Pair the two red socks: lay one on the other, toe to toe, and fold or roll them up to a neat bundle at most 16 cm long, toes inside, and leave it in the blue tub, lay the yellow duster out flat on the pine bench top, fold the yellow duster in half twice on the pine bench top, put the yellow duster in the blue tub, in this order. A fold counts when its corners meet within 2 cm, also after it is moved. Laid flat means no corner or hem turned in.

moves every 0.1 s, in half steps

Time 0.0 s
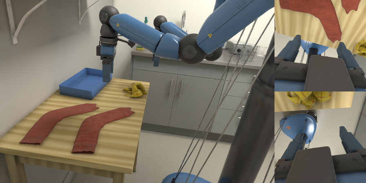C524 R534585543500600500500500600094e597550499 L476574446500600500500500600094e547531414

hold
R500504500 L500504500
R500518500e500518500 L500518500e500518500
R500534500e500536500 L500534500e500536500
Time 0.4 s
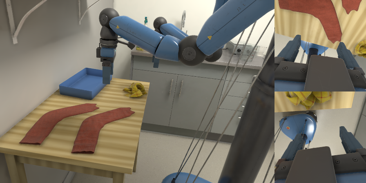C524 R534589543500600500500500600094e597552499 L476577446500600500500500600094e547533414

R500546500e502544499 L500546500e500544500
R500548500e502542499 L500548500e502542499
R500546500e502540499 L500546500e502542499
R502540499e500540500 L500540500e500540500
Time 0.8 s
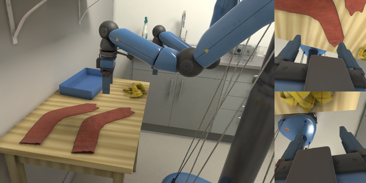C524 R534599543500600500500500600094e597561499 L476588446500600500500500600094e548542414

R502538499e500540500 L500538500e500540500
R500534500e498540501 L502532499e500540500
R500520500e497534503 L502518499e498532501
hold
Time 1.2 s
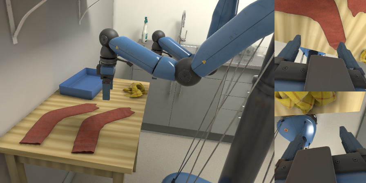C524 R534605543500600500500500600094e597570499 L476594446500600500500500600094e547551414

hold
L500500500
hold
hold
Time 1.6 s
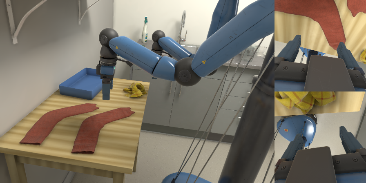C524 R534605543500600500500500600094e597570499 L476593446500600500500500600094e547551414

B502500499
B506500496
B513499492
B520499488
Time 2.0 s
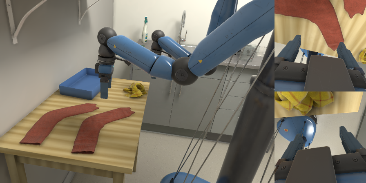C524 R533605544500600500502500600094e595570500 L473593449500600500502500600094e544551415

B526498484
B529498482
B531498480
B532498480
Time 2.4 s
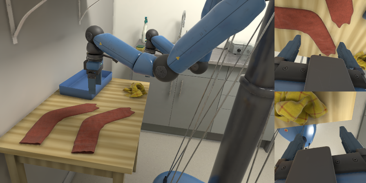C524 R524605550500600500508500600094e585570502 L459594458500600500508500600094e530551420

B532498480
B530498481
B526499483
B521499487
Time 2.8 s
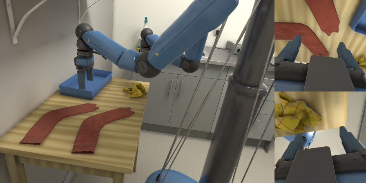C524 R517605556500600500513500599094e575570505 L447594468500600500513500599094e515551426

B515499491
B508499495
hold
L506496499
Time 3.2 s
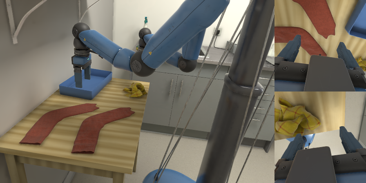C524 R516605558500600500515500599094e572570506 L445594471500600500514500599094e511551428

hold
hold
hold
hold
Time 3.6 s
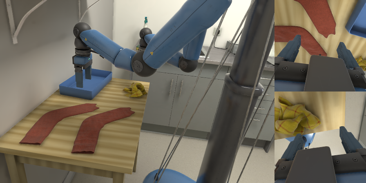C524 R516605558500600500515500599094e572570506 L445593470500600500514500599094e511551428

hold
hold
hold
R491498487500504500500 L496500488
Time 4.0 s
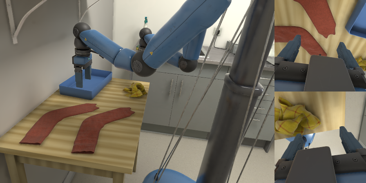C524 R516605557500600500515500599094e572570506 L445593470500600500515500599094e511551428

R477498469500510500492 L486504474500498500492
R457498446500518500500 L473508453
R441500427500524500485 L464510437500498500485
R431498414500528500500 L460510426500496500500
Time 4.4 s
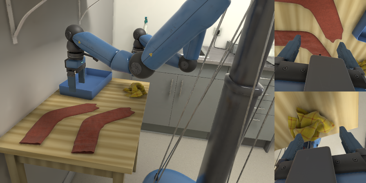C524 R505605545500600500530500595085e572570506 L439595459500600500513500599090e509551424

R427498410500530500479 L459512420500496500478
R426498408498530501500 L458512421500496500500
R426498408498530501494 L459512422500496500494
R426498408498530501500 L459510422498496501500
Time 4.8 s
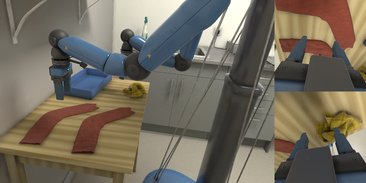C524 R491604527500600501548499588066e565569507 L430598444500600500510500599066e505550417

R425498406498532501493 L458512421498496501493
R425498406498532501500 L458512421500496500500
R425496406498530501493 L458510421500496500493
R425496406498530501500 L458510421501496502500
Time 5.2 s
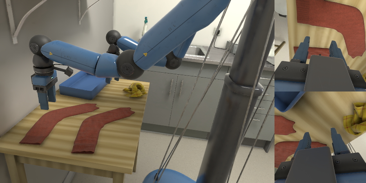C524 R473604503500600500570499572052e551567505 L420601424500600500507500600052e499547410

R426498408498532501493 L459510422499496503493
R429498413500530500500 L460510426498496501500
R437496420500526500500 L464508433
R453496441499520503500 L474506451500498500500
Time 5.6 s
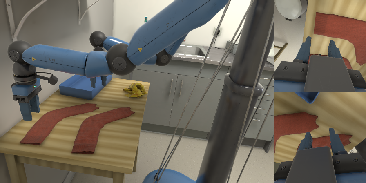C524 R459604487501600501582499557045e536562499 L412603409500600500504500600045e492541403

R470498464499512503500 L483504468
R486498482498506501500 L492500486
hold
R501500502
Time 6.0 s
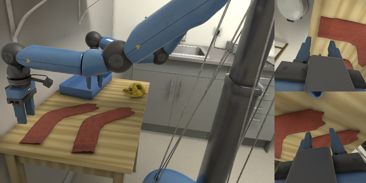C524 R455603482500600500586500552045e532560497 L410603405500600500504500600045e489539401

hold
R500504500 L500504500
R500520500 L501522502500496504500
R500544500500502500500 L502542504499494512500
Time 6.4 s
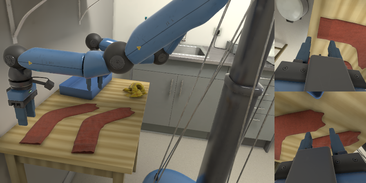C524 R455606482500600500586500552045e532560497 L410606405499600500503500600045e490540401

R499570498500504500500 L503568505500492516500
R499588498500504500500 L503586505499492519500
R499588498 L505588504500492518500
R497576499499502503500 L502578504500494513500
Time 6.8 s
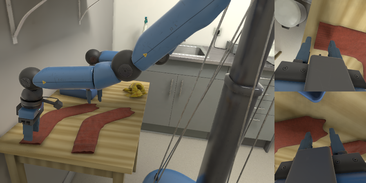C524 R455623481501600500587499550045e533560497 L410623406486599499497500600045e496546402

R498554501 L501554502500496509500
R500532500500502500489 L500530500500498504490
R496514497 L500514504
R495508496500500500475 L502508508500500500475
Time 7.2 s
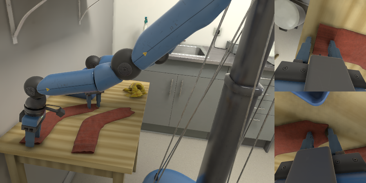C524 R454631481499600500587501548031e531559496 L410630407482598499495500600038e495545402

R490508494 L500508513
R488508495501500497490 L499508514499500498490
R487508493501500497490 L500508516499500498490
R487508493502500499493 L501508515499502498490
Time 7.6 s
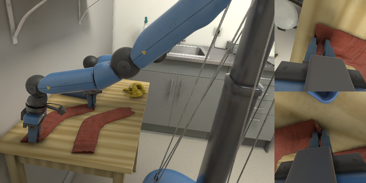C524 R451631479499600500587501548005e528557496 L410630410482598499495500600021e495544404

R490508494500498500495 L502508512499500498490
R494508497 L501508511499500498500
hold
R497508499 L500508500499500498495
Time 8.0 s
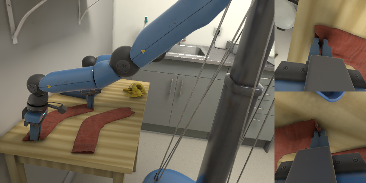C524 R450631479499600500587501549003e527557495 L410630412482598499495500600011e494544405

R497508499501500497490 L500508500500500500495
L500508500500500500495
L502508499
R500508500500500500500
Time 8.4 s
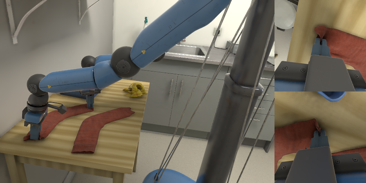C524 R450631479500600500587500549003e526556495 L410630412482598499495500600004e494544405

hold
hold
hold
R504498500 L506498499499500494500
R509486500 L512486498501500488500
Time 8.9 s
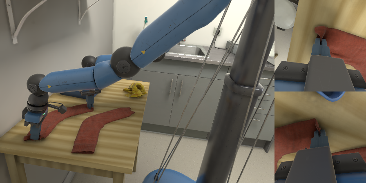C524 R450631479499600500587500549003e527557495 L411630412483599499495500600004e495544405

R521468500 L522470495502500483500
R536454499 L537456494500500479500
R554458496500498500500 L556460490500502482500
R570468495500496500500 L571470489500500487500
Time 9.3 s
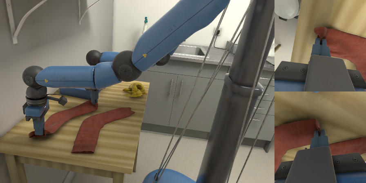C524 R457623478499600500587501549003e536561496 L418623411496600500495500600004e498548404

R583482494 L586484486501500493500
R589494493501496497500 L591496483
R589506493 L595506483
R588512494500496500500 L594512484
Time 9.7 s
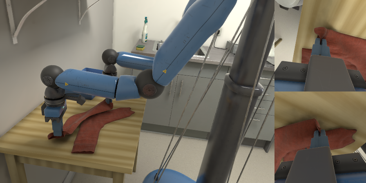C524 R476621477500600500586500552003e553567499 L438621407499600500495500600004e518561401

R584518496 L589520484
R579524494499498498500 L583526485
R565528495499498498500 L567528489
R548526497500498500500 L551526493
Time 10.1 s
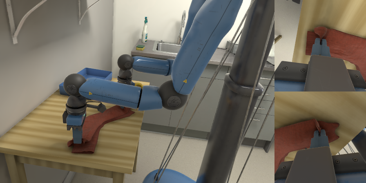C524 R492625476500600500585500553003e569570503 L454625405499600500495500600004e536567399

R530520497 L533520494
R515514499 L516514496
R507506501 L506506499
R503502501
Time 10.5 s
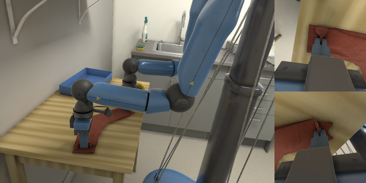C524 R498629475499600500584501554003e573570505 L460629404500600500495500600004e541568399

hold
hold
R504500503500498500510 L501500493500500500509
R507498505500498500530 L500500487500500500530
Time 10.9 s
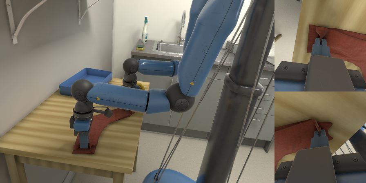C524 R498629476500600500584501554003e573570505 L461629403500600500495500600004e541568399

R511498508 L500498482
R513498507502500499538 L501496481500500500540
R511498508 L502498483500500500540
R510498506 L501498486500500500527
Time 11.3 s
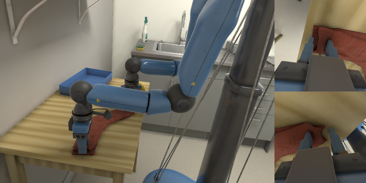C524 R501629477500600500584500554046e575570506 L461629399500600500495500600041e541568398

L500498491
hold
hold
hold
R500482500 L499502503506500499500
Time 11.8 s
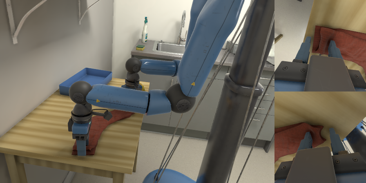C524 R501628477500600501584500554046e576570506 L461628398500600501495499600046e541568398

R499464503 L500506504513500500500
R496446514 L499512503512500501500
R490434528499500503510 L501516502510500502492
R481440553500500504500 L500512504
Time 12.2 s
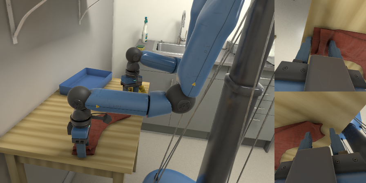C524 R500617481499600500584501554046e576570506 L460631399500600509495491599046e541568397

R473452578503500505519 L500508509502500499477
R469460591503500505500 L501508515
R465464596501500506527 L500508521502500499473
R464464598501500506500 L500508518
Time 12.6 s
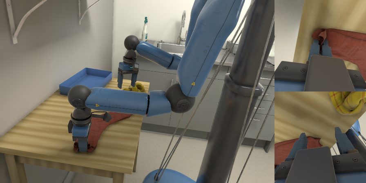C524 R493606502494600500584505554073e574570505 L460631402500600510495490599009e540568398

R465464596504500507510 L501508515500500500495
R466466593504500507500 L501508515500500500495
R468468585504500507500 L501508511
R476476565
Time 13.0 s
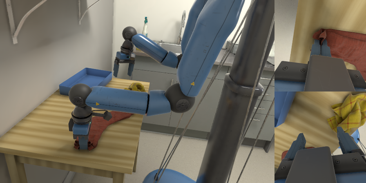C524 R486599521489599502583509554081e567570506 L460631404499600510495490599006e540568398

R482486543 L503508505
R491494521503502501500
R497498506501502502503
hold
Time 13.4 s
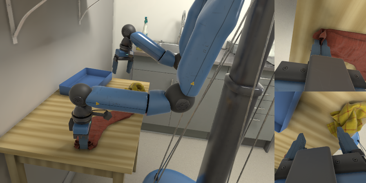C524 R485598526488599502584509554081e564569507 L460631404499600510495490599006e540568398

hold
hold
hold
L503508501
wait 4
R497500499
hold
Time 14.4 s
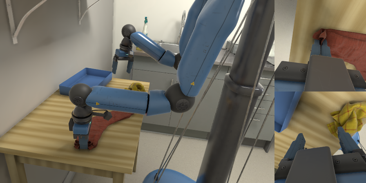C524 R485598526488599502584509554084e564569507 L460631404499599510495490599006e540568398

hold
hold
L503496510496504500500
L502480521492506502500
L501454536487510505500
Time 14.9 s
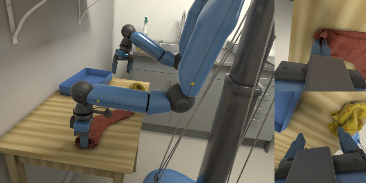C524 R485598525488599502584509554084e564569507 L460629406499600508497492600006e541568399

L503432548482516505500
L505426561483520507500
L508426570484524508500
L513432575487526509500
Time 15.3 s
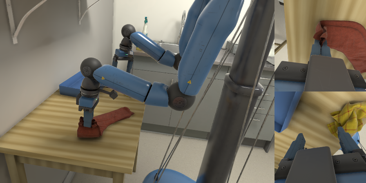C524 R485598526488599502584509554084e564569507 L461613420493600495513506599006e542568402

L516438577490526510500
L525450580490528510500
L530462582489530508500
L537474582486532508500
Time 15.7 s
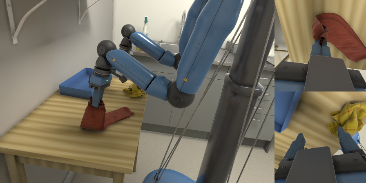C524 R485598525488599503584509554084e564569507 L466601437483598488533517593006e543568407

L543484584486532508500
L550502580486532508500
L554518576484530508500
L557532569486528508500
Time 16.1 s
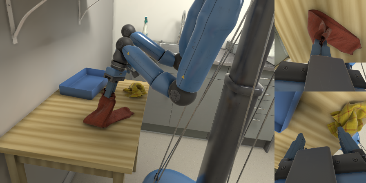C524 R485598526488599502584509554084e564569507 L477601455473594481552531580006e546568411

L561542567487528505500
L563550564489528497500
L563554559494526489500
L562558553501524481500
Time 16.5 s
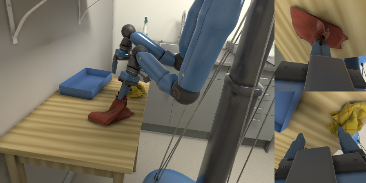C524 R485598526488599502584509554084e564569507 L491612470470593479568536564006e549568413

L561560547505522475500
L553556540506520477500
L544548531507516478500
L528534519507510483500
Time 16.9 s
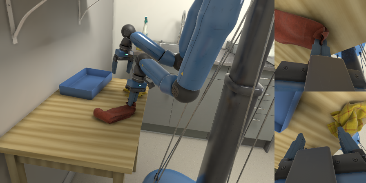C524 R485598526488599502584509554084e564569507 L502623478482597485580524555006e549568415

L517520511504504491500
L507510505503502496500
hold
hold
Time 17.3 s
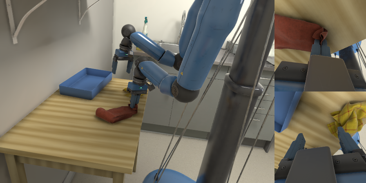C524 R485598526488599502584509554084e564569507 L505627480487599488584517552006e549568416

hold
hold
L500500500500500500524
hold
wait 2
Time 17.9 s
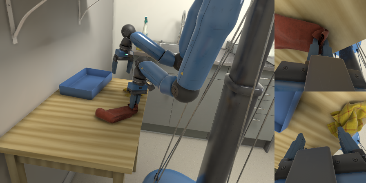C524 R485598526488599502584509554084e564569507 L505627480487599488583517552020e549568415

hold
hold
L502492499499500498500
L503476501501500497500
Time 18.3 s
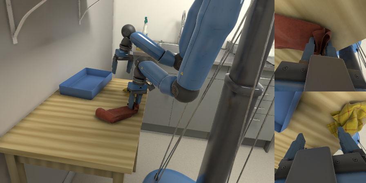C524 R485598526488599502584509554084e564569507 L505627480488599488584517552030e549568416

L500460500503500496500
L489444492502500495500
L469436480502500495500
R500500496 L445442466
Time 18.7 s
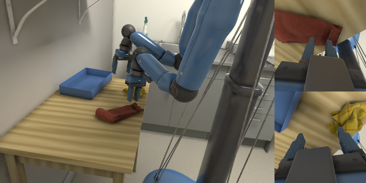C524 R485598526488599502584509554084e564569507 L502615478491599490584513552030e547567415

R502502483 L427452453502500499500
R504504461499500498500 L414460446
R508504434 L410466442502502499505
R512506408498500496500 L409470440504506500500
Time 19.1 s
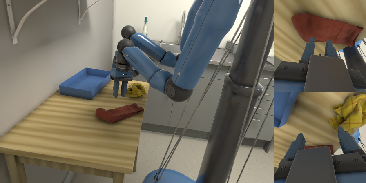C524 R485598519489599502584508554084e566569506 L487607468492599492584511552030e542567415

R515510392497498495500 L409474440509508500513
R514510386 L407478441512510501500
R515510383496500497500 L407482441514512501514
R515512383495500496500 L408482443516512500500
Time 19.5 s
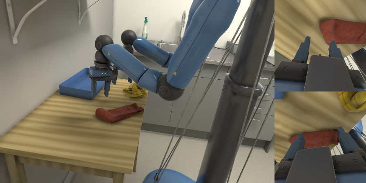C524 R489601492491600501584507554084e568570504 L464601453492600502589506546050e534565413

R514512386495500496500 L411482443516512500508
R512510391495500496500 L416484445514512501500
R510508408495500496500 L431486455510510502500
R508504434 L452490469507506501500
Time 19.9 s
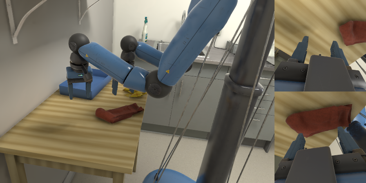C524 R492603469495600499584505554084e564569501 L445597442493599513592501538058e522562410

R505502463 L473494483505504502500
L488496495
hold
hold
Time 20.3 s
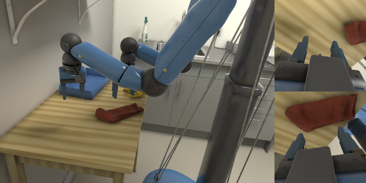C524 R492603464495600498584505554084e563569500 L441597439493598516593501537058e519561409

R500500500
R497508499
R495526503501500497500
R493550508502500495500
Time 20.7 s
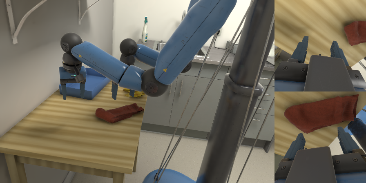C524 R492606465496600498584504554084e563569500 L441597439493598516593501537058e520561409

R488574511502500495500
R488582511502500495500
R490572507
R496558505
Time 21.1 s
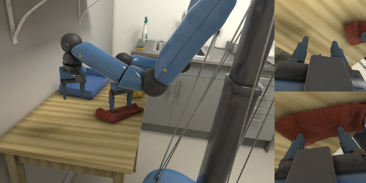C524 R489621467500600499584500554084e562569500 L442597439493598516593501537058e520561409

R499546503500500500500
R501530502500500500493
R502514499
R503506501500500500490
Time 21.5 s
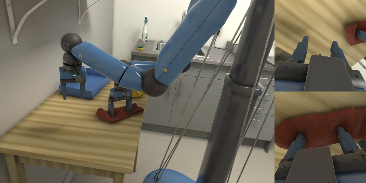C524 R489629467500600499584500554084e562569500 L442596439493598516593501537058e520561409

R504506503500500500490
R504506503500500500490
R506506503
hold
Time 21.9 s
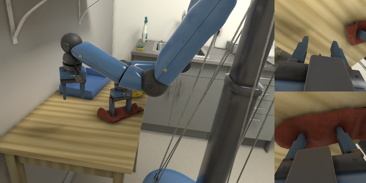C524 R489629467500600499584500554075e563569500 L442597439493598516593501537058e520561409

R506506503500500500490
R506506503500500500490
R505506504500500500490
R506506503501500497490
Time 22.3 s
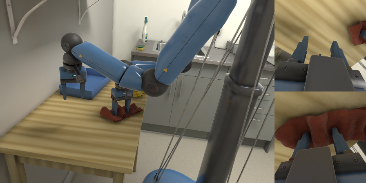C524 R490629468500600499584501554055e564569500 L442597439493598516593501537058e520561409

R504506503501500497490
R503506501500500500490
R503506501500500500490
R503506501500500500490
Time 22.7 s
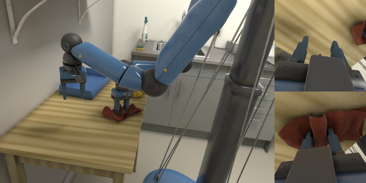C524 R491629468500600500584500554036e564569501 L442597439493598516593501537058e520561409

R501506502500500500490
R501506502500500500490
R500506500500500500490
R500506500500500500490
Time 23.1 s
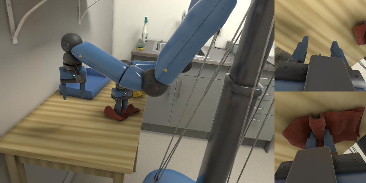C524 R490629468500600499584501554019e564569501 L442596439493598516593501537058e520561409

R503508501502500499490
R501502502501500497491
R499488503499500498493
R497466506500498500493
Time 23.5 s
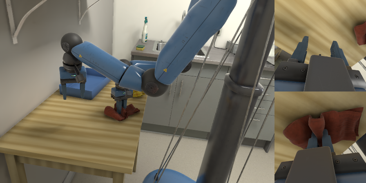C524 R490628468500600499584500553014e563569501 L442597439493598516593501537058e520561409

R491436514501496502493
R482416521500494504494
R474412532498486508494
R465414541498478513494
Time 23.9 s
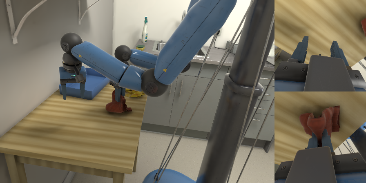C524 R486612473496600499581504559012e562569501 L442597439493598516593501537058e520561409

R459418547500474513500
R454426554500472513500
R446438560502468512500
R443450567506466511500 L504500503
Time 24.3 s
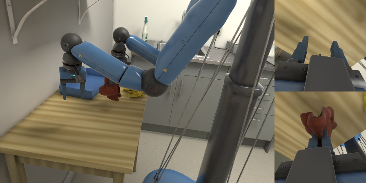C524 R476595485487599497566511575012e556568501 L442597439493598516593501537058e520561409

R438458571509466509500 L513500507500502500500
R438464574511466508500 L528500519502508499500
R436468575510468506500 L548502535504514500500
R435472573508470502500 L568502547506516499500
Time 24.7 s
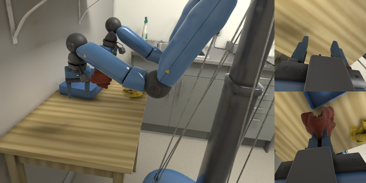C524 R462587501482598499544509589012e544565504 L448597444494598518595500531058e524563409

R435480573505474497500 L581502554508520498500
R433490574503480494500 L586504559509522500500
R430498573503486489500 L587504560509522500500
R429502572502488487500 L584504559509520500500
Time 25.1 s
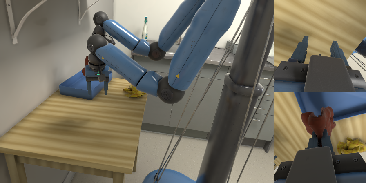C524 R447585518488599500530504595012e527557510 L466597456497597524599499516058e536566409

R431504571501488486500 L584504559509520500500
R437508568501488486500 L586504559509522500500
R445520559502490490500 L586502559510522502500
R461536546501492493500 L586502559512520501500
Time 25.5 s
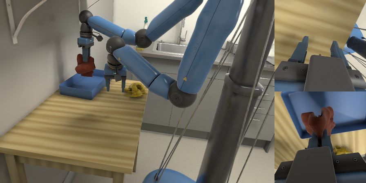C524 R433587533499600499523501597012e511544518 L485598470501595531600499500058e546569407

R481556533 L581502554510520502500
R495570525498498501500 L568502547508518502500
R504578529490498503500 L550502534507512501500
R507578539483498507500 L532502522504508498500
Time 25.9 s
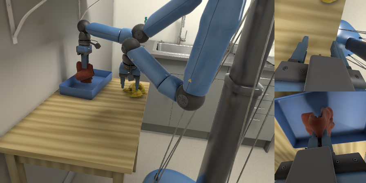C524 R431602540500600496521504598012e508540522 L500599480504593536599501487058e551569405

R510574553478500514500
R514564565478498518500 L502500504502500499500
R516556573481496524500
R516546573485496526500
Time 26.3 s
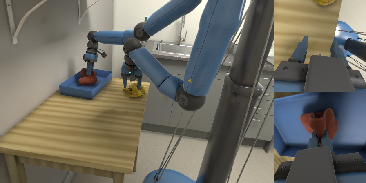C524 R434617554487597480518522596012e511539533 L502599481505593537599500486058e552569404

R515540567490498528500
R511532555494498528500
R508524536498498522500
R504512520499498512500
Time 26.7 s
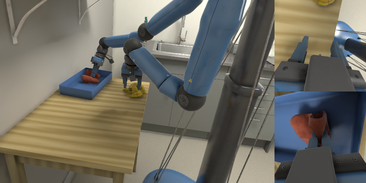C524 R436624567469592475511530595012e517540541 L502599481505593537599500486058e552569404

R502506508500498504500
R501502502
hold
hold
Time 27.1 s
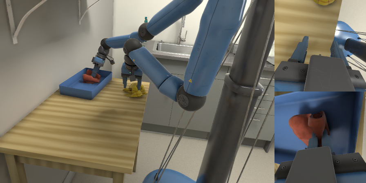C524 R436624568468591475510530595012e517540542 L502599481505593537599500486058e552569404

hold
hold
R502500499500500500524
hold
hold
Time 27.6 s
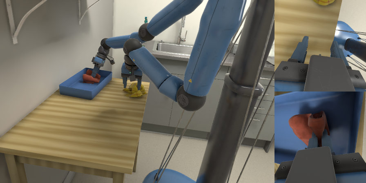C524 R437624567468591475511530595012e517541541 L502599481505593537599500486058e552569404

R500502500
hold
hold
hold
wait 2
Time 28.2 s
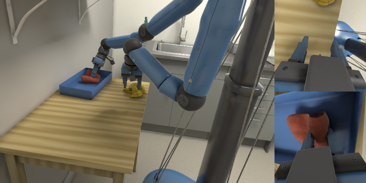C524 R437625568468591475510530595036e517540542 L502599481505593537599500486058e552569404

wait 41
R500498500
R505484504
R511468508
R525450509
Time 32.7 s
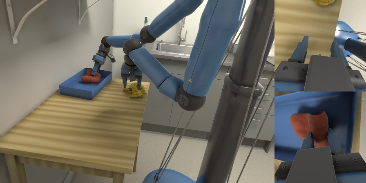C524 R438621568468591475510530595036e520543541 L502599481505593537599500486058e552569404

R540434508502500499500
R558438498504500498505
R577452479506500494500
R595466461508500494510
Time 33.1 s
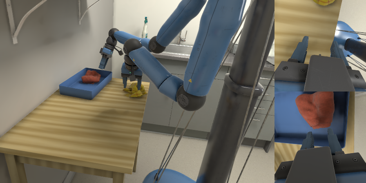C524 R450608568469593478511527596037e533555534 L502599481505593537599500486058e552569404

R606476448510500493500
R613482444511500492506
R615484443510500490500
R614484441510500490505
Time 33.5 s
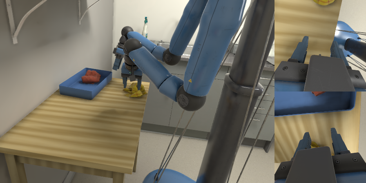C524 R478603554475596487513517598057e553566519 L502599481505593537599500486058e551569404

R612484442510500490500
R612484442510500490506
R615484443510500490500
R613484444511500492505
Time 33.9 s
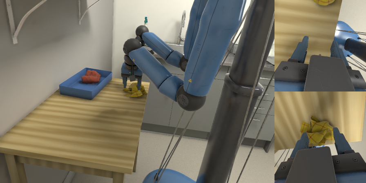C524 R503599542482598496515507599068e573570505 L502599481505593537599500486058e552569404

R607484445510500493500
R591488454507500492500
R564492468505500493500
R538496482504500495500
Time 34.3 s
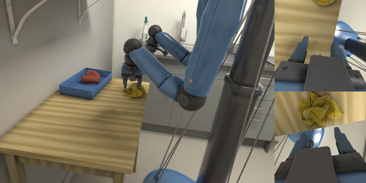C524 R519596533486599501515501599068e591567494 L502599481505593537599500486058e552569404

R516500492
hold
R498500501
hold
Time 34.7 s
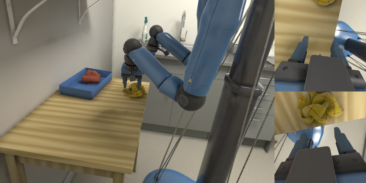C524 R521596533487599502515500599068e593567493 L502599481505593537599500486058e552569404

hold
hold
R503500501
hold
hold
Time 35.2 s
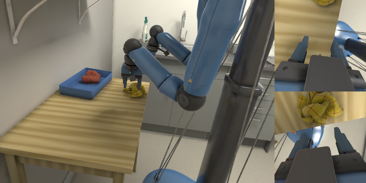C524 R521596533487599502515500599068e593567493 L502599481505593537599500486058e552569404

hold
R488498511499496503503 L498502510497500499500
R470498525499490503505 L494506523496498500497
R447498544498484505500 L489512540491496500500
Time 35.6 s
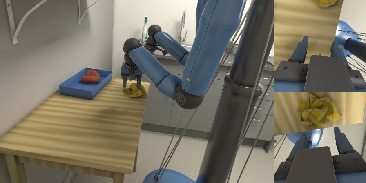C524 R517596536485599501510501600068e589568495 L501600484505594535599500487058e550569406

R427498564498480508507 L486518555488496499500
R415496575498476508500 L482520564486494499500
R408496579498474508503 L482522568486494499493
R408494579498474510500 L484522568486494499500
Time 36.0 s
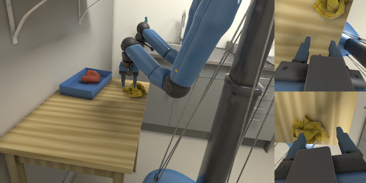C524 R497596553479598495491503600078e569570508 L497605499505597524600497491048e542566419

R411494579499474512500 L486520567486494499496
R410494578501474511500 L486520567487494500500
R412494577501474511505 L486520567485494501496
R414496573499476512500 L485520565487494500500
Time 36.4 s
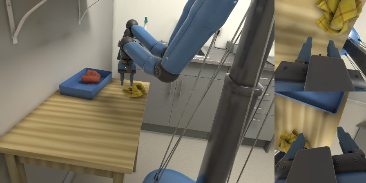C524 R478594570473596489471502596083e552565524 L494610514504599513600497496040e534558436

R420496567499478512500 L485518558488494499500
R441496552502484508500 L489514542491494500500
R462496531503490505500 L494508526494496501500
R483498511 L498502510
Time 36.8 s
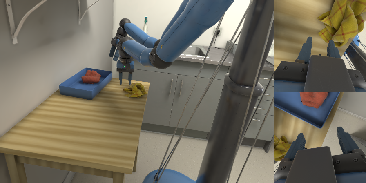C524 R467594580470594486461501592083e541558535 L492613522504600507600496500040e529549449

R496498502501498502500
hold
L502500499
L500504500
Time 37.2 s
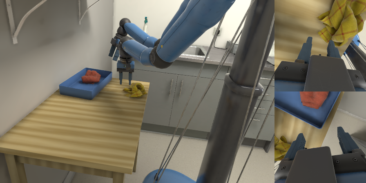C524 R466594580469594486460500591083e540558535 L492613522504600507600496500040e529549449

R500500500 L500524500
L501544497
L503560496
L501568497502502499500
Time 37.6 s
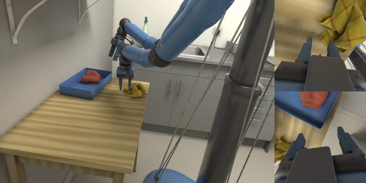C524 R466594580469594486460500592083e541558535 L492624522504600507600496500040e529548450

L501558497
L500540500500500500493
L503522501
L507506501500500500480
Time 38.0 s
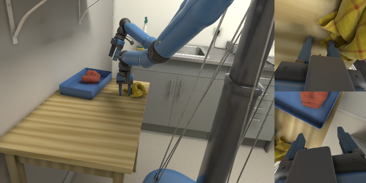C524 R466594580469594486460500592083e540558535 L492631522504600507600496499033e527545453

L513506500
L518506500502500499483
L517506498
L514506497500500500495
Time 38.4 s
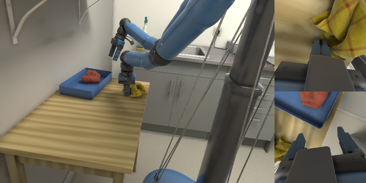C524 R466594580469594486460500592083e541558535 L495631522504600508600496499006e529547451

L514506497
L512506498
hold
hold
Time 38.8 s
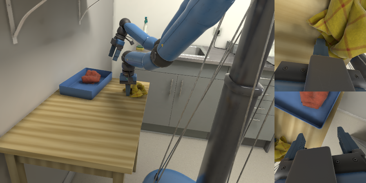C524 R466594580469594486460500592083e541558535 L497631522504600507600496499000e530548451

R500500500
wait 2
L501496497
L498484496500500500517
L492472498500500500500
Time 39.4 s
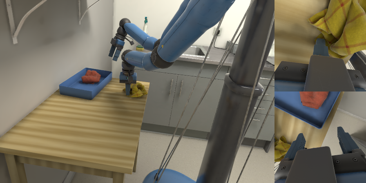C524 R466594580469594486460500592083e541558535 L496629522504600507600496499000e530549450

L488468495500500500535
L486472494
L483478493500500500530
L486484496
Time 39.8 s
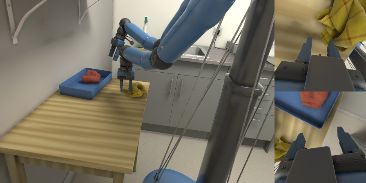C524 R466594580469594486460500592083e541558535 L493623520504600507600496499042e530550448

L490490498
L496494500
hold
hold
hold
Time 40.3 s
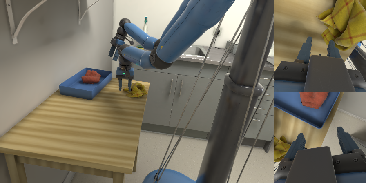C524 R466594580469594486460500592083e541558535 L492622520504600507600496499042e529549448

L505512502496496500500
L512524505492492502503
L513536507490490503500
L510542506490492503500
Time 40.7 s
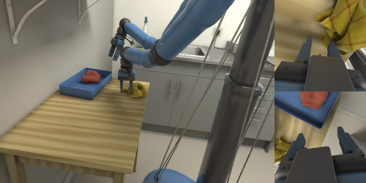C524 R466594580469594486460500592083e541558535 L494627521503600502600497504045e529546452

L506530503
L503516501498498501486
L504508498
L507506496500500500473
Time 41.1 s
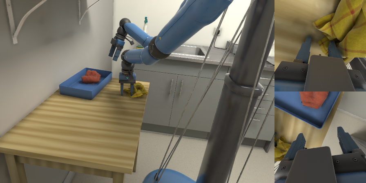C524 R466594580469594486460500592083e541558535 L495631522502600500600498507045e527541457

L508506498
L508506498499500503482
L508506498
L510508497500500500495
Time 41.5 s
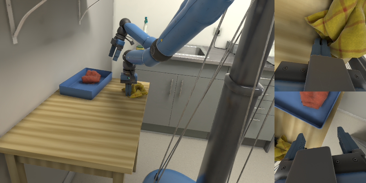C524 R466594580469594486460500592083e541558535 L497631522501600500600499507005e529543455

hold
L507508496
hold
hold
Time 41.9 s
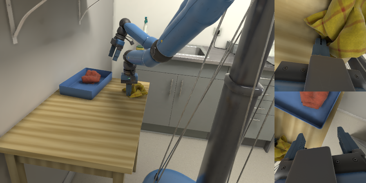C524 R466594580469594486460500592083e541558535 L497631523502600501600498507002e530544455

hold
L502488492500500496500
L502464490502500495500
L494428489500502500500
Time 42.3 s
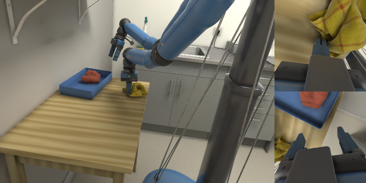C524 R466594580469594486460500592083e541558535 L498625521504600501600496506002e530547452

L490400485497500504500
L489384483499500503500
L487378480502500504500
L481380474510500506500
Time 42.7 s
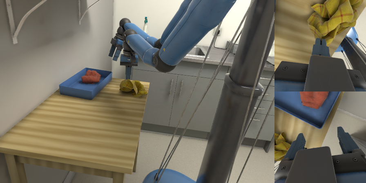C524 R466594580469594486460500592083e541558535 L495599517500600504600500506002e532552446

L475382466519500510500
R501500493498498501500 L469386460527500513500
R504498482499492503497 L466388453532500517500
R512498455497478506500 L462394446531500520500
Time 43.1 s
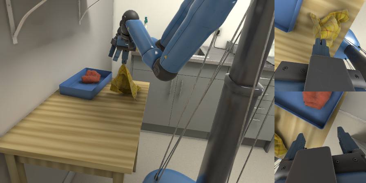C524 R466594579469594485457500590083e541559535 L489577510491597522599508507002e533557437

R519498424493462508500 L459404440526500520500
R522500397490450512500 L448424428518498522500
R526500379488442516494 L437444416509496525500
R529500371485438519500 L432460407502496524500
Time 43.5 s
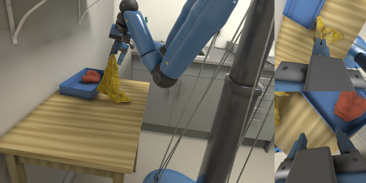C524 R472594554469588465424500565074e548563526 L476559491473589536596525510002e531561428

R529500371485438524496 L434470411499494523500
R527500377485442526500 L450480432499494519500
R527500386485448526500 L468486456498496513500
R521500416488460520500 L484492479
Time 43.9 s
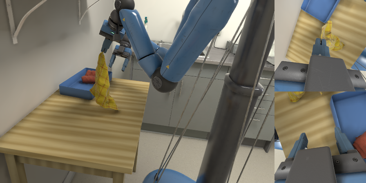C524 R478594528473578444405488529070e556567517 L466555478462586534592536513002e530562422

R513498448493474513500 L497498495499500503500
R505498475497488506500 L500500500
hold
R501500497
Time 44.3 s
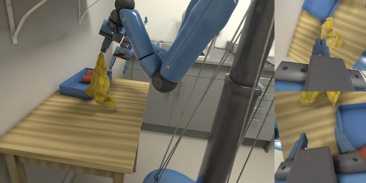C524 R479594523474576440404485522070e558568515 L466555478461586534592537513002e530562422

hold
R500500500
hold
hold
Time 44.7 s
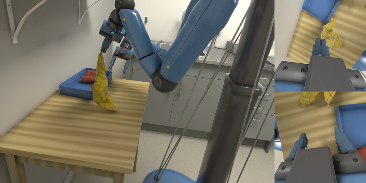C524 R479594523474576440404485522070e558568515 L466555478461586534592537513002e530562422

hold
hold
hold
hold
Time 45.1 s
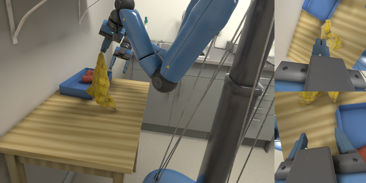C524 R479594523474576440404485522070e558568515 L466555478461586534592537513002e530562422

hold
hold
hold
hold
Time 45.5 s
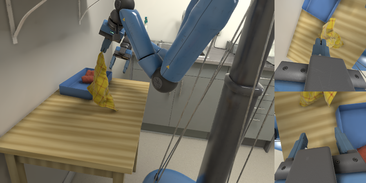C524 R479594523474576440404485522070e558568515 L466555478461586534592537513002e530562422

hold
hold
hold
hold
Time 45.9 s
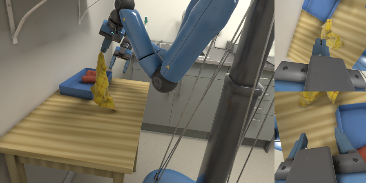C524 R479594523474576440404485522070e558568515 L466555478461586534592537513002e530562422

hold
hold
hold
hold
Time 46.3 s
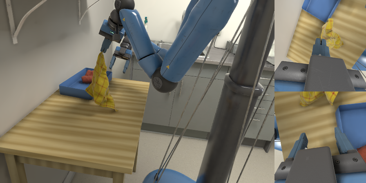C524 R479594523474576440404485522070e558568515 L466555478461586534592537513002e530562422

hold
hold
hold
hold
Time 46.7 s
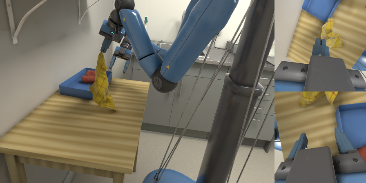C524 R479594523474576440404485522070e558568515 L466555478461586534592537513002e530562422

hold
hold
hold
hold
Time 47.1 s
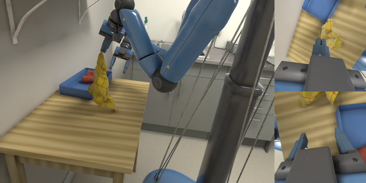C524 R479594523474576440404485522070e558568515 L466555478461586534592537513002e530562422

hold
R492500493495492503497
R481502485489482508485
R467504477478470514500
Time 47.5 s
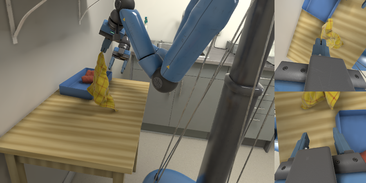C524 R476594520477571433403482513056e556567516 L466555478461586534592537513002e530562422

R454504470471460518481
R450504466468458521500 L498500501
R453504466468462524497
R464502474475474520500
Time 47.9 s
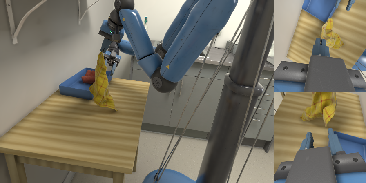C524 R467595514490552415406468492040e541562523 L466555478461586534592537513002e530562422

R477500483484484513500
R491500491492492506500
hold
hold
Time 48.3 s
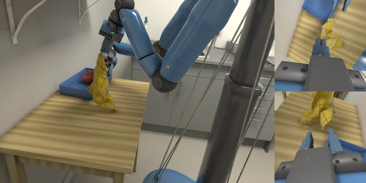C524 R463595512494544410409461487040e536559525 L466555478461586534592537513002e530562422

hold
R500500500
hold
hold
hold
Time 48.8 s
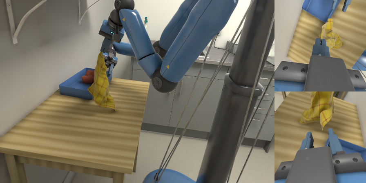C524 R463596512493544411409462488040e536559525 L466555478461586534592537513002e530562422

hold
hold
hold
hold
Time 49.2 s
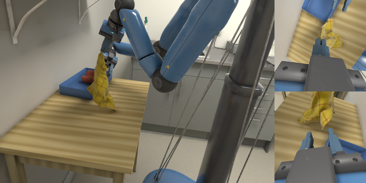C524 R463595512493544411409462488040e536559525 L466555478461586534592537513002e530562422

hold
hold
hold
hold
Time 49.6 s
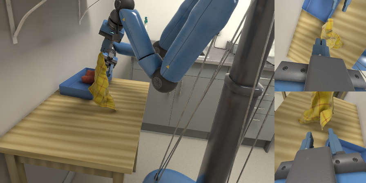C524 R463596512493544411409462488040e536559525 L466555478461586534592537513002e530562422

hold
hold
hold
hold
hold
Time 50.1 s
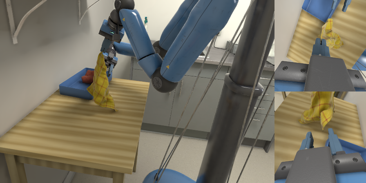C524 R463596512493544411409462488040e536559525 L466555478461586534592537513002e530562422

R500502496498502488500
R497506490494506472496
R492508486490510456500
R492512481489512445493
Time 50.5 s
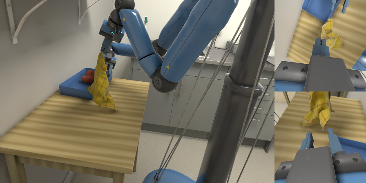C524 R463597510498541409402480493037e533557526 L466555478461586534592537513002e530562422

R491514480489514440500
R493512479489512440500
R496512475492508452500
R497512470496506468500
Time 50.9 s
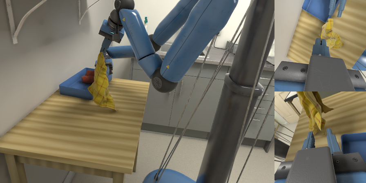C524 R461599506506533406402519501033e525552528 L466555478461586534592537513002e530562422

R499512464499504485500
R504510461500502496494
R504508466500500500500
R502506474501500502483
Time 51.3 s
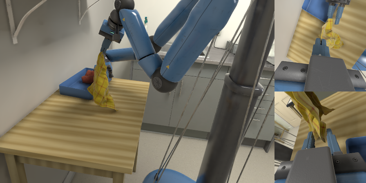C524 R461602497507531405405530503033e526554524 L466555478461586534592537513002e530562422

R500502484
R499496494500500500475
R499494498
R502494499
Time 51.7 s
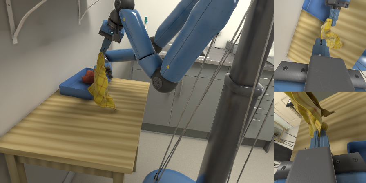C524 R461602495507532405405530503004e527555523 L466555478461586534592537513002e530562422

R501496497
hold
R502498499
hold
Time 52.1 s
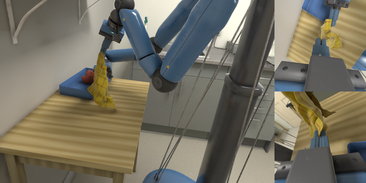C524 R461601494507532405405530503004e527555523 L466555478461586534592537513002e530562422

hold
hold
hold
hold
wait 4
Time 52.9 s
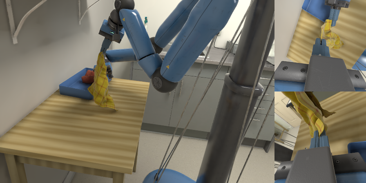C524 R461601494507531405405530503004e527555523 L466555478461586534592537513002e530562422

hold
hold
hold
hold
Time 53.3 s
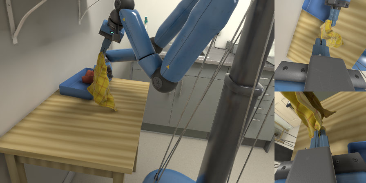C524 R461601494507532405405530503004e527555523 L466555478461586534592537513002e530562422

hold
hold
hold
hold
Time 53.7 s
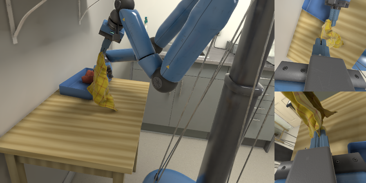C524 R461601494507531405405530503004e527555523 L466555478461586534592537513002e530562422

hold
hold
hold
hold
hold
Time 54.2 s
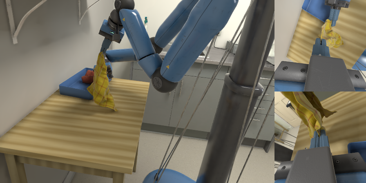C524 R461601494507531405405530503004e527555523 L466555478461586534592537513002e530562422

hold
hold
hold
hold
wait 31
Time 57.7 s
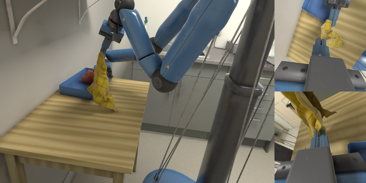C524 R461601494507531405405530503004e527555523 L466555478461586534592537513002e530562422

R493488504510500502500 L497500481502502499500
R486476508521500505500 L490502460504504500500
R480458506537500510500 L481508435504506498500
R475442504549500515500 L473516415504508495500
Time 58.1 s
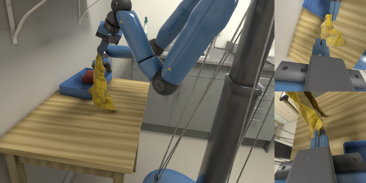C524 R459596496505547412403525508004e530557520 L463556470463586537593535511002e531564417

R472432499553502524500 L463528406505512493500
R472426490555504532500 L456538405504514491500
R472428481556504533500 L451542408502514490500
R468432474554506533500 L447538408501514493500
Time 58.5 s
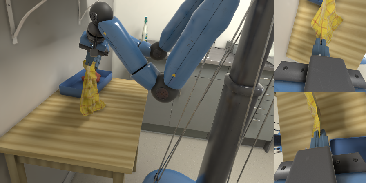C524 R452581494489579440401499516004e533560513 L454564449473586543596528502002e528565407

R463446456550508530500 L438530409502514499500
R459462436544508527500 L429520409503514505500
R454474422540510524500 L425512411503514510500
R456482422536512521500 L427508414501514511500
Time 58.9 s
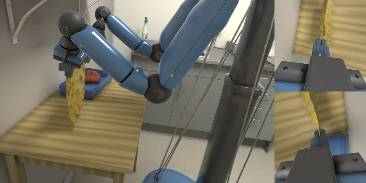C524 R445572483471590468405475517004e530559502 L441569431477585547595530494002e520562399

R466486436527510517500 L445504434501512511500
R477490460518506513500 L464502458500508509500
R489496483508502507500 L483500482
R499498498
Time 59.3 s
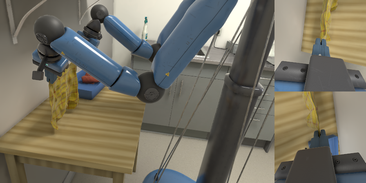C524 R438570471459590487409461517004e529558494 L430570418475583550592536487002e515559395

hold
L501498502
hold
hold
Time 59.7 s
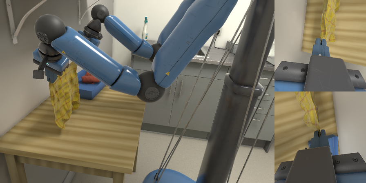C524 R438570471459590487409461517004e529558494 L430570419475583550592536487002e515559395

hold
hold
hold
hold
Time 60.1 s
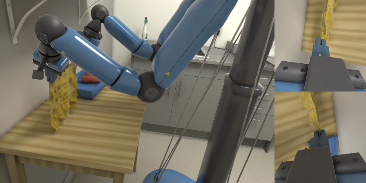C524 R438570471459590487409461517004e529558494 L430570418475583550592536487002e515559395

hold
hold
hold
hold
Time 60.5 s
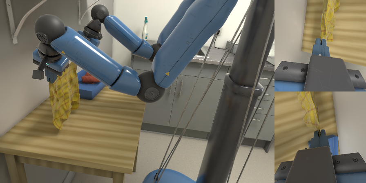C524 R438570471459590487409461517004e529558494 L430570418475583550592536487002e515559395

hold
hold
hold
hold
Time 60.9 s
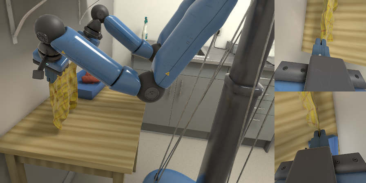C524 R438570471459590487409461517004e529558494 L430570419475583550592536487002e515559395

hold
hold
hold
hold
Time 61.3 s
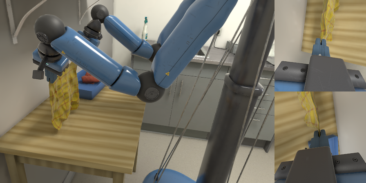C524 R438570471459590487409461517004e529558494 L430570418475583550592536487002e515559395

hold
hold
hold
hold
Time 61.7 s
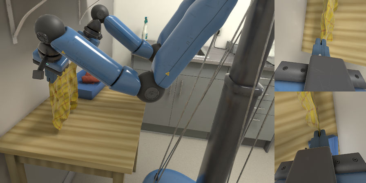C524 R438570471459590487409461517004e529558494 L430570419475583550592536487002e515559395

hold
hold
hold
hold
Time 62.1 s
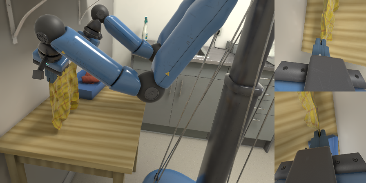C524 R438570471459590487409461517004e529558494 L430570419475583550592536487002e515559395

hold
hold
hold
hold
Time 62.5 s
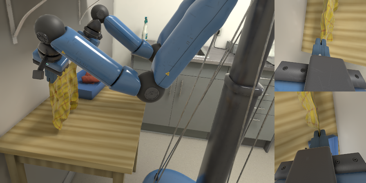C524 R438570471459590487409461517004e529558494 L430570419475583550592536487002e515559395

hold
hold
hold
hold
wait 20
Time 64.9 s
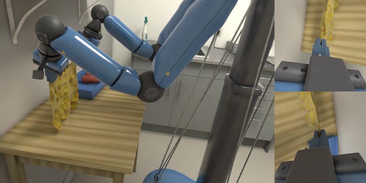C524 R438570471459590487409461517004e529558494 L430570419475583550592536487002e515559395

R512512498502500492500 L512512498498500496500
R526528498505500484500 L527528495497500490500
R546546496509502475500 L545548492497500486500
R562566494514502470500 L561566488497500481500
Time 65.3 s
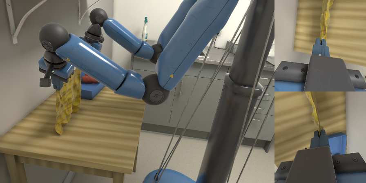C524 R445578470472596492405474516004e530558493 L437578417482586548595528486002e519561395

R572578491512500476500 L570578487497502486500
R576582489509500486500 L575582487498502492500
R574584490506502499500 L576584489
R572584491506500506500 L574584490500500500500
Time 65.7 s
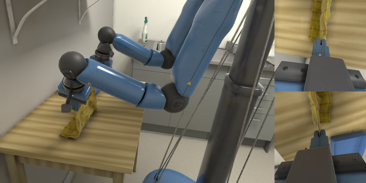C524 R461597468480598499403480515004e542564494 L453597415487587548596522485002e535567395

R574582490506500511500 L574582490501500506500
R576580489503500514500 L574580490501500511500
R576578489502500517500 L576578489501500515500
R576574489502500521500 L578574488500500521500
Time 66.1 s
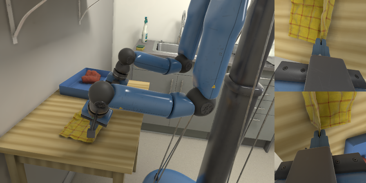C524 R478614465468595502406468514004e564569500 L470614412479585549594532486002e558570398

R576566489503500523500 L576568489494500523500
R572558491502500521500 L571558489488500524500
R563548491502500517500 L563548491476502522500
R553536492501500515500 L553536492467502520500
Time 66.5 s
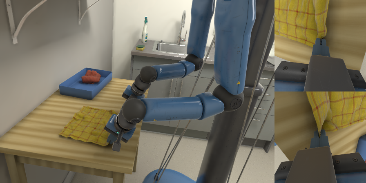C524 R493626463454589504412454513004e581569511 L485627410465585538587545480002e581567403

R536522495501500511500 L535520493470502516500
R521512498 L520510496479502511500
R511506499501500502500 L508504498489500506500
L502502499
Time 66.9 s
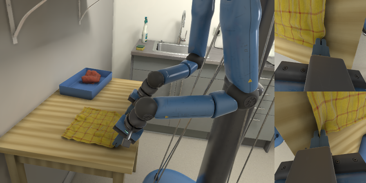C524 R498629462450586505414450513004e584569515 L489629409459587527583548473002e592563402

hold
hold
hold
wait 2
R498498501500500500510 L497498499500500500510
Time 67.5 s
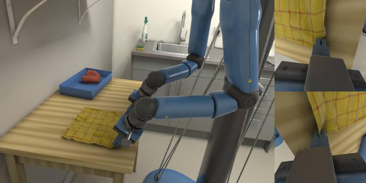C524 R497629462450587505414450513004e584569515 L489629409459587527583548473002e592563402

R496496500499500498512 L496498500499500498514
R494494501500500496500 L494496501498498496500
R496496502500500491520 L496496502495496491522
R503498501498500474500 L504496500488490477500
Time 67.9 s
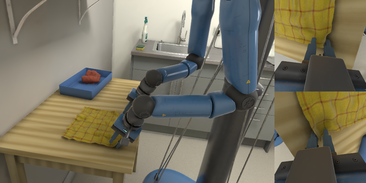C524 R497628463453588504413453513023e583569514 L488628410461589525586545474024e590564400

R511498499497500456508 L512498498480482463508
R517498498498502449500 L513500495475478457500
R521502498497502452500 L517502493476478459500
R526506502496500468500 L521506489483486473500
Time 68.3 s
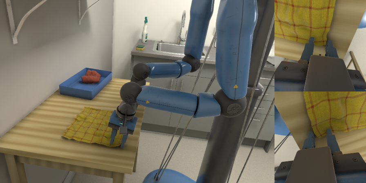C524 R499628462482598502403482515031e575570506 L491628409484598507597517481032e578567395

R533508507499500485500 L524508485492494486500
R535510511 L523508483
R532506513 L518506483
R518490508 L510492488
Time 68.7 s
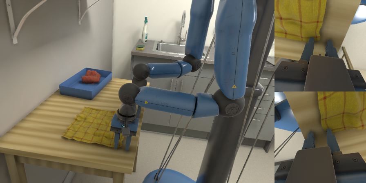C524 R507630465493600501401493515031e578570508 L496630405493600501599507485032e579567396

R500470504 L497472495
R472450503 L474450502
R446436504 L451436510
R421432508 L430432513
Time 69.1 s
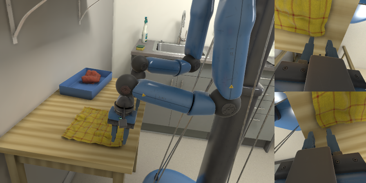C524 R502620465493600501401493515031e574570505 L491620405493600501599507485032e574568396

R403432513501500497512 L413432515499500498512
R394436518500500496500 L400436513
R396442522499500494518 L397442507499500498518
R416456522499500494500 L416454504
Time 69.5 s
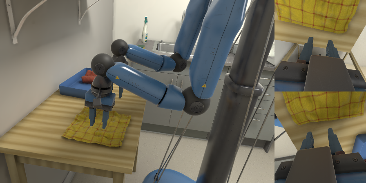C524 R479606469496600501401496515045e554567497 L470606408494600501599506485043e550569399

R441468518500500496500 L440468503499500498500
R472482508499500498500 L471484502
R494492501 L494494501
hold
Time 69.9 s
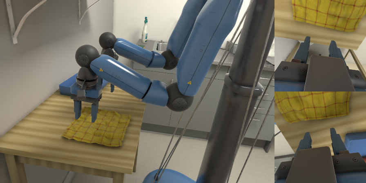C524 R471601472499600500401499515049e545565496 L461602408495600500599505485050e540568400

L502498499
R497502499500502500500 L498500501500498500500
R481510503499514498500 L482508505502486499500
R464516505499530498496 L465518512501470497496
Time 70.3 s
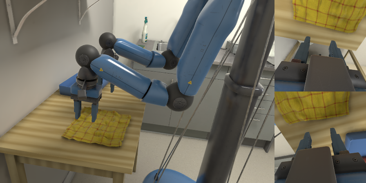C524 R470602472499600500402499519049e544564495 L461602409495600500599505490050e539568400

R443524508499546498500 L446526518502452495500
R426532510498560496494 L430532522503440494494
R420536511498566496500 L425534524502436495500
R422538512499564498500 L425536524502436495500
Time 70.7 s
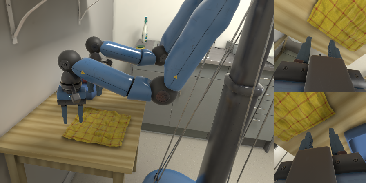C524 R457608474501600499415502553043e531559494 L448608412499600501597501526044e525563402

R435550510499554498500 L436548521503444496500
R451562506499542498500 L454562516501458497500
R474570502500524500500 L475572509500476500500
R492572502501508502500 L493572504501492502497
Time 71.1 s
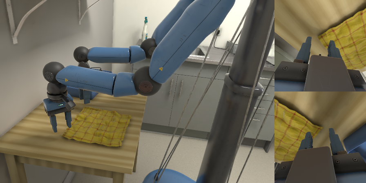C524 R444620475503600498440504580043e520552493 L436620417503600502580497559044e513558404

R500558500 L502558499501500502497
R502536499499500503491 L502538499500500500491
R503518496 L504518503
R506508494500500500477 L507506505500502500486
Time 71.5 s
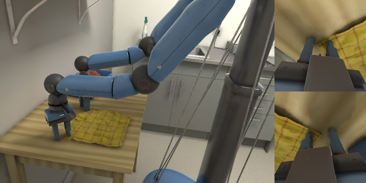C524 R444631475502600498442503581037e518550493 L436631417503600502579497561035e512557405

R509506491 L510504506
R509506491500500500490 L513506507498500501490
R510506488500500500490 L514506509500500500490
R511506487500500500494 L514506509500500500494
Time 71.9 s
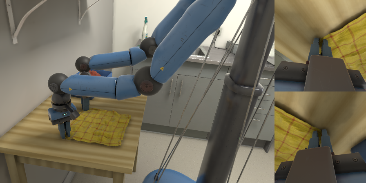C524 R445631473501600497442503581010e519551492 L438631418502600502579498561011e514558405

R510506488501498497495 L513506507500500500495
R507506492 L509506504
R504506495500500500495 L506506503
hold
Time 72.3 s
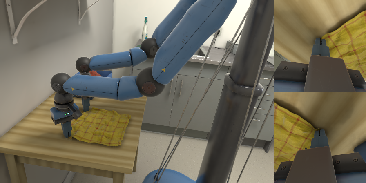C524 R446631471502600498442503581001e520552491 L439631420502600502579498561002e516559405

hold
R508488498496494500500 L509488500504506500500
R516468496492488502500 L515466499510512502500
R528444497488478507500 L527440495515522503500
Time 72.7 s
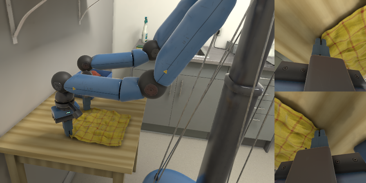C524 R448628471501600495438505579001e524555493 L441628420501600505582496557002e519561404

R540426494483466511500 L542424494519532506500
R554424491479454516500 L556424490522542511500
R569432488479444520500 L567432489524552515500
R576446489484440525500 L576446489524558519500
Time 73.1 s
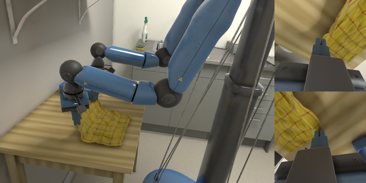C524 R459612469493598479416505553001e541564498 L452612418497598521596496528002e532566400

R578460488486440528500 L580458489522558524500
R579474487488442533500 L582474488520556528500
R581486486491442539500 L582488488518556534500
R579500487495444541500 L580500489514552538500
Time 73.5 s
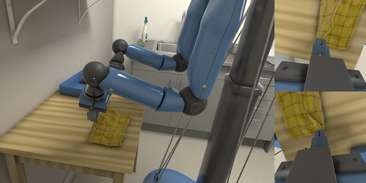C524 R476606466481592466402484512001e564569503 L470606415489592539598517486002e554570398

R575512487498450544500 L578510488508548541500
R567522489501456545500 L569522488498546542500
R559530491506460545500 L561532490487542543500
R548534492508466541500 L549536494476538540500
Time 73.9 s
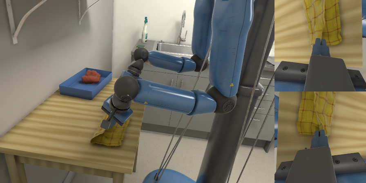C524 R492610464465583457414453478001e589568509 L485610413475586544577545454002e578567402

R539536493508472536500 L540538494466532538500
R528532494506480528500 L529532496469524530500
R519522497504486520500 L520522496478516518500
R511512499501492511500 L510512497490508510500
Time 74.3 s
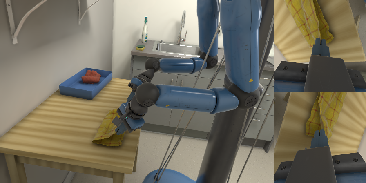C524 R498617463455577455431438464001e601565514 L492616412464588532556548433002e593562402

hold
hold
hold
hold
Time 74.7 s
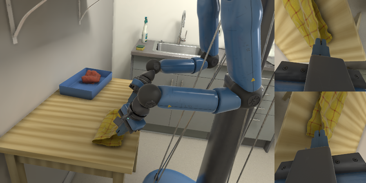C524 R499618463454576454433436462001e602565514 L493617412462587530553548430002e595562402

R500500500
R500504500501500502500 L500506500498502501500
R500512500505498504500 L502514499497502504500
R501522502506496508500 L503522501497504506500
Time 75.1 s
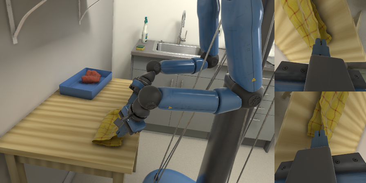C524 R499619463452576455435435460001e602565514 L493619412460587530552548429002e595562402

R501530502507496510500 L504530503496506509500
R503534501507496510500 L505534502494506510500
R504532503507496510500 L504532500494506510500
R501524502506498508500 L502524499495504507500
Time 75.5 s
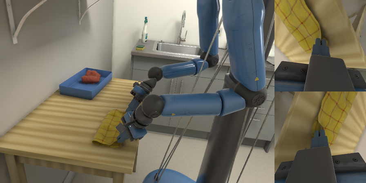C524 R499627463448574458441433455001e602564516 L494627412456585528545548425002e598561401

R500516500 L502516499497502504500
R500508500501498502500 L502508499
hold
hold
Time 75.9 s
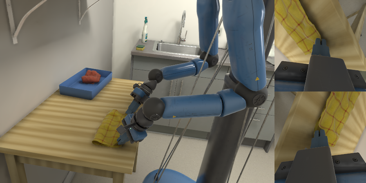C524 R499628463448574458442433454001e602564516 L494628412455585528544548424002e598560401

R499498498500500500510 L499498503500500500505
R496496497500500500514 L498498505500500500514
R494492497 L497496506
R496490497503500496518 L497492506499500498518
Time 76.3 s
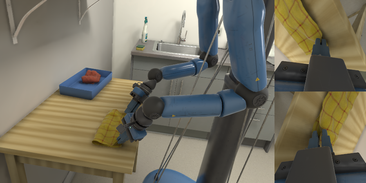C524 R498627463448575458442433454018e601565516 L493627413455585528544548424008e598560400

R504488503512500484500 L503488496498498488500
R515484510522500473500 L510484485496496475500
R523482517530500463500 L516480475493494465500
R528484523537500455500 L522482470489494458500
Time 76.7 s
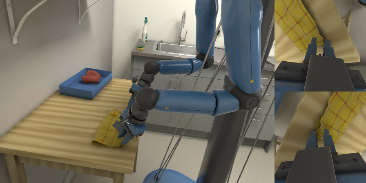C524 R501624465463588471431453445019e596566515 L496624410469592524553537424020e593563400

R525496521536500453500 L519494472482494462500
R516512514532500458500 L512510480478496467500
R511526508523500472500 L508526489480498475500
R505530504516500483500 L504532495485500485500
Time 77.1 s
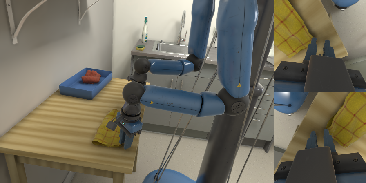C524 R505626468490599493422488438019e582569509 L499626405493599509562512423020e583566397

R504520503 L504520498
R503504501501500497500 L503502501499500498500
R503480501499502498500 L501478502499496498500
R498460501497504499507 L498460501500488500503
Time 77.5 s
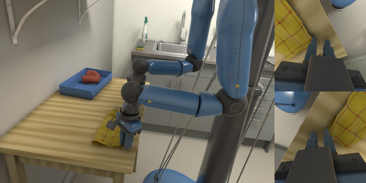C524 R506626469495600495421493439019e580569508 L499625405496600506564507424020e581567396

R495464507495510498500 L494464501500470500500
R492476511493518499514 L492476502501454497505
R493484513492524498500 L490484503500444496500
R494486514489524497507 L492486502500438496500
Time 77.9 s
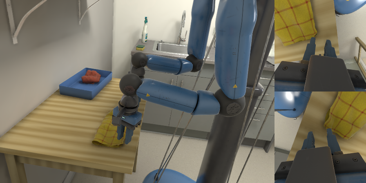C524 R504621471495599491414491449033e580569508 L498621406496600504584506447025e579567396

R492488515490524498500 L492488502501436497500
R492488515490524498506 L492490502503436496505
R494488514490524498500 L492488502503436496500
R492488515490526498507 L492488502500436496500
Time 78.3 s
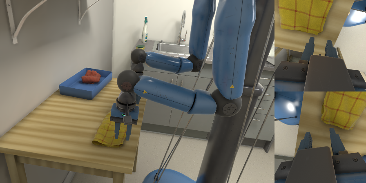C524 R503618474494598483406489469053e582569508 L496618406497600503600503500030e577568396

R491488514489526497500 L492488502500436496500
R491488514489524497507 L490488503501436497505
R492488515491522496500 L490488503501436497500
R494490514490524494507 L492488502499436498500
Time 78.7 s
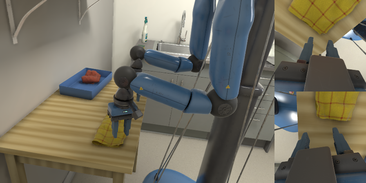C524 R501615478493597477401490489067e583569507 L493615407498600502588501547035e574568396

R493488513490524494500 L492490502499434498500
R491488514490524494506 L492490502499436498505
R492488515488524495500 L492488502499436498500
R492488515488524495507 L490488503501436497500
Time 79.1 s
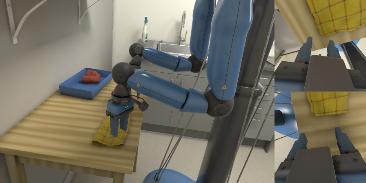C524 R499613481492595471400494506073e583569506 L492613407498600500560501580040e571569396

R494488514490522494500 L492488502501436497500
R493488513490522494503 L492488502499438498504
R494492510493518495500 L492490502499450498500
R495494507494512497500 L496494502500466500500
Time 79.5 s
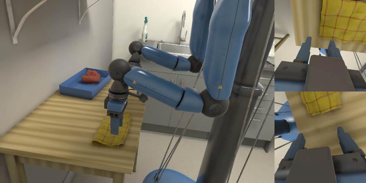C524 R498611484491593464403499523083e582569505 L490611408500600500516500599044e567569397

R498496505497506499500 L500498500500482500500
R501498502500502500500
hold
hold
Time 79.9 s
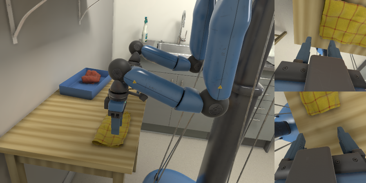C524 R498610484490593464403500525083e582569505 L490610408500600500511500599044e567569397

L490518503502500499500
L481538503506500499503
L475556504508502498500
L473568505508502498500
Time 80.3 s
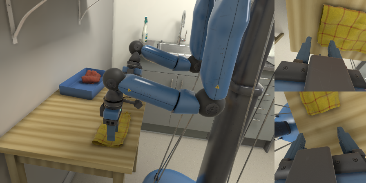C524 R498610484491593464403500525083e582569505 L486618408501600503512497599044e565570397

L481566503
L492552502503500501500
L499536503
L501522502501500502488
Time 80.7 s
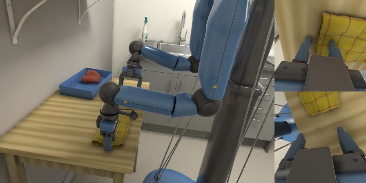C524 R498610484491593464403500525083e582569505 L484631409501600506512494599047e562570398

L501510506
L501506511500500500473
L502506517
L503504519502500499472
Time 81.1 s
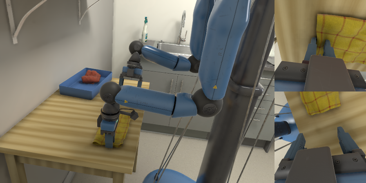C524 R498610484491593464403500525083e582569505 L484631411501600506512494599014e563570397

L503504519
L504504516500500500495
L505504513
L504504507
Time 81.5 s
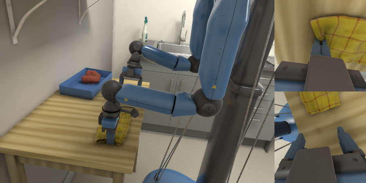C524 R498610484491593464403500525083e582569505 L484631414500600506512494599005e563570397

L502504504
hold
hold
L502492504499500498500
L504476507497500499500
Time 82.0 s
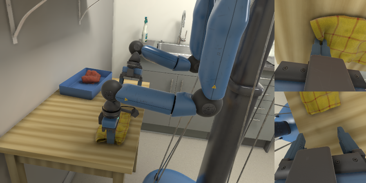C524 R498610484491593464403500525083e582569505 L484630415501600505512494599005e562570397

L503450514492500502500
L503432523489500501500
L504428529491500500500
L504432534493500499500
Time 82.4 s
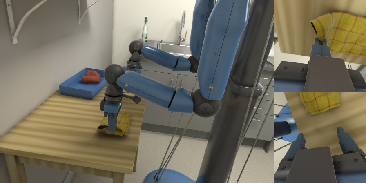C524 R498610484491593464403500525083e582569505 L485617419500600499512501599005e561570397

L502448529493502499500
L501468520
L500486509
L501496502
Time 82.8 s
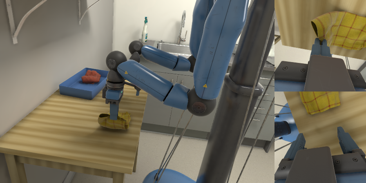C524 R498610484491593464403500525083e582569505 L486609424500600496513504599005e558570398

hold
hold
R501500502 L501498502
R498498510 L500492513497500504500
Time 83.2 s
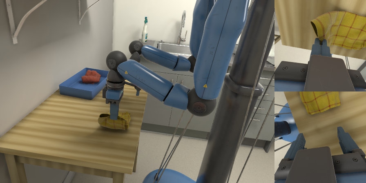C524 R498610484491593464403500525083e582569505 L486609424500600496513504599005e558570398

R498496522498502501500 L503484530496500509500
R497492540496502505500 L506478554491498516500
R498488556497502506500 L510474574486498521500
R496486565497504506500 L512484591483498523500
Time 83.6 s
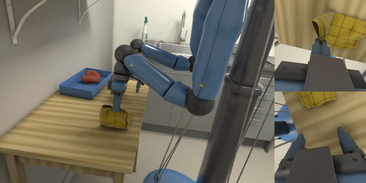C524 R497608492488592462404498526083e582569503 L487604435489599489511513599005e557570399

R496486568495504507500 L513498597478496523500
R494486569496504509500 L512518595473492521500
R494488569498504508500 L510538587466490518500
R496488568497504506500 L509550572465492512500
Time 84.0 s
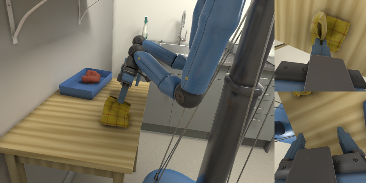C524 R496605508481589459405493529083e580569502 L490608456474591466501535594005e549569411

R496488565497504506500 L508554557465492503500
R496486561497502506500 L505552538464494496500
R495488559496502505500 L503548523465496489500
R494488557497504506500 L503542514469496485500
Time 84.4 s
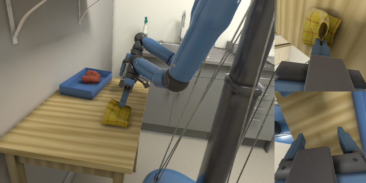C524 R495603522476587457406489532083e574570504 L491620466477578442498560580005e541562430

R498490551497504506500 L502534508474498485500
R497490545496502505500 L503530505476500485500
R496492536497502504500 L502524504480500488500
R498494526 L501516502485498490500
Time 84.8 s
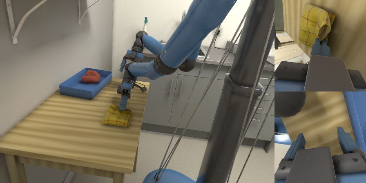C524 R494601532471584455407487534083e570570508 L491626467485567428504574568005e533552446

R500498513 L502508499
hold
hold
hold
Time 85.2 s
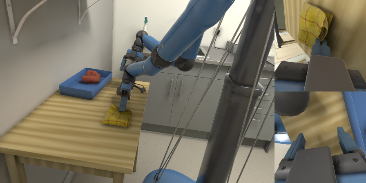C524 R494600534471584455407486534083e569570508 L491627468488566426506575566005e530548450

R500498500
hold
R499500503
R499500503
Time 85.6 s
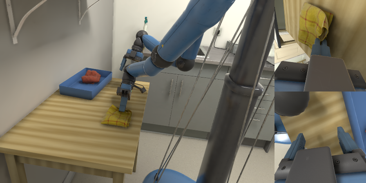C524 R494600534471584455407486534083e569570508 L491628467488566426506575566005e530548450

hold
hold
L501494497505500504500
L499486494513500511500
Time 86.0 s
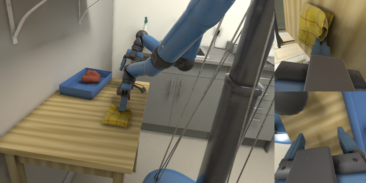C524 R494600534471584455407486535083e569570509 L491627467487567427505574567005e532550448

L499480489518500513500
L499472485521500514500
L499466480525500516500
L498466479526500518500
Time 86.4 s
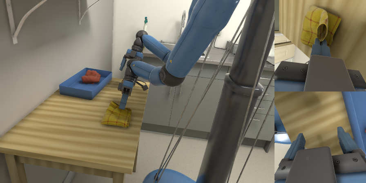C524 R494600534471584455407486534083e569570509 L491621464479577439497562579005e540562431

L496460471527502513500
L493450454531506506500
L492446438532508501500
L491458419531508490500
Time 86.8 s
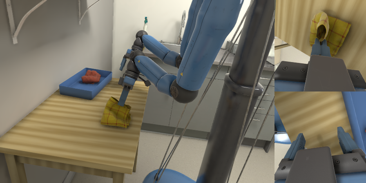C524 R494600534471584455407486534083e569570509 L490611455473587460498541591005e549568412

L489474406527508479500
L489494429517506477500
L494510467506504486500
L502516526490498503500
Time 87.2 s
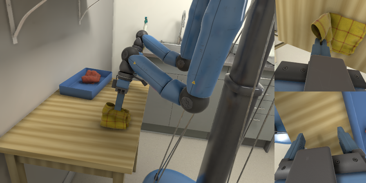C524 R494600534471584455407486534083e569570509 L488609440484595474507528596004e553570402

L508518575475494518500
L511528585468494517500
L511542571467492511500
L506546554466492504500
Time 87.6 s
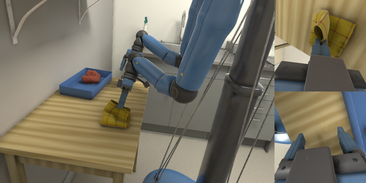C524 R494600534471584455407486535083e569570509 L489614454477586455499546589004e546567416

L504540534469496496500
L504534520471498488500
L502532517472498486500
L501526515475498486500
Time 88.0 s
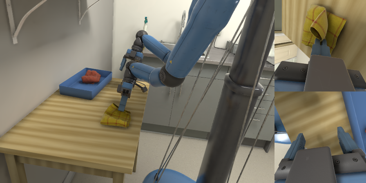C524 R494600534471584455407486534083e569570509 L490623462481573434499567575004e538560435

L503522510479498486500
L503516505483498489500
L502508499489500492500
hold
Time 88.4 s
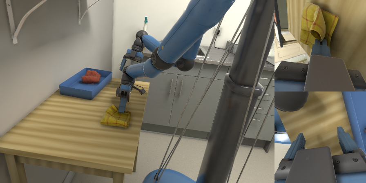C524 R494600534471584455407486535083e569570509 L490627464488563423504577563004e530549449

hold
hold
hold
hold
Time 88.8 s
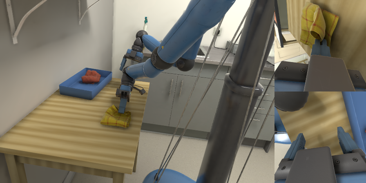C524 R494600534471584455407486534083e569570509 L491628463489563423505577563004e530549448

L500498500500500500510
L501496497
L501494493
L501492493501500502516
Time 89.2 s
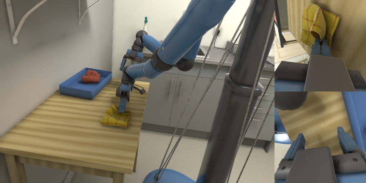C524 R494600534471584455407486535083e569570509 L491627463489563423505577563013e531551447

L500486500510500506500
L502482508520500512500
L506478515530498514500
L507474521539498513500
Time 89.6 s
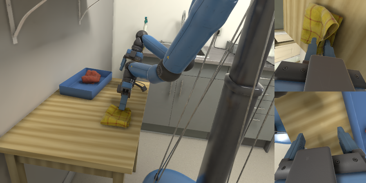C524 R494600534471584455407486534083e569570509 L491623465484573433499567574020e537559436

L510476519544502502500
L515482515546508480500
L515488510541510471500
L511492508530508475500
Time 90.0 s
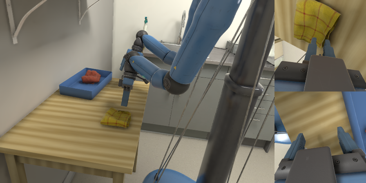C524 R494600534471584455407486534083e569570509 L494619468489590459506542591020e542565423

L506494503517506484500
L503498501506502494500
L501500502502500499500
hold
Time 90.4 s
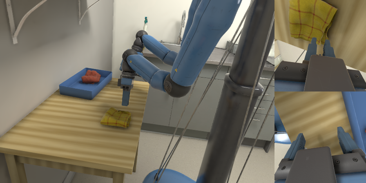C524 R494600534471584455407486535083e569570509 L495618469496595470513531594020e542566421

hold
R498498510502496504500 L500500504496500502500
R496498527509488509500 L498500513493500504507
R496500552516478514500 L497502524486500508500
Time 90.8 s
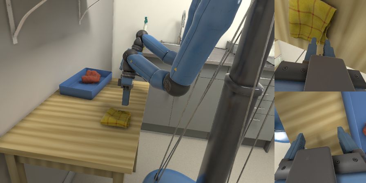C524 R494600537470585456406482530083e568569510 L495618470495594467512533594020e541565423

R495500575521472518500 L498506535478500510510
R495500575519476515500 L499510537473500505500
R499500557512486510500 L499516528470500498500
R500500543508492507500 L498518522470500495500
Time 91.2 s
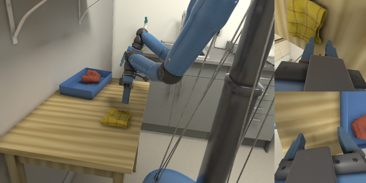C524 R493600552468587462405470511083e563569516 L494621477492585449511552585030e536558437

R500500530505496504500 L500516516474500494500
R501498520 L499514512480500492500
R501498515501500502500 L500510504486500494500
L501506502493500495500
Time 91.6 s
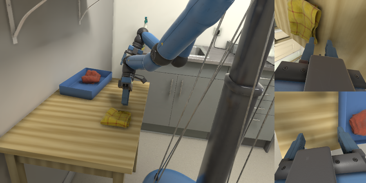C524 R493600557466587463406467508083e562568519 L494624480496576435513565575030e529545453

L502502499
hold
hold
hold
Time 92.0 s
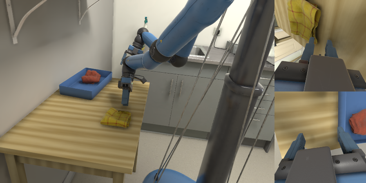C524 R493600558466587463406467508083e562568519 L494624480497576435514565575030e529544454

L500500500
R502500499
R501500497
hold
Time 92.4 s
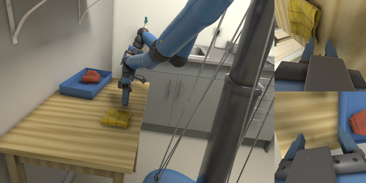C524 R493600557466587463406467508083e562568518 L494624480497576435514565575030e529544455

hold
hold
L498496496510500502500
L496492493520498503500
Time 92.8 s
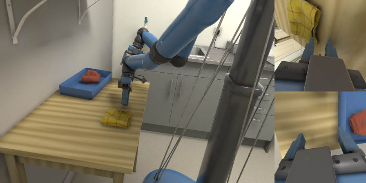C524 R493600557466587463406467508083e562568518 L494624480496578437514563577030e530547451

L497488486523498501503
L497488481530500500500
L495490478537500501500
L495490478541498501500
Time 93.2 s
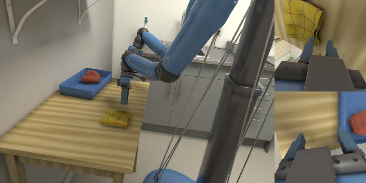C524 R493600557466587463406467508083e562568518 L493622476496590457513543589033e536560434

L496502475546498498500
L496520471550498496500
L496532475539500497500
L498536488521500498495
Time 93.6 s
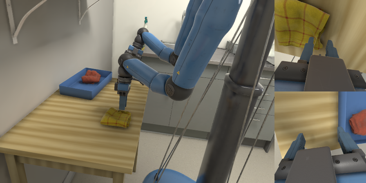C524 R493600557466587463406467508083e562568518 L492625471499599490513511599033e544567415

L498528496
L499516498503500501484
L499508498
L500502496500500500479
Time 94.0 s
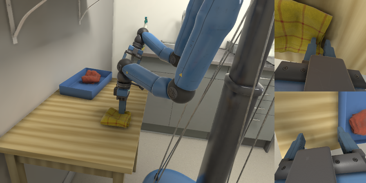C524 R493600557466587463406467508083e562568518 L492629470499600494513506599017e545568413

L501500493
L500500491500500500495
L499500494
L498498496
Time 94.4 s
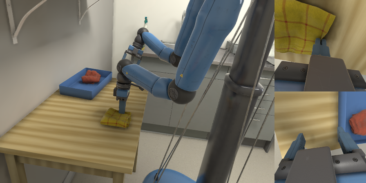C524 R493600557466587463406467508083e562568518 L491629469499600494513506599003e545568412

L499498498
hold
hold
L499484494489500501500
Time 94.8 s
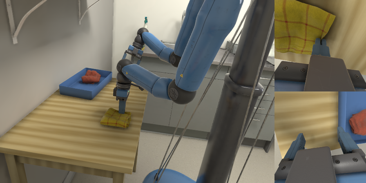C524 R493600557466587463406467508083e562568518 L491629468499600494513507599003e545568412

L498464488480500504500
L497440477474498511500
L494422460476498519500
L493418440489498522500
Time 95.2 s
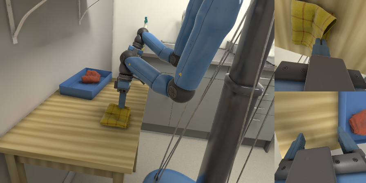C524 R493600557466587463406467508083e562568518 L490617463490597478510523597003e545568414

L493426422501500520500
L490446405507500510500
L487470398511502499500
L487498403511502487500
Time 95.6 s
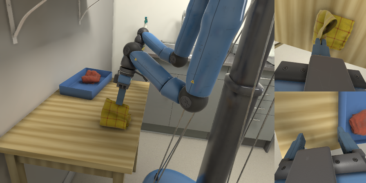C524 R494600557466587463406467508083e562568518 L489605447483597481508520598003e554570401

L489518420507502483500
L496516466498500492500
L502506517489498506500
L508500562481496519500
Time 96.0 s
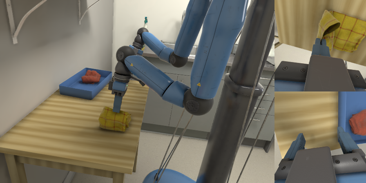C524 R493600557466587463406467508083e562568518 L487607436488598482510519598003e556570399

L514500590477494528500
L514516594473492526500
L512536586469490519500
L510548565465492507500
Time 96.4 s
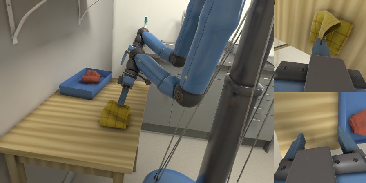C524 R494600557466587463406467508083e562568518 L490610453474589464500538593003e549568412

L507552546465494498500
R500500500 L505550536468494492500
L503540523471496488500
L503534514474498485500
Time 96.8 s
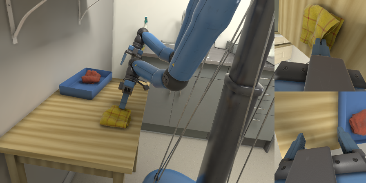C524 R493600557466587463406467508083e562568518 L491622464478575438497563578003e540562431

L503532510474498485500
L504526507477498487500
L503520505482498487500
L503512501488500490500
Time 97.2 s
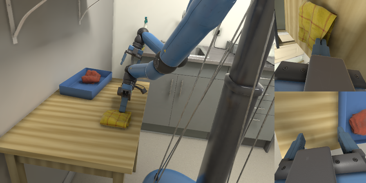C524 R493600557466587463406467508083e562568518 L491627466486565425503576565003e532551447

hold
hold
hold
hold
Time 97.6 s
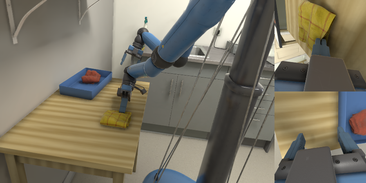C524 R493600557466587463406467508083e562568518 L492628466487564424505577564003e531549450

L500496500510500497500
L501492502522500495500
L504490500530500493500
L504488500536502492500
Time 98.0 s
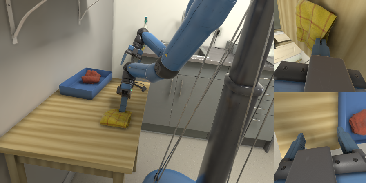C524 R493600557466587463406467508083e562568518 L492627466489573432507569572003e535557438

L504490500541502492500
L503496501547500491500
L501504502550500492500
L501512502548500492500
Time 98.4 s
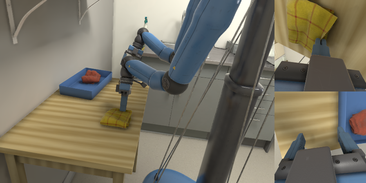C524 R493600557466587463406467508083e562568518 L493626466495593465511536593003e541565422

L500516500540500494500
L499514498526500498500
L499512498512500498500
L500506500506500499500
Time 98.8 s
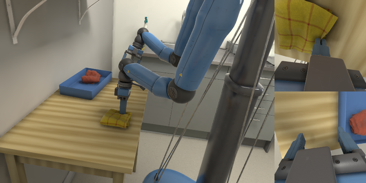C524 R493600557466587463406467508083e562568518 L492628466498599485512515598003e545568413

hold
hold
hold
R504502486499500498500 L499500503500500500510
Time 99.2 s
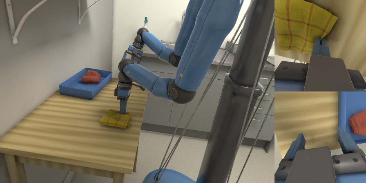C524 R493600557466587463406467508083e562568518 L492629466498599487512514598003e545568413

R507508471495502496500 L501500506500500500518
R512516450491504491500 L501498511
R517520434488506490500 L501494511500500500526
R521522421487506489500 L503476505504500500500
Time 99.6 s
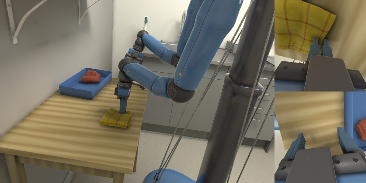C524 R496604547470586459405473513083e566569513 L492628468498599486512514598020e544567414

R521524416484508488500 L506456499511500499510
R523524415484508488500 L505450488517500498500
R523524415484506486500 L504454482520500496500
R523526415485506485500 L502472487514500497500
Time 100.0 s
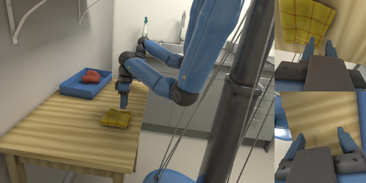C524 R501609528476583450403485521083e574570504 L493618466500600498512502599030e548569409

R522526418486508487500
R520524423486506487500
R519522429487506489500
R515516444489504492500 L500500500
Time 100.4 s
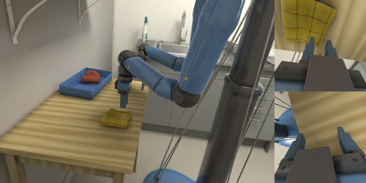C524 R505615511481580444404497527083e582569499 L493617466500600500512500599030e548569408

R509508466493502495500
R505504484
hold
hold
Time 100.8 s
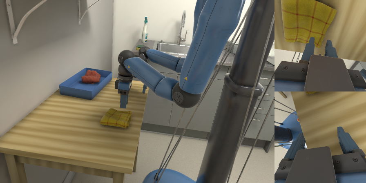C524 R507616506483579441404500528083e584569498 L493617466500600500512500599030e548569408

hold
hold
L504510500498500488493
L510522497497500472482
L512532496495500462500
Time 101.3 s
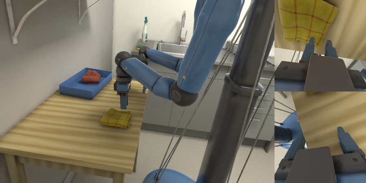C524 R507616506483579441404500528083e584569498 L495620465510599499512500599030e545568410

L514538497494502460500
L517534498497502477500
L517528498500500500500
L517522498502500521500
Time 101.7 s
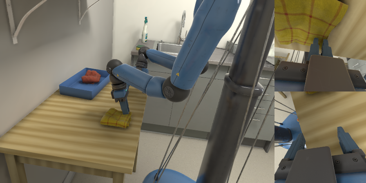C524 R506616506483579441404500528083e584569498 L498628465527596496513500599012e541567413

L513512500505500536500
L509506500505500536500
L504502500504500529500
R500502496500502500500 L499486498502500517500
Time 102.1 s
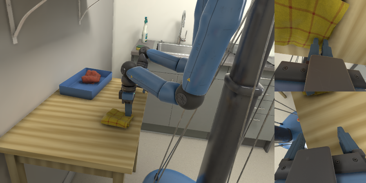C524 R507616506483579441404500528083e584569498 L500629465502600499513500599012e551569405

R502504487502504499500 L494464492501500506505
R509508470504506498500 L478442471
R516510453504510498500 L464432449500500500508
R519512447504512498500 L465442446
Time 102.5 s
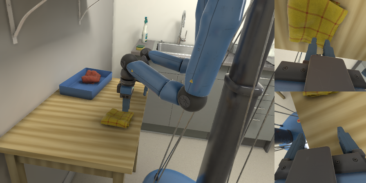C524 R508618500481580444405500533083e591568496 L495618459499600500513500599020e552569403

R519514447504512498500 L472460456
R514510458504510500500 L484480474499500498500
R509506475503506501500
R505502488
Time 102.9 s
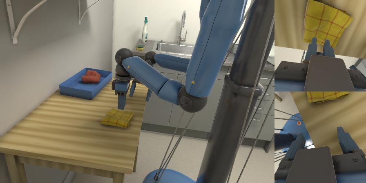C524 R512620491477582448408500539083e600565495 L491612452500600500513500599020e552569403

hold
L498500501
hold
R500500500 L504502503500500500496
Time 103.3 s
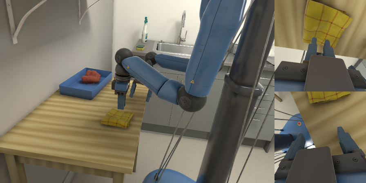C524 R512620490477582448408500539083e601565495 L491613453500600500513500599020e552569403

L519516519
L535530540500500500492
L544542549
L543550547
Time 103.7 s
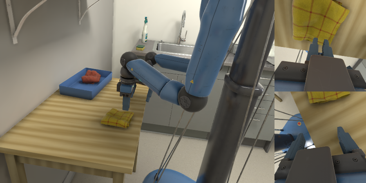C524 R512620490477582448408500539083e601565495 L496617459500600500513500599014e553570403

L527546529
L507536510
L495524498
L489514497
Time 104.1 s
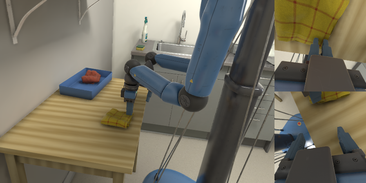C524 R512620490477582448408500539083e601565495 L501627464500600500513500599012e553569403

L489510497
L492508498
L495508498
L497508499
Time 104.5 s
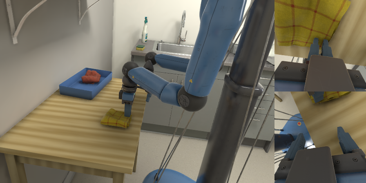C524 R512620490477582447408500539083e601565495 L499629463500600500513500599012e552569404

L500506500
hold
L500490500
L499478498500500500503
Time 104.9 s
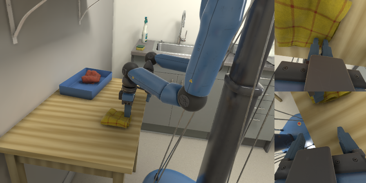C524 R512620490477582448408500539083e601565495 L499630463500600500513500599012e552569404

L495462491
L490448481500500500508
L482448466
L478456459
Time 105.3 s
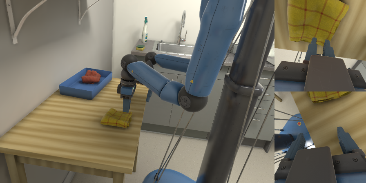C524 R512620490477582447408500539083e601565495 L496619459500600500513500599020e553570403

L486474474
L495492491
hold
hold
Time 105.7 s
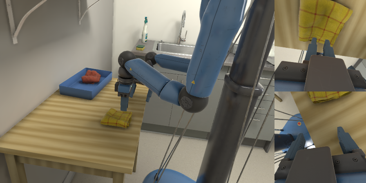C524 R512620490477582448408500539083e601565495 L494616455500600500513500599020e553570402

R504500498497506495500 L484512495498500492500
R506500494495514491500 L464526488497500481500
R509502491491522487500 L445538482496500471500
R513502486487530480500 L439548478496502466500
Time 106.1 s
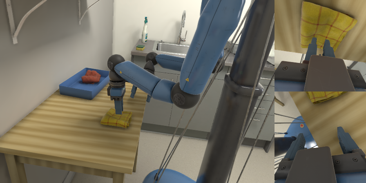C524 R513620489477582447411505546083e602565495 L489620454510599498513500599020e544568408

R517502484485534476500 L456544485496502475500
R519500485483538477500 L480536492499500489500
R521500484483538477500 L499524498501502497500
R523500483482538475500 L512514501500504500500
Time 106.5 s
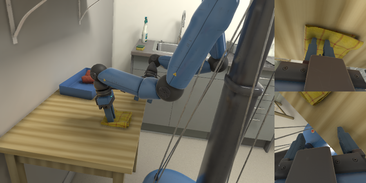C524 R517621486476579443433529568083e606563494 L481629451526596497515500599020e534566412

R521500484482538475500 L528506506499512503500
R519502485484538474500 L545504508500520500500
R517500484483536473500 L558504510500524500500
R518500486483536473500 L561504513500526500500
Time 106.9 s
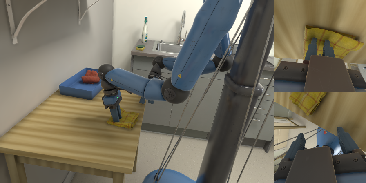C524 R522621482475576440463549579083e611561492 L489630453524597493527500596020e540567410

R518500486483536473500 L564504513499526498500
R519500485481534474500 L563504512499526498500
R519500485481534474500 L552504508499522498500
R518502483483536473500 L537504505501514497500
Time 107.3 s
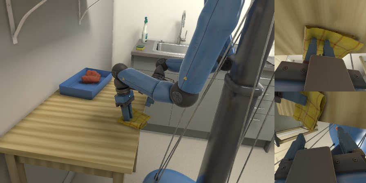C524 R526621479473573437496564577083e615559490 L501630455522597488545501589020e547569408

R517504484484534474500 L520504503
R516506487483530477500 L509504500500502500500
R510512490489520483500 L504504500
R506518494494512489500
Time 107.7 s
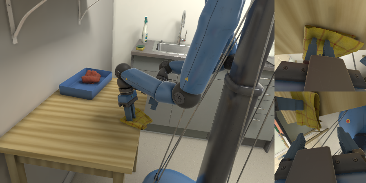C524 R529623476472571435524570567083e618557490 L504630456522597488547500588020e548569407

R503522496
R499524498
R499520498500500500500
R500512500
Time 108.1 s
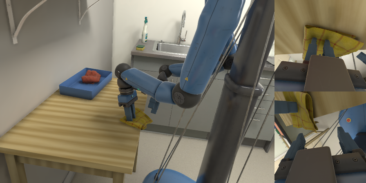C524 R529628475471571435527571565083e617557491 L504630456522597488547500588020e548569407

R500504500
hold
hold
R492510484496500502500
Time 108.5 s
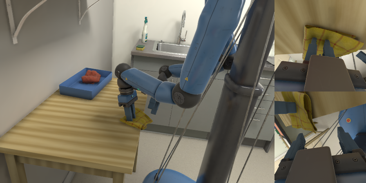C524 R529629475471570435527571565083e617557491 L504630456522597488547500588020e548569407

R482518466494500501496
R474524451494500501500
R469524442494500501500
R473516444
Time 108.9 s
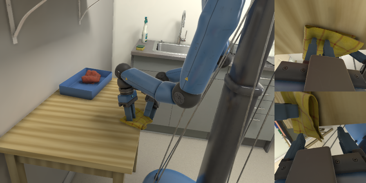C524 R523634463471567432526574562081e614560505 L504630456522597488547500588020e548569407

R477506449498502501500
R483496455
R489488463
R498478476
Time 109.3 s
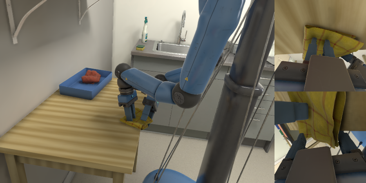C524 R520633454470567432527574561079e608562515 L504630456522597488547500588020e548569407

R509470486500500500492
R513472495
R512480498500500500482
R507490501
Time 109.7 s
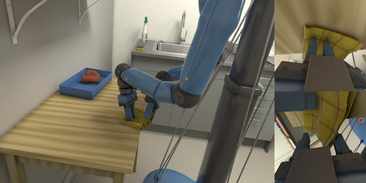C524 R523627453470567432527574562053e611561518 L504630456522597488547500588020e548569407

R502498504498498501480
R498502505
R498504508500500500482
R498504508
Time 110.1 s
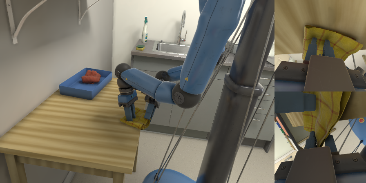C524 R522628454470567432526574561021e611561517 L504630456522597488547500588020e548569407

R498504508500500500490
R498504508500500500490
R498504508500500500493
R499502507500500500493
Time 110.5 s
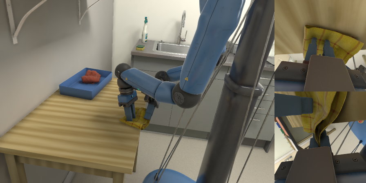C524 R522629456470567432526575561007e612561515 L504630456522597488547500588020e548569407

R498502505
hold
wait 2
R502498499
R504500500500500500514
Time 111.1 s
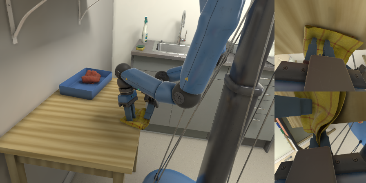C524 R522629457470567432526575561007e612561514 L504630456522597488547500588020e548569407

R508502502
R508500502500500500521
R505500502
R505500502
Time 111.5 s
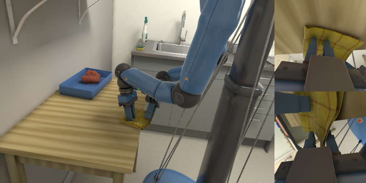C524 R523629457470567432526575561028e613560514 L504630456522597488547500588020e548569407

hold
hold
hold
R500502500500500500495
R501502502500500500485
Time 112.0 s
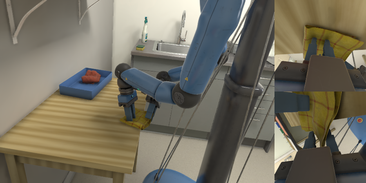C524 R524629457470567432526575561027e613560514 L504630456522597488547500588020e548569407

R502504504
R502504504500500500480
R502504504
R501504506
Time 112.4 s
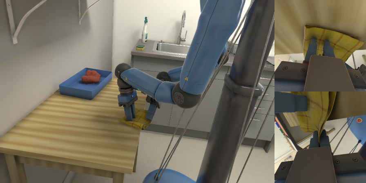C524 R524630458470567432526575561007e614560514 L504630456522597488547500588020e548569407

R500504504
R501502502
hold
hold
R500500500
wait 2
L502486499503500501500
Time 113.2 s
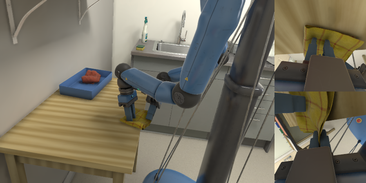C524 R524631458470567432526575561007e614560513 L504630456522597488547500588020e548569407

L502466495507500505500
L495442478511500512500
R500498500 L487426455511500517500
R496486500498500501500 L477428431511500521500
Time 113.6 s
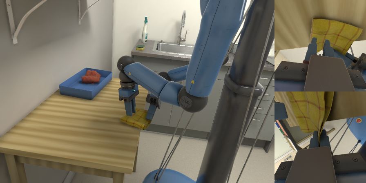C524 R524631459470567432526575561007e614560513 L502618451514599495547498588020e554570401

R486470503496500502500 L471434411510500522500
R471446509493504504500 L469440403510500522500
R455426517491510505500 L469448408507500521500
R444414532491516505500 L476462429504500516500
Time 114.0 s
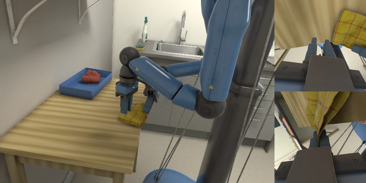C524 R520622460467563430526577558007e614560508 L497606433500600502548498588020e565569394

R437410543489522506500 L485476456503500510500
R431410548489528506500 L492488477
R428414552492530506500 L498496492499500503500
R424420557494532506500
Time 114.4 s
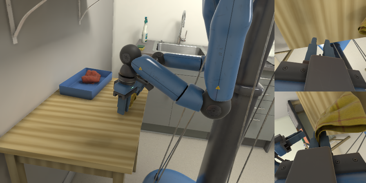C524 R505602470453557433532582547007e612561500 L494601425493600505548499588020e568569394

R419430557495534503500
R411442559498538501500
R404454563500542500500
R399462565500544500500
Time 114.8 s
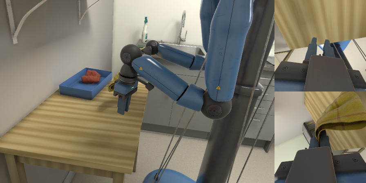C524 R484586485433555450544584533007e601565499 L494601425493600504548500588020e568569394

R397466566500544500500
R397470566501544502500
R397476566501540502500
R399490565500534500500
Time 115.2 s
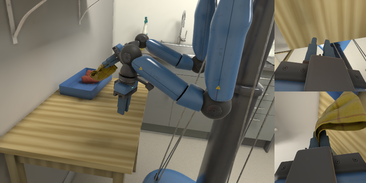C524 R464580498421554471551584519007e584569503 L494601425493600504548500588020e568569394

R399502565499528498500
R400512567501524497500
R402518566503520496500
R406520562503518496500
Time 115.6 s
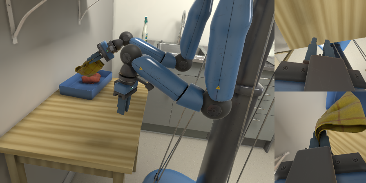C524 R438581514417555488555583507007e563569507 L494601425493600504548500588020e568569394

R416518554501516497500
R438512540501512497500
R460508526501508497500
R482506512
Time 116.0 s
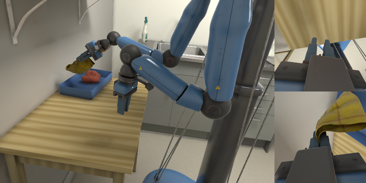C524 R424584524418557497557582502007e549566510 L494601425493600504548500588020e568569394

hold
hold
hold
hold
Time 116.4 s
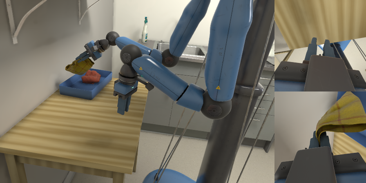C524 R423584524418557497557582502007e548566510 L494601425493600504548500588020e568569394

hold
hold
hold
R503512501499502498500
R507528501
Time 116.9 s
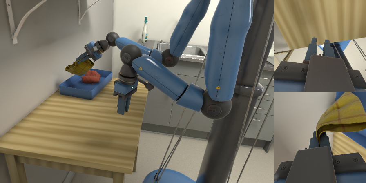C524 R423585524418558497558582502007e548566510 L494601425493600504548500588020e568569394

R512550501500502496500
R518566500501502493500
R519572490500504491500
R521572480501506488500
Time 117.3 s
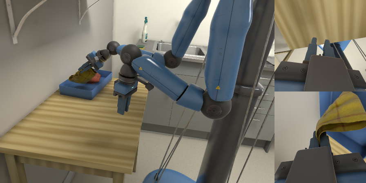C524 R427599523421561499561579501007e552567509 L494601425493600504548500588020e568569394

R519568472500508484500
R516564466500510482500
R513564468500510482500
R509562475499508485500
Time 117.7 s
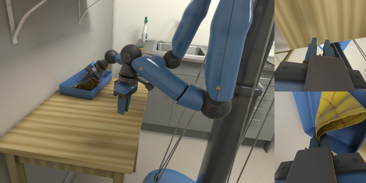C524 R430614517429571504571571496007e551567507 L494601425493600504548500588020e568569394

R506558481500508487500
R505554484500506487500
R504540486499504489500
R502524490499504494500
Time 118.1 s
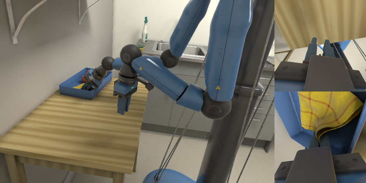C524 R431625513436577507577564493007e547566506 L494601425493600504548500588020e568569394

R503512496
hold
hold
hold
R498498501500500500508
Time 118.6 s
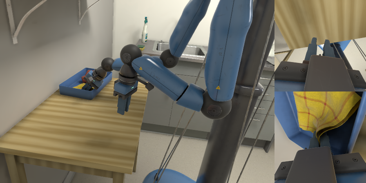C524 R432627512437578507577563492007e547566506 L494601425493600504548500588020e568569394

R496496500500500500510
R491494500500500500509
R491492500500500500515
R500482500
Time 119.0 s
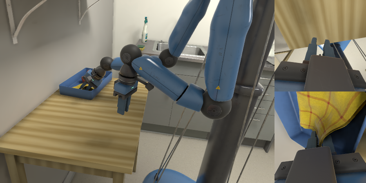C524 R430625512437577507577563492017e546566506 L494601425493600504548500588020e568569394

R511470499
R527452495
R540436490501500497511
R537434485502496487500
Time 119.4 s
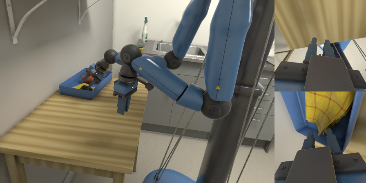C524 R437614511439579507578562492033e552567505 L494601425493600504548500588020e568569394

R526442481505490475525
R508462482510482459500
R492478484512476446535
R485486485511474440500
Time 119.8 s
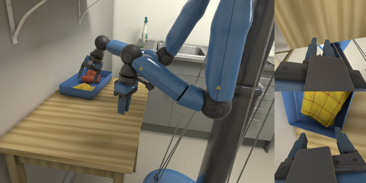C524 R438606507466594507594533508079e540564504 L494601425493600504548500588020e568569394

R485486485506474440522 L498500501
R489484488503478451500
R495486491503484467500
R500492496502492483500
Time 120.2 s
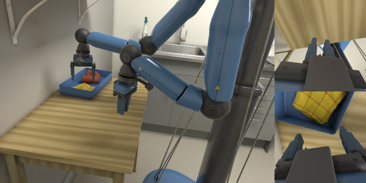C524 R436604505497600507597501523094e518551503 L494601425493600504548500588020e568569394

hold
hold
hold
R508504498498490501500
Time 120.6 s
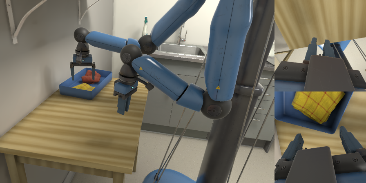C524 R436603505498600507597500524094e517550503 L494601425493600504548500588020e568569394

R517506493497478499500
R527510488499464498500
R535512481497452499500
R541516478496448497500
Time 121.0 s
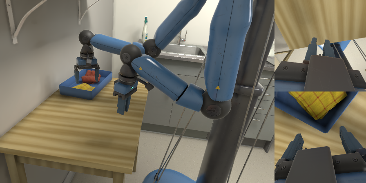C524 R443606502497600504585500553094e523554503 L494601425493600504548500588020e568569394

R538514482497448499500
R529512487497460499500
R519508490499474498500
R509504495500486500500
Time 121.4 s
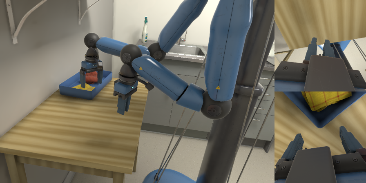C524 R448608499497600502568500574094e529558502 L494601425493600504548500588020e568569394

hold
hold
hold
R502500504499490498500
R505504509499476498500
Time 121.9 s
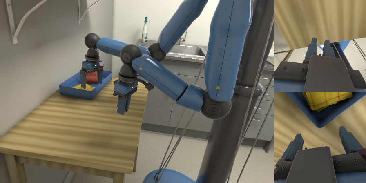C524 R448609499497600502565500576094e529559502 L494601425493600504548500588020e568569394

R507506517500460500500
R507508521500448500500
R507508521500444500500
R509508520501446502500
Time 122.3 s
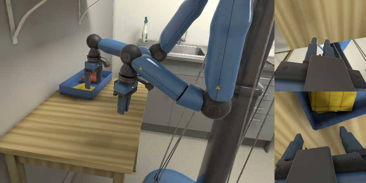C524 R450610503497600501538500592094e531560504 L494601425493600504548500588020e568569394

R507506517501456502500
R506504511500470500500
R503502505500484500500
hold
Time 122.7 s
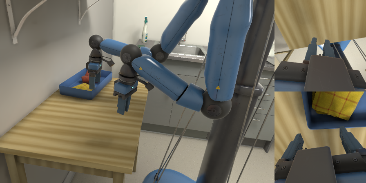C524 R451611506496600500509500600094e533560505 L494601425493600504548500588020e568569394

hold
R500500500500502500460
R500500500500502500460
R500498500500500500460
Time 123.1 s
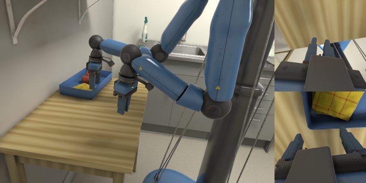C524 R451612506496600500510500600094e533560505 L494601425493600504548500588020e568569394

hold
R500500500500500500460
R500500500500500500460
R500498500500500500460
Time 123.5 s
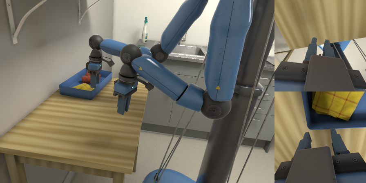C524 R451612506496600500509500600051e533560505 L494601425493600504548500588020e568569394

R500498500500500500460
R500500500500500500470
hold
hold
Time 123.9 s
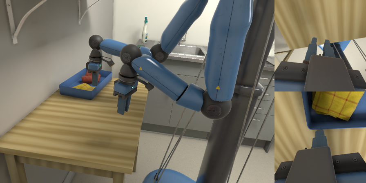C524 R451612506496600500509500600000e533560505 L494601425493600504548500588020e568569394

hold
R497500499
R476506502490504498500
R454514502479506500500
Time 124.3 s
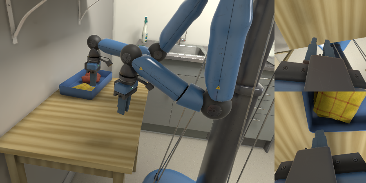C524 R447612506497600495511506599000e530559506 L494601425493600504548500588020e568569394

R442528502476506502500
R443544499476506502500
R462550497
R481550499498500501500
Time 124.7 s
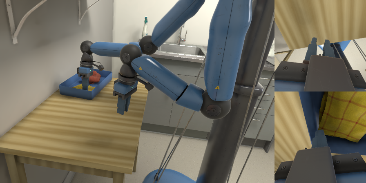C524 R437622506496598482514518597000e519552509 L494601425493600504548500588020e568569394

R488540502509500500500
R484526508520500499500
R478514514524500498500
R475508518523500497500
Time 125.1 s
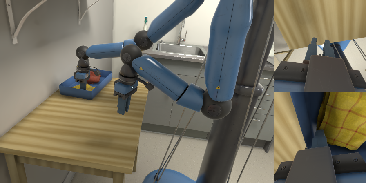C524 R433628508498600496514504599000e512546508 L494601425493600504548500588020e568569394

R479506516520500499500
R485504510517502502500
R496492505509504504500
R503474501501504506500
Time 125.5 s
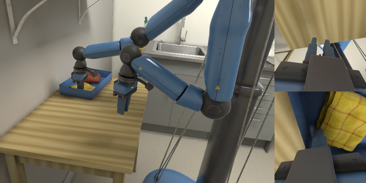C524 R430627510496600505516495599000e508542506 L494601425493600504548500588020e568569394

R508460502497506511500
R512450501495510516500
R515448499500512525510
R517448498507514535507
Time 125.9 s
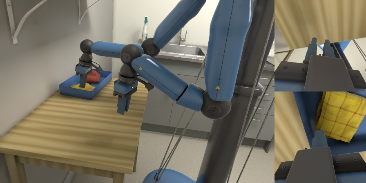C524 R433616510481598506524499597000e522554506 L494601425493600504548500588020e568569394

R520450496510516540540
R522454495515518549540
R524460494520518555540
R520468494517516550540
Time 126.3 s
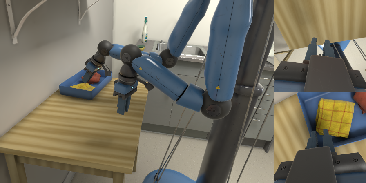C524 R438607509449583522537499593024e545565503 L494601425493600504548500588020e568569394

R513478495513512536540
R508490498507506521529
R502498499
hold
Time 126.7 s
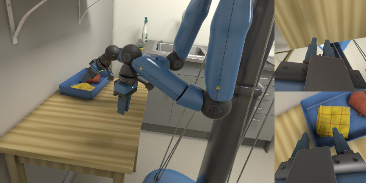C524 R439605509439574527541500591060e554568502 L494601425493600504548500588020e568569394

hold
R507494501497500490507 L500500500500500500518
R519488501492498477526 L500500500500500500540
R528482501485494463500 L500498500500500500540
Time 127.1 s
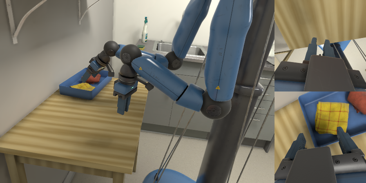C524 R442603509448582523540499592086e552567503 L494601425493600504548500588020e568569394

R534480500481490456513 L500498500500500500540
R528482501484492461500 L500500500500500500540
R521488500488494470500 L500500500500500500540
R511492499493496483500 L500500500500500500540
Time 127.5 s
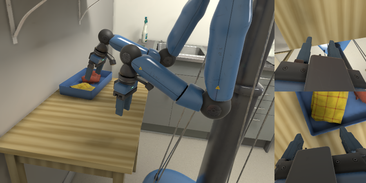C524 R447600509469594512535500594094e543565504 L494601425493600504548500588042e568569394

R504496500 L502500499500500500540
L502500499500500500537
hold
hold
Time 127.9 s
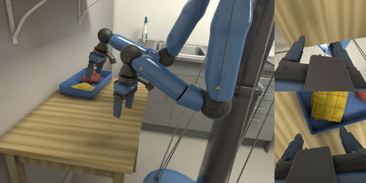C524 R448599509471595510534500594094e542564504 L494601425493600504548500588082e568569394

hold
hold
hold
hold
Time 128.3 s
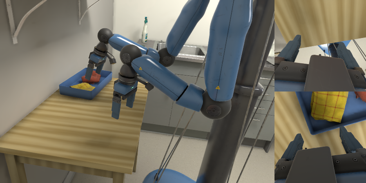C524 R448599509471595510534500594094e542564504 L494601425493600504548500588094e568569394

hold
hold
hold
R500500500
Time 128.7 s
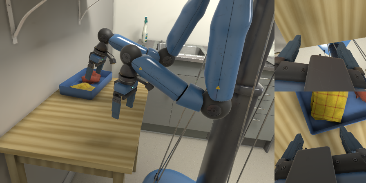C524 R448599509471595510534500594094e542564504 L494601425493600504548500588094e568569394

done
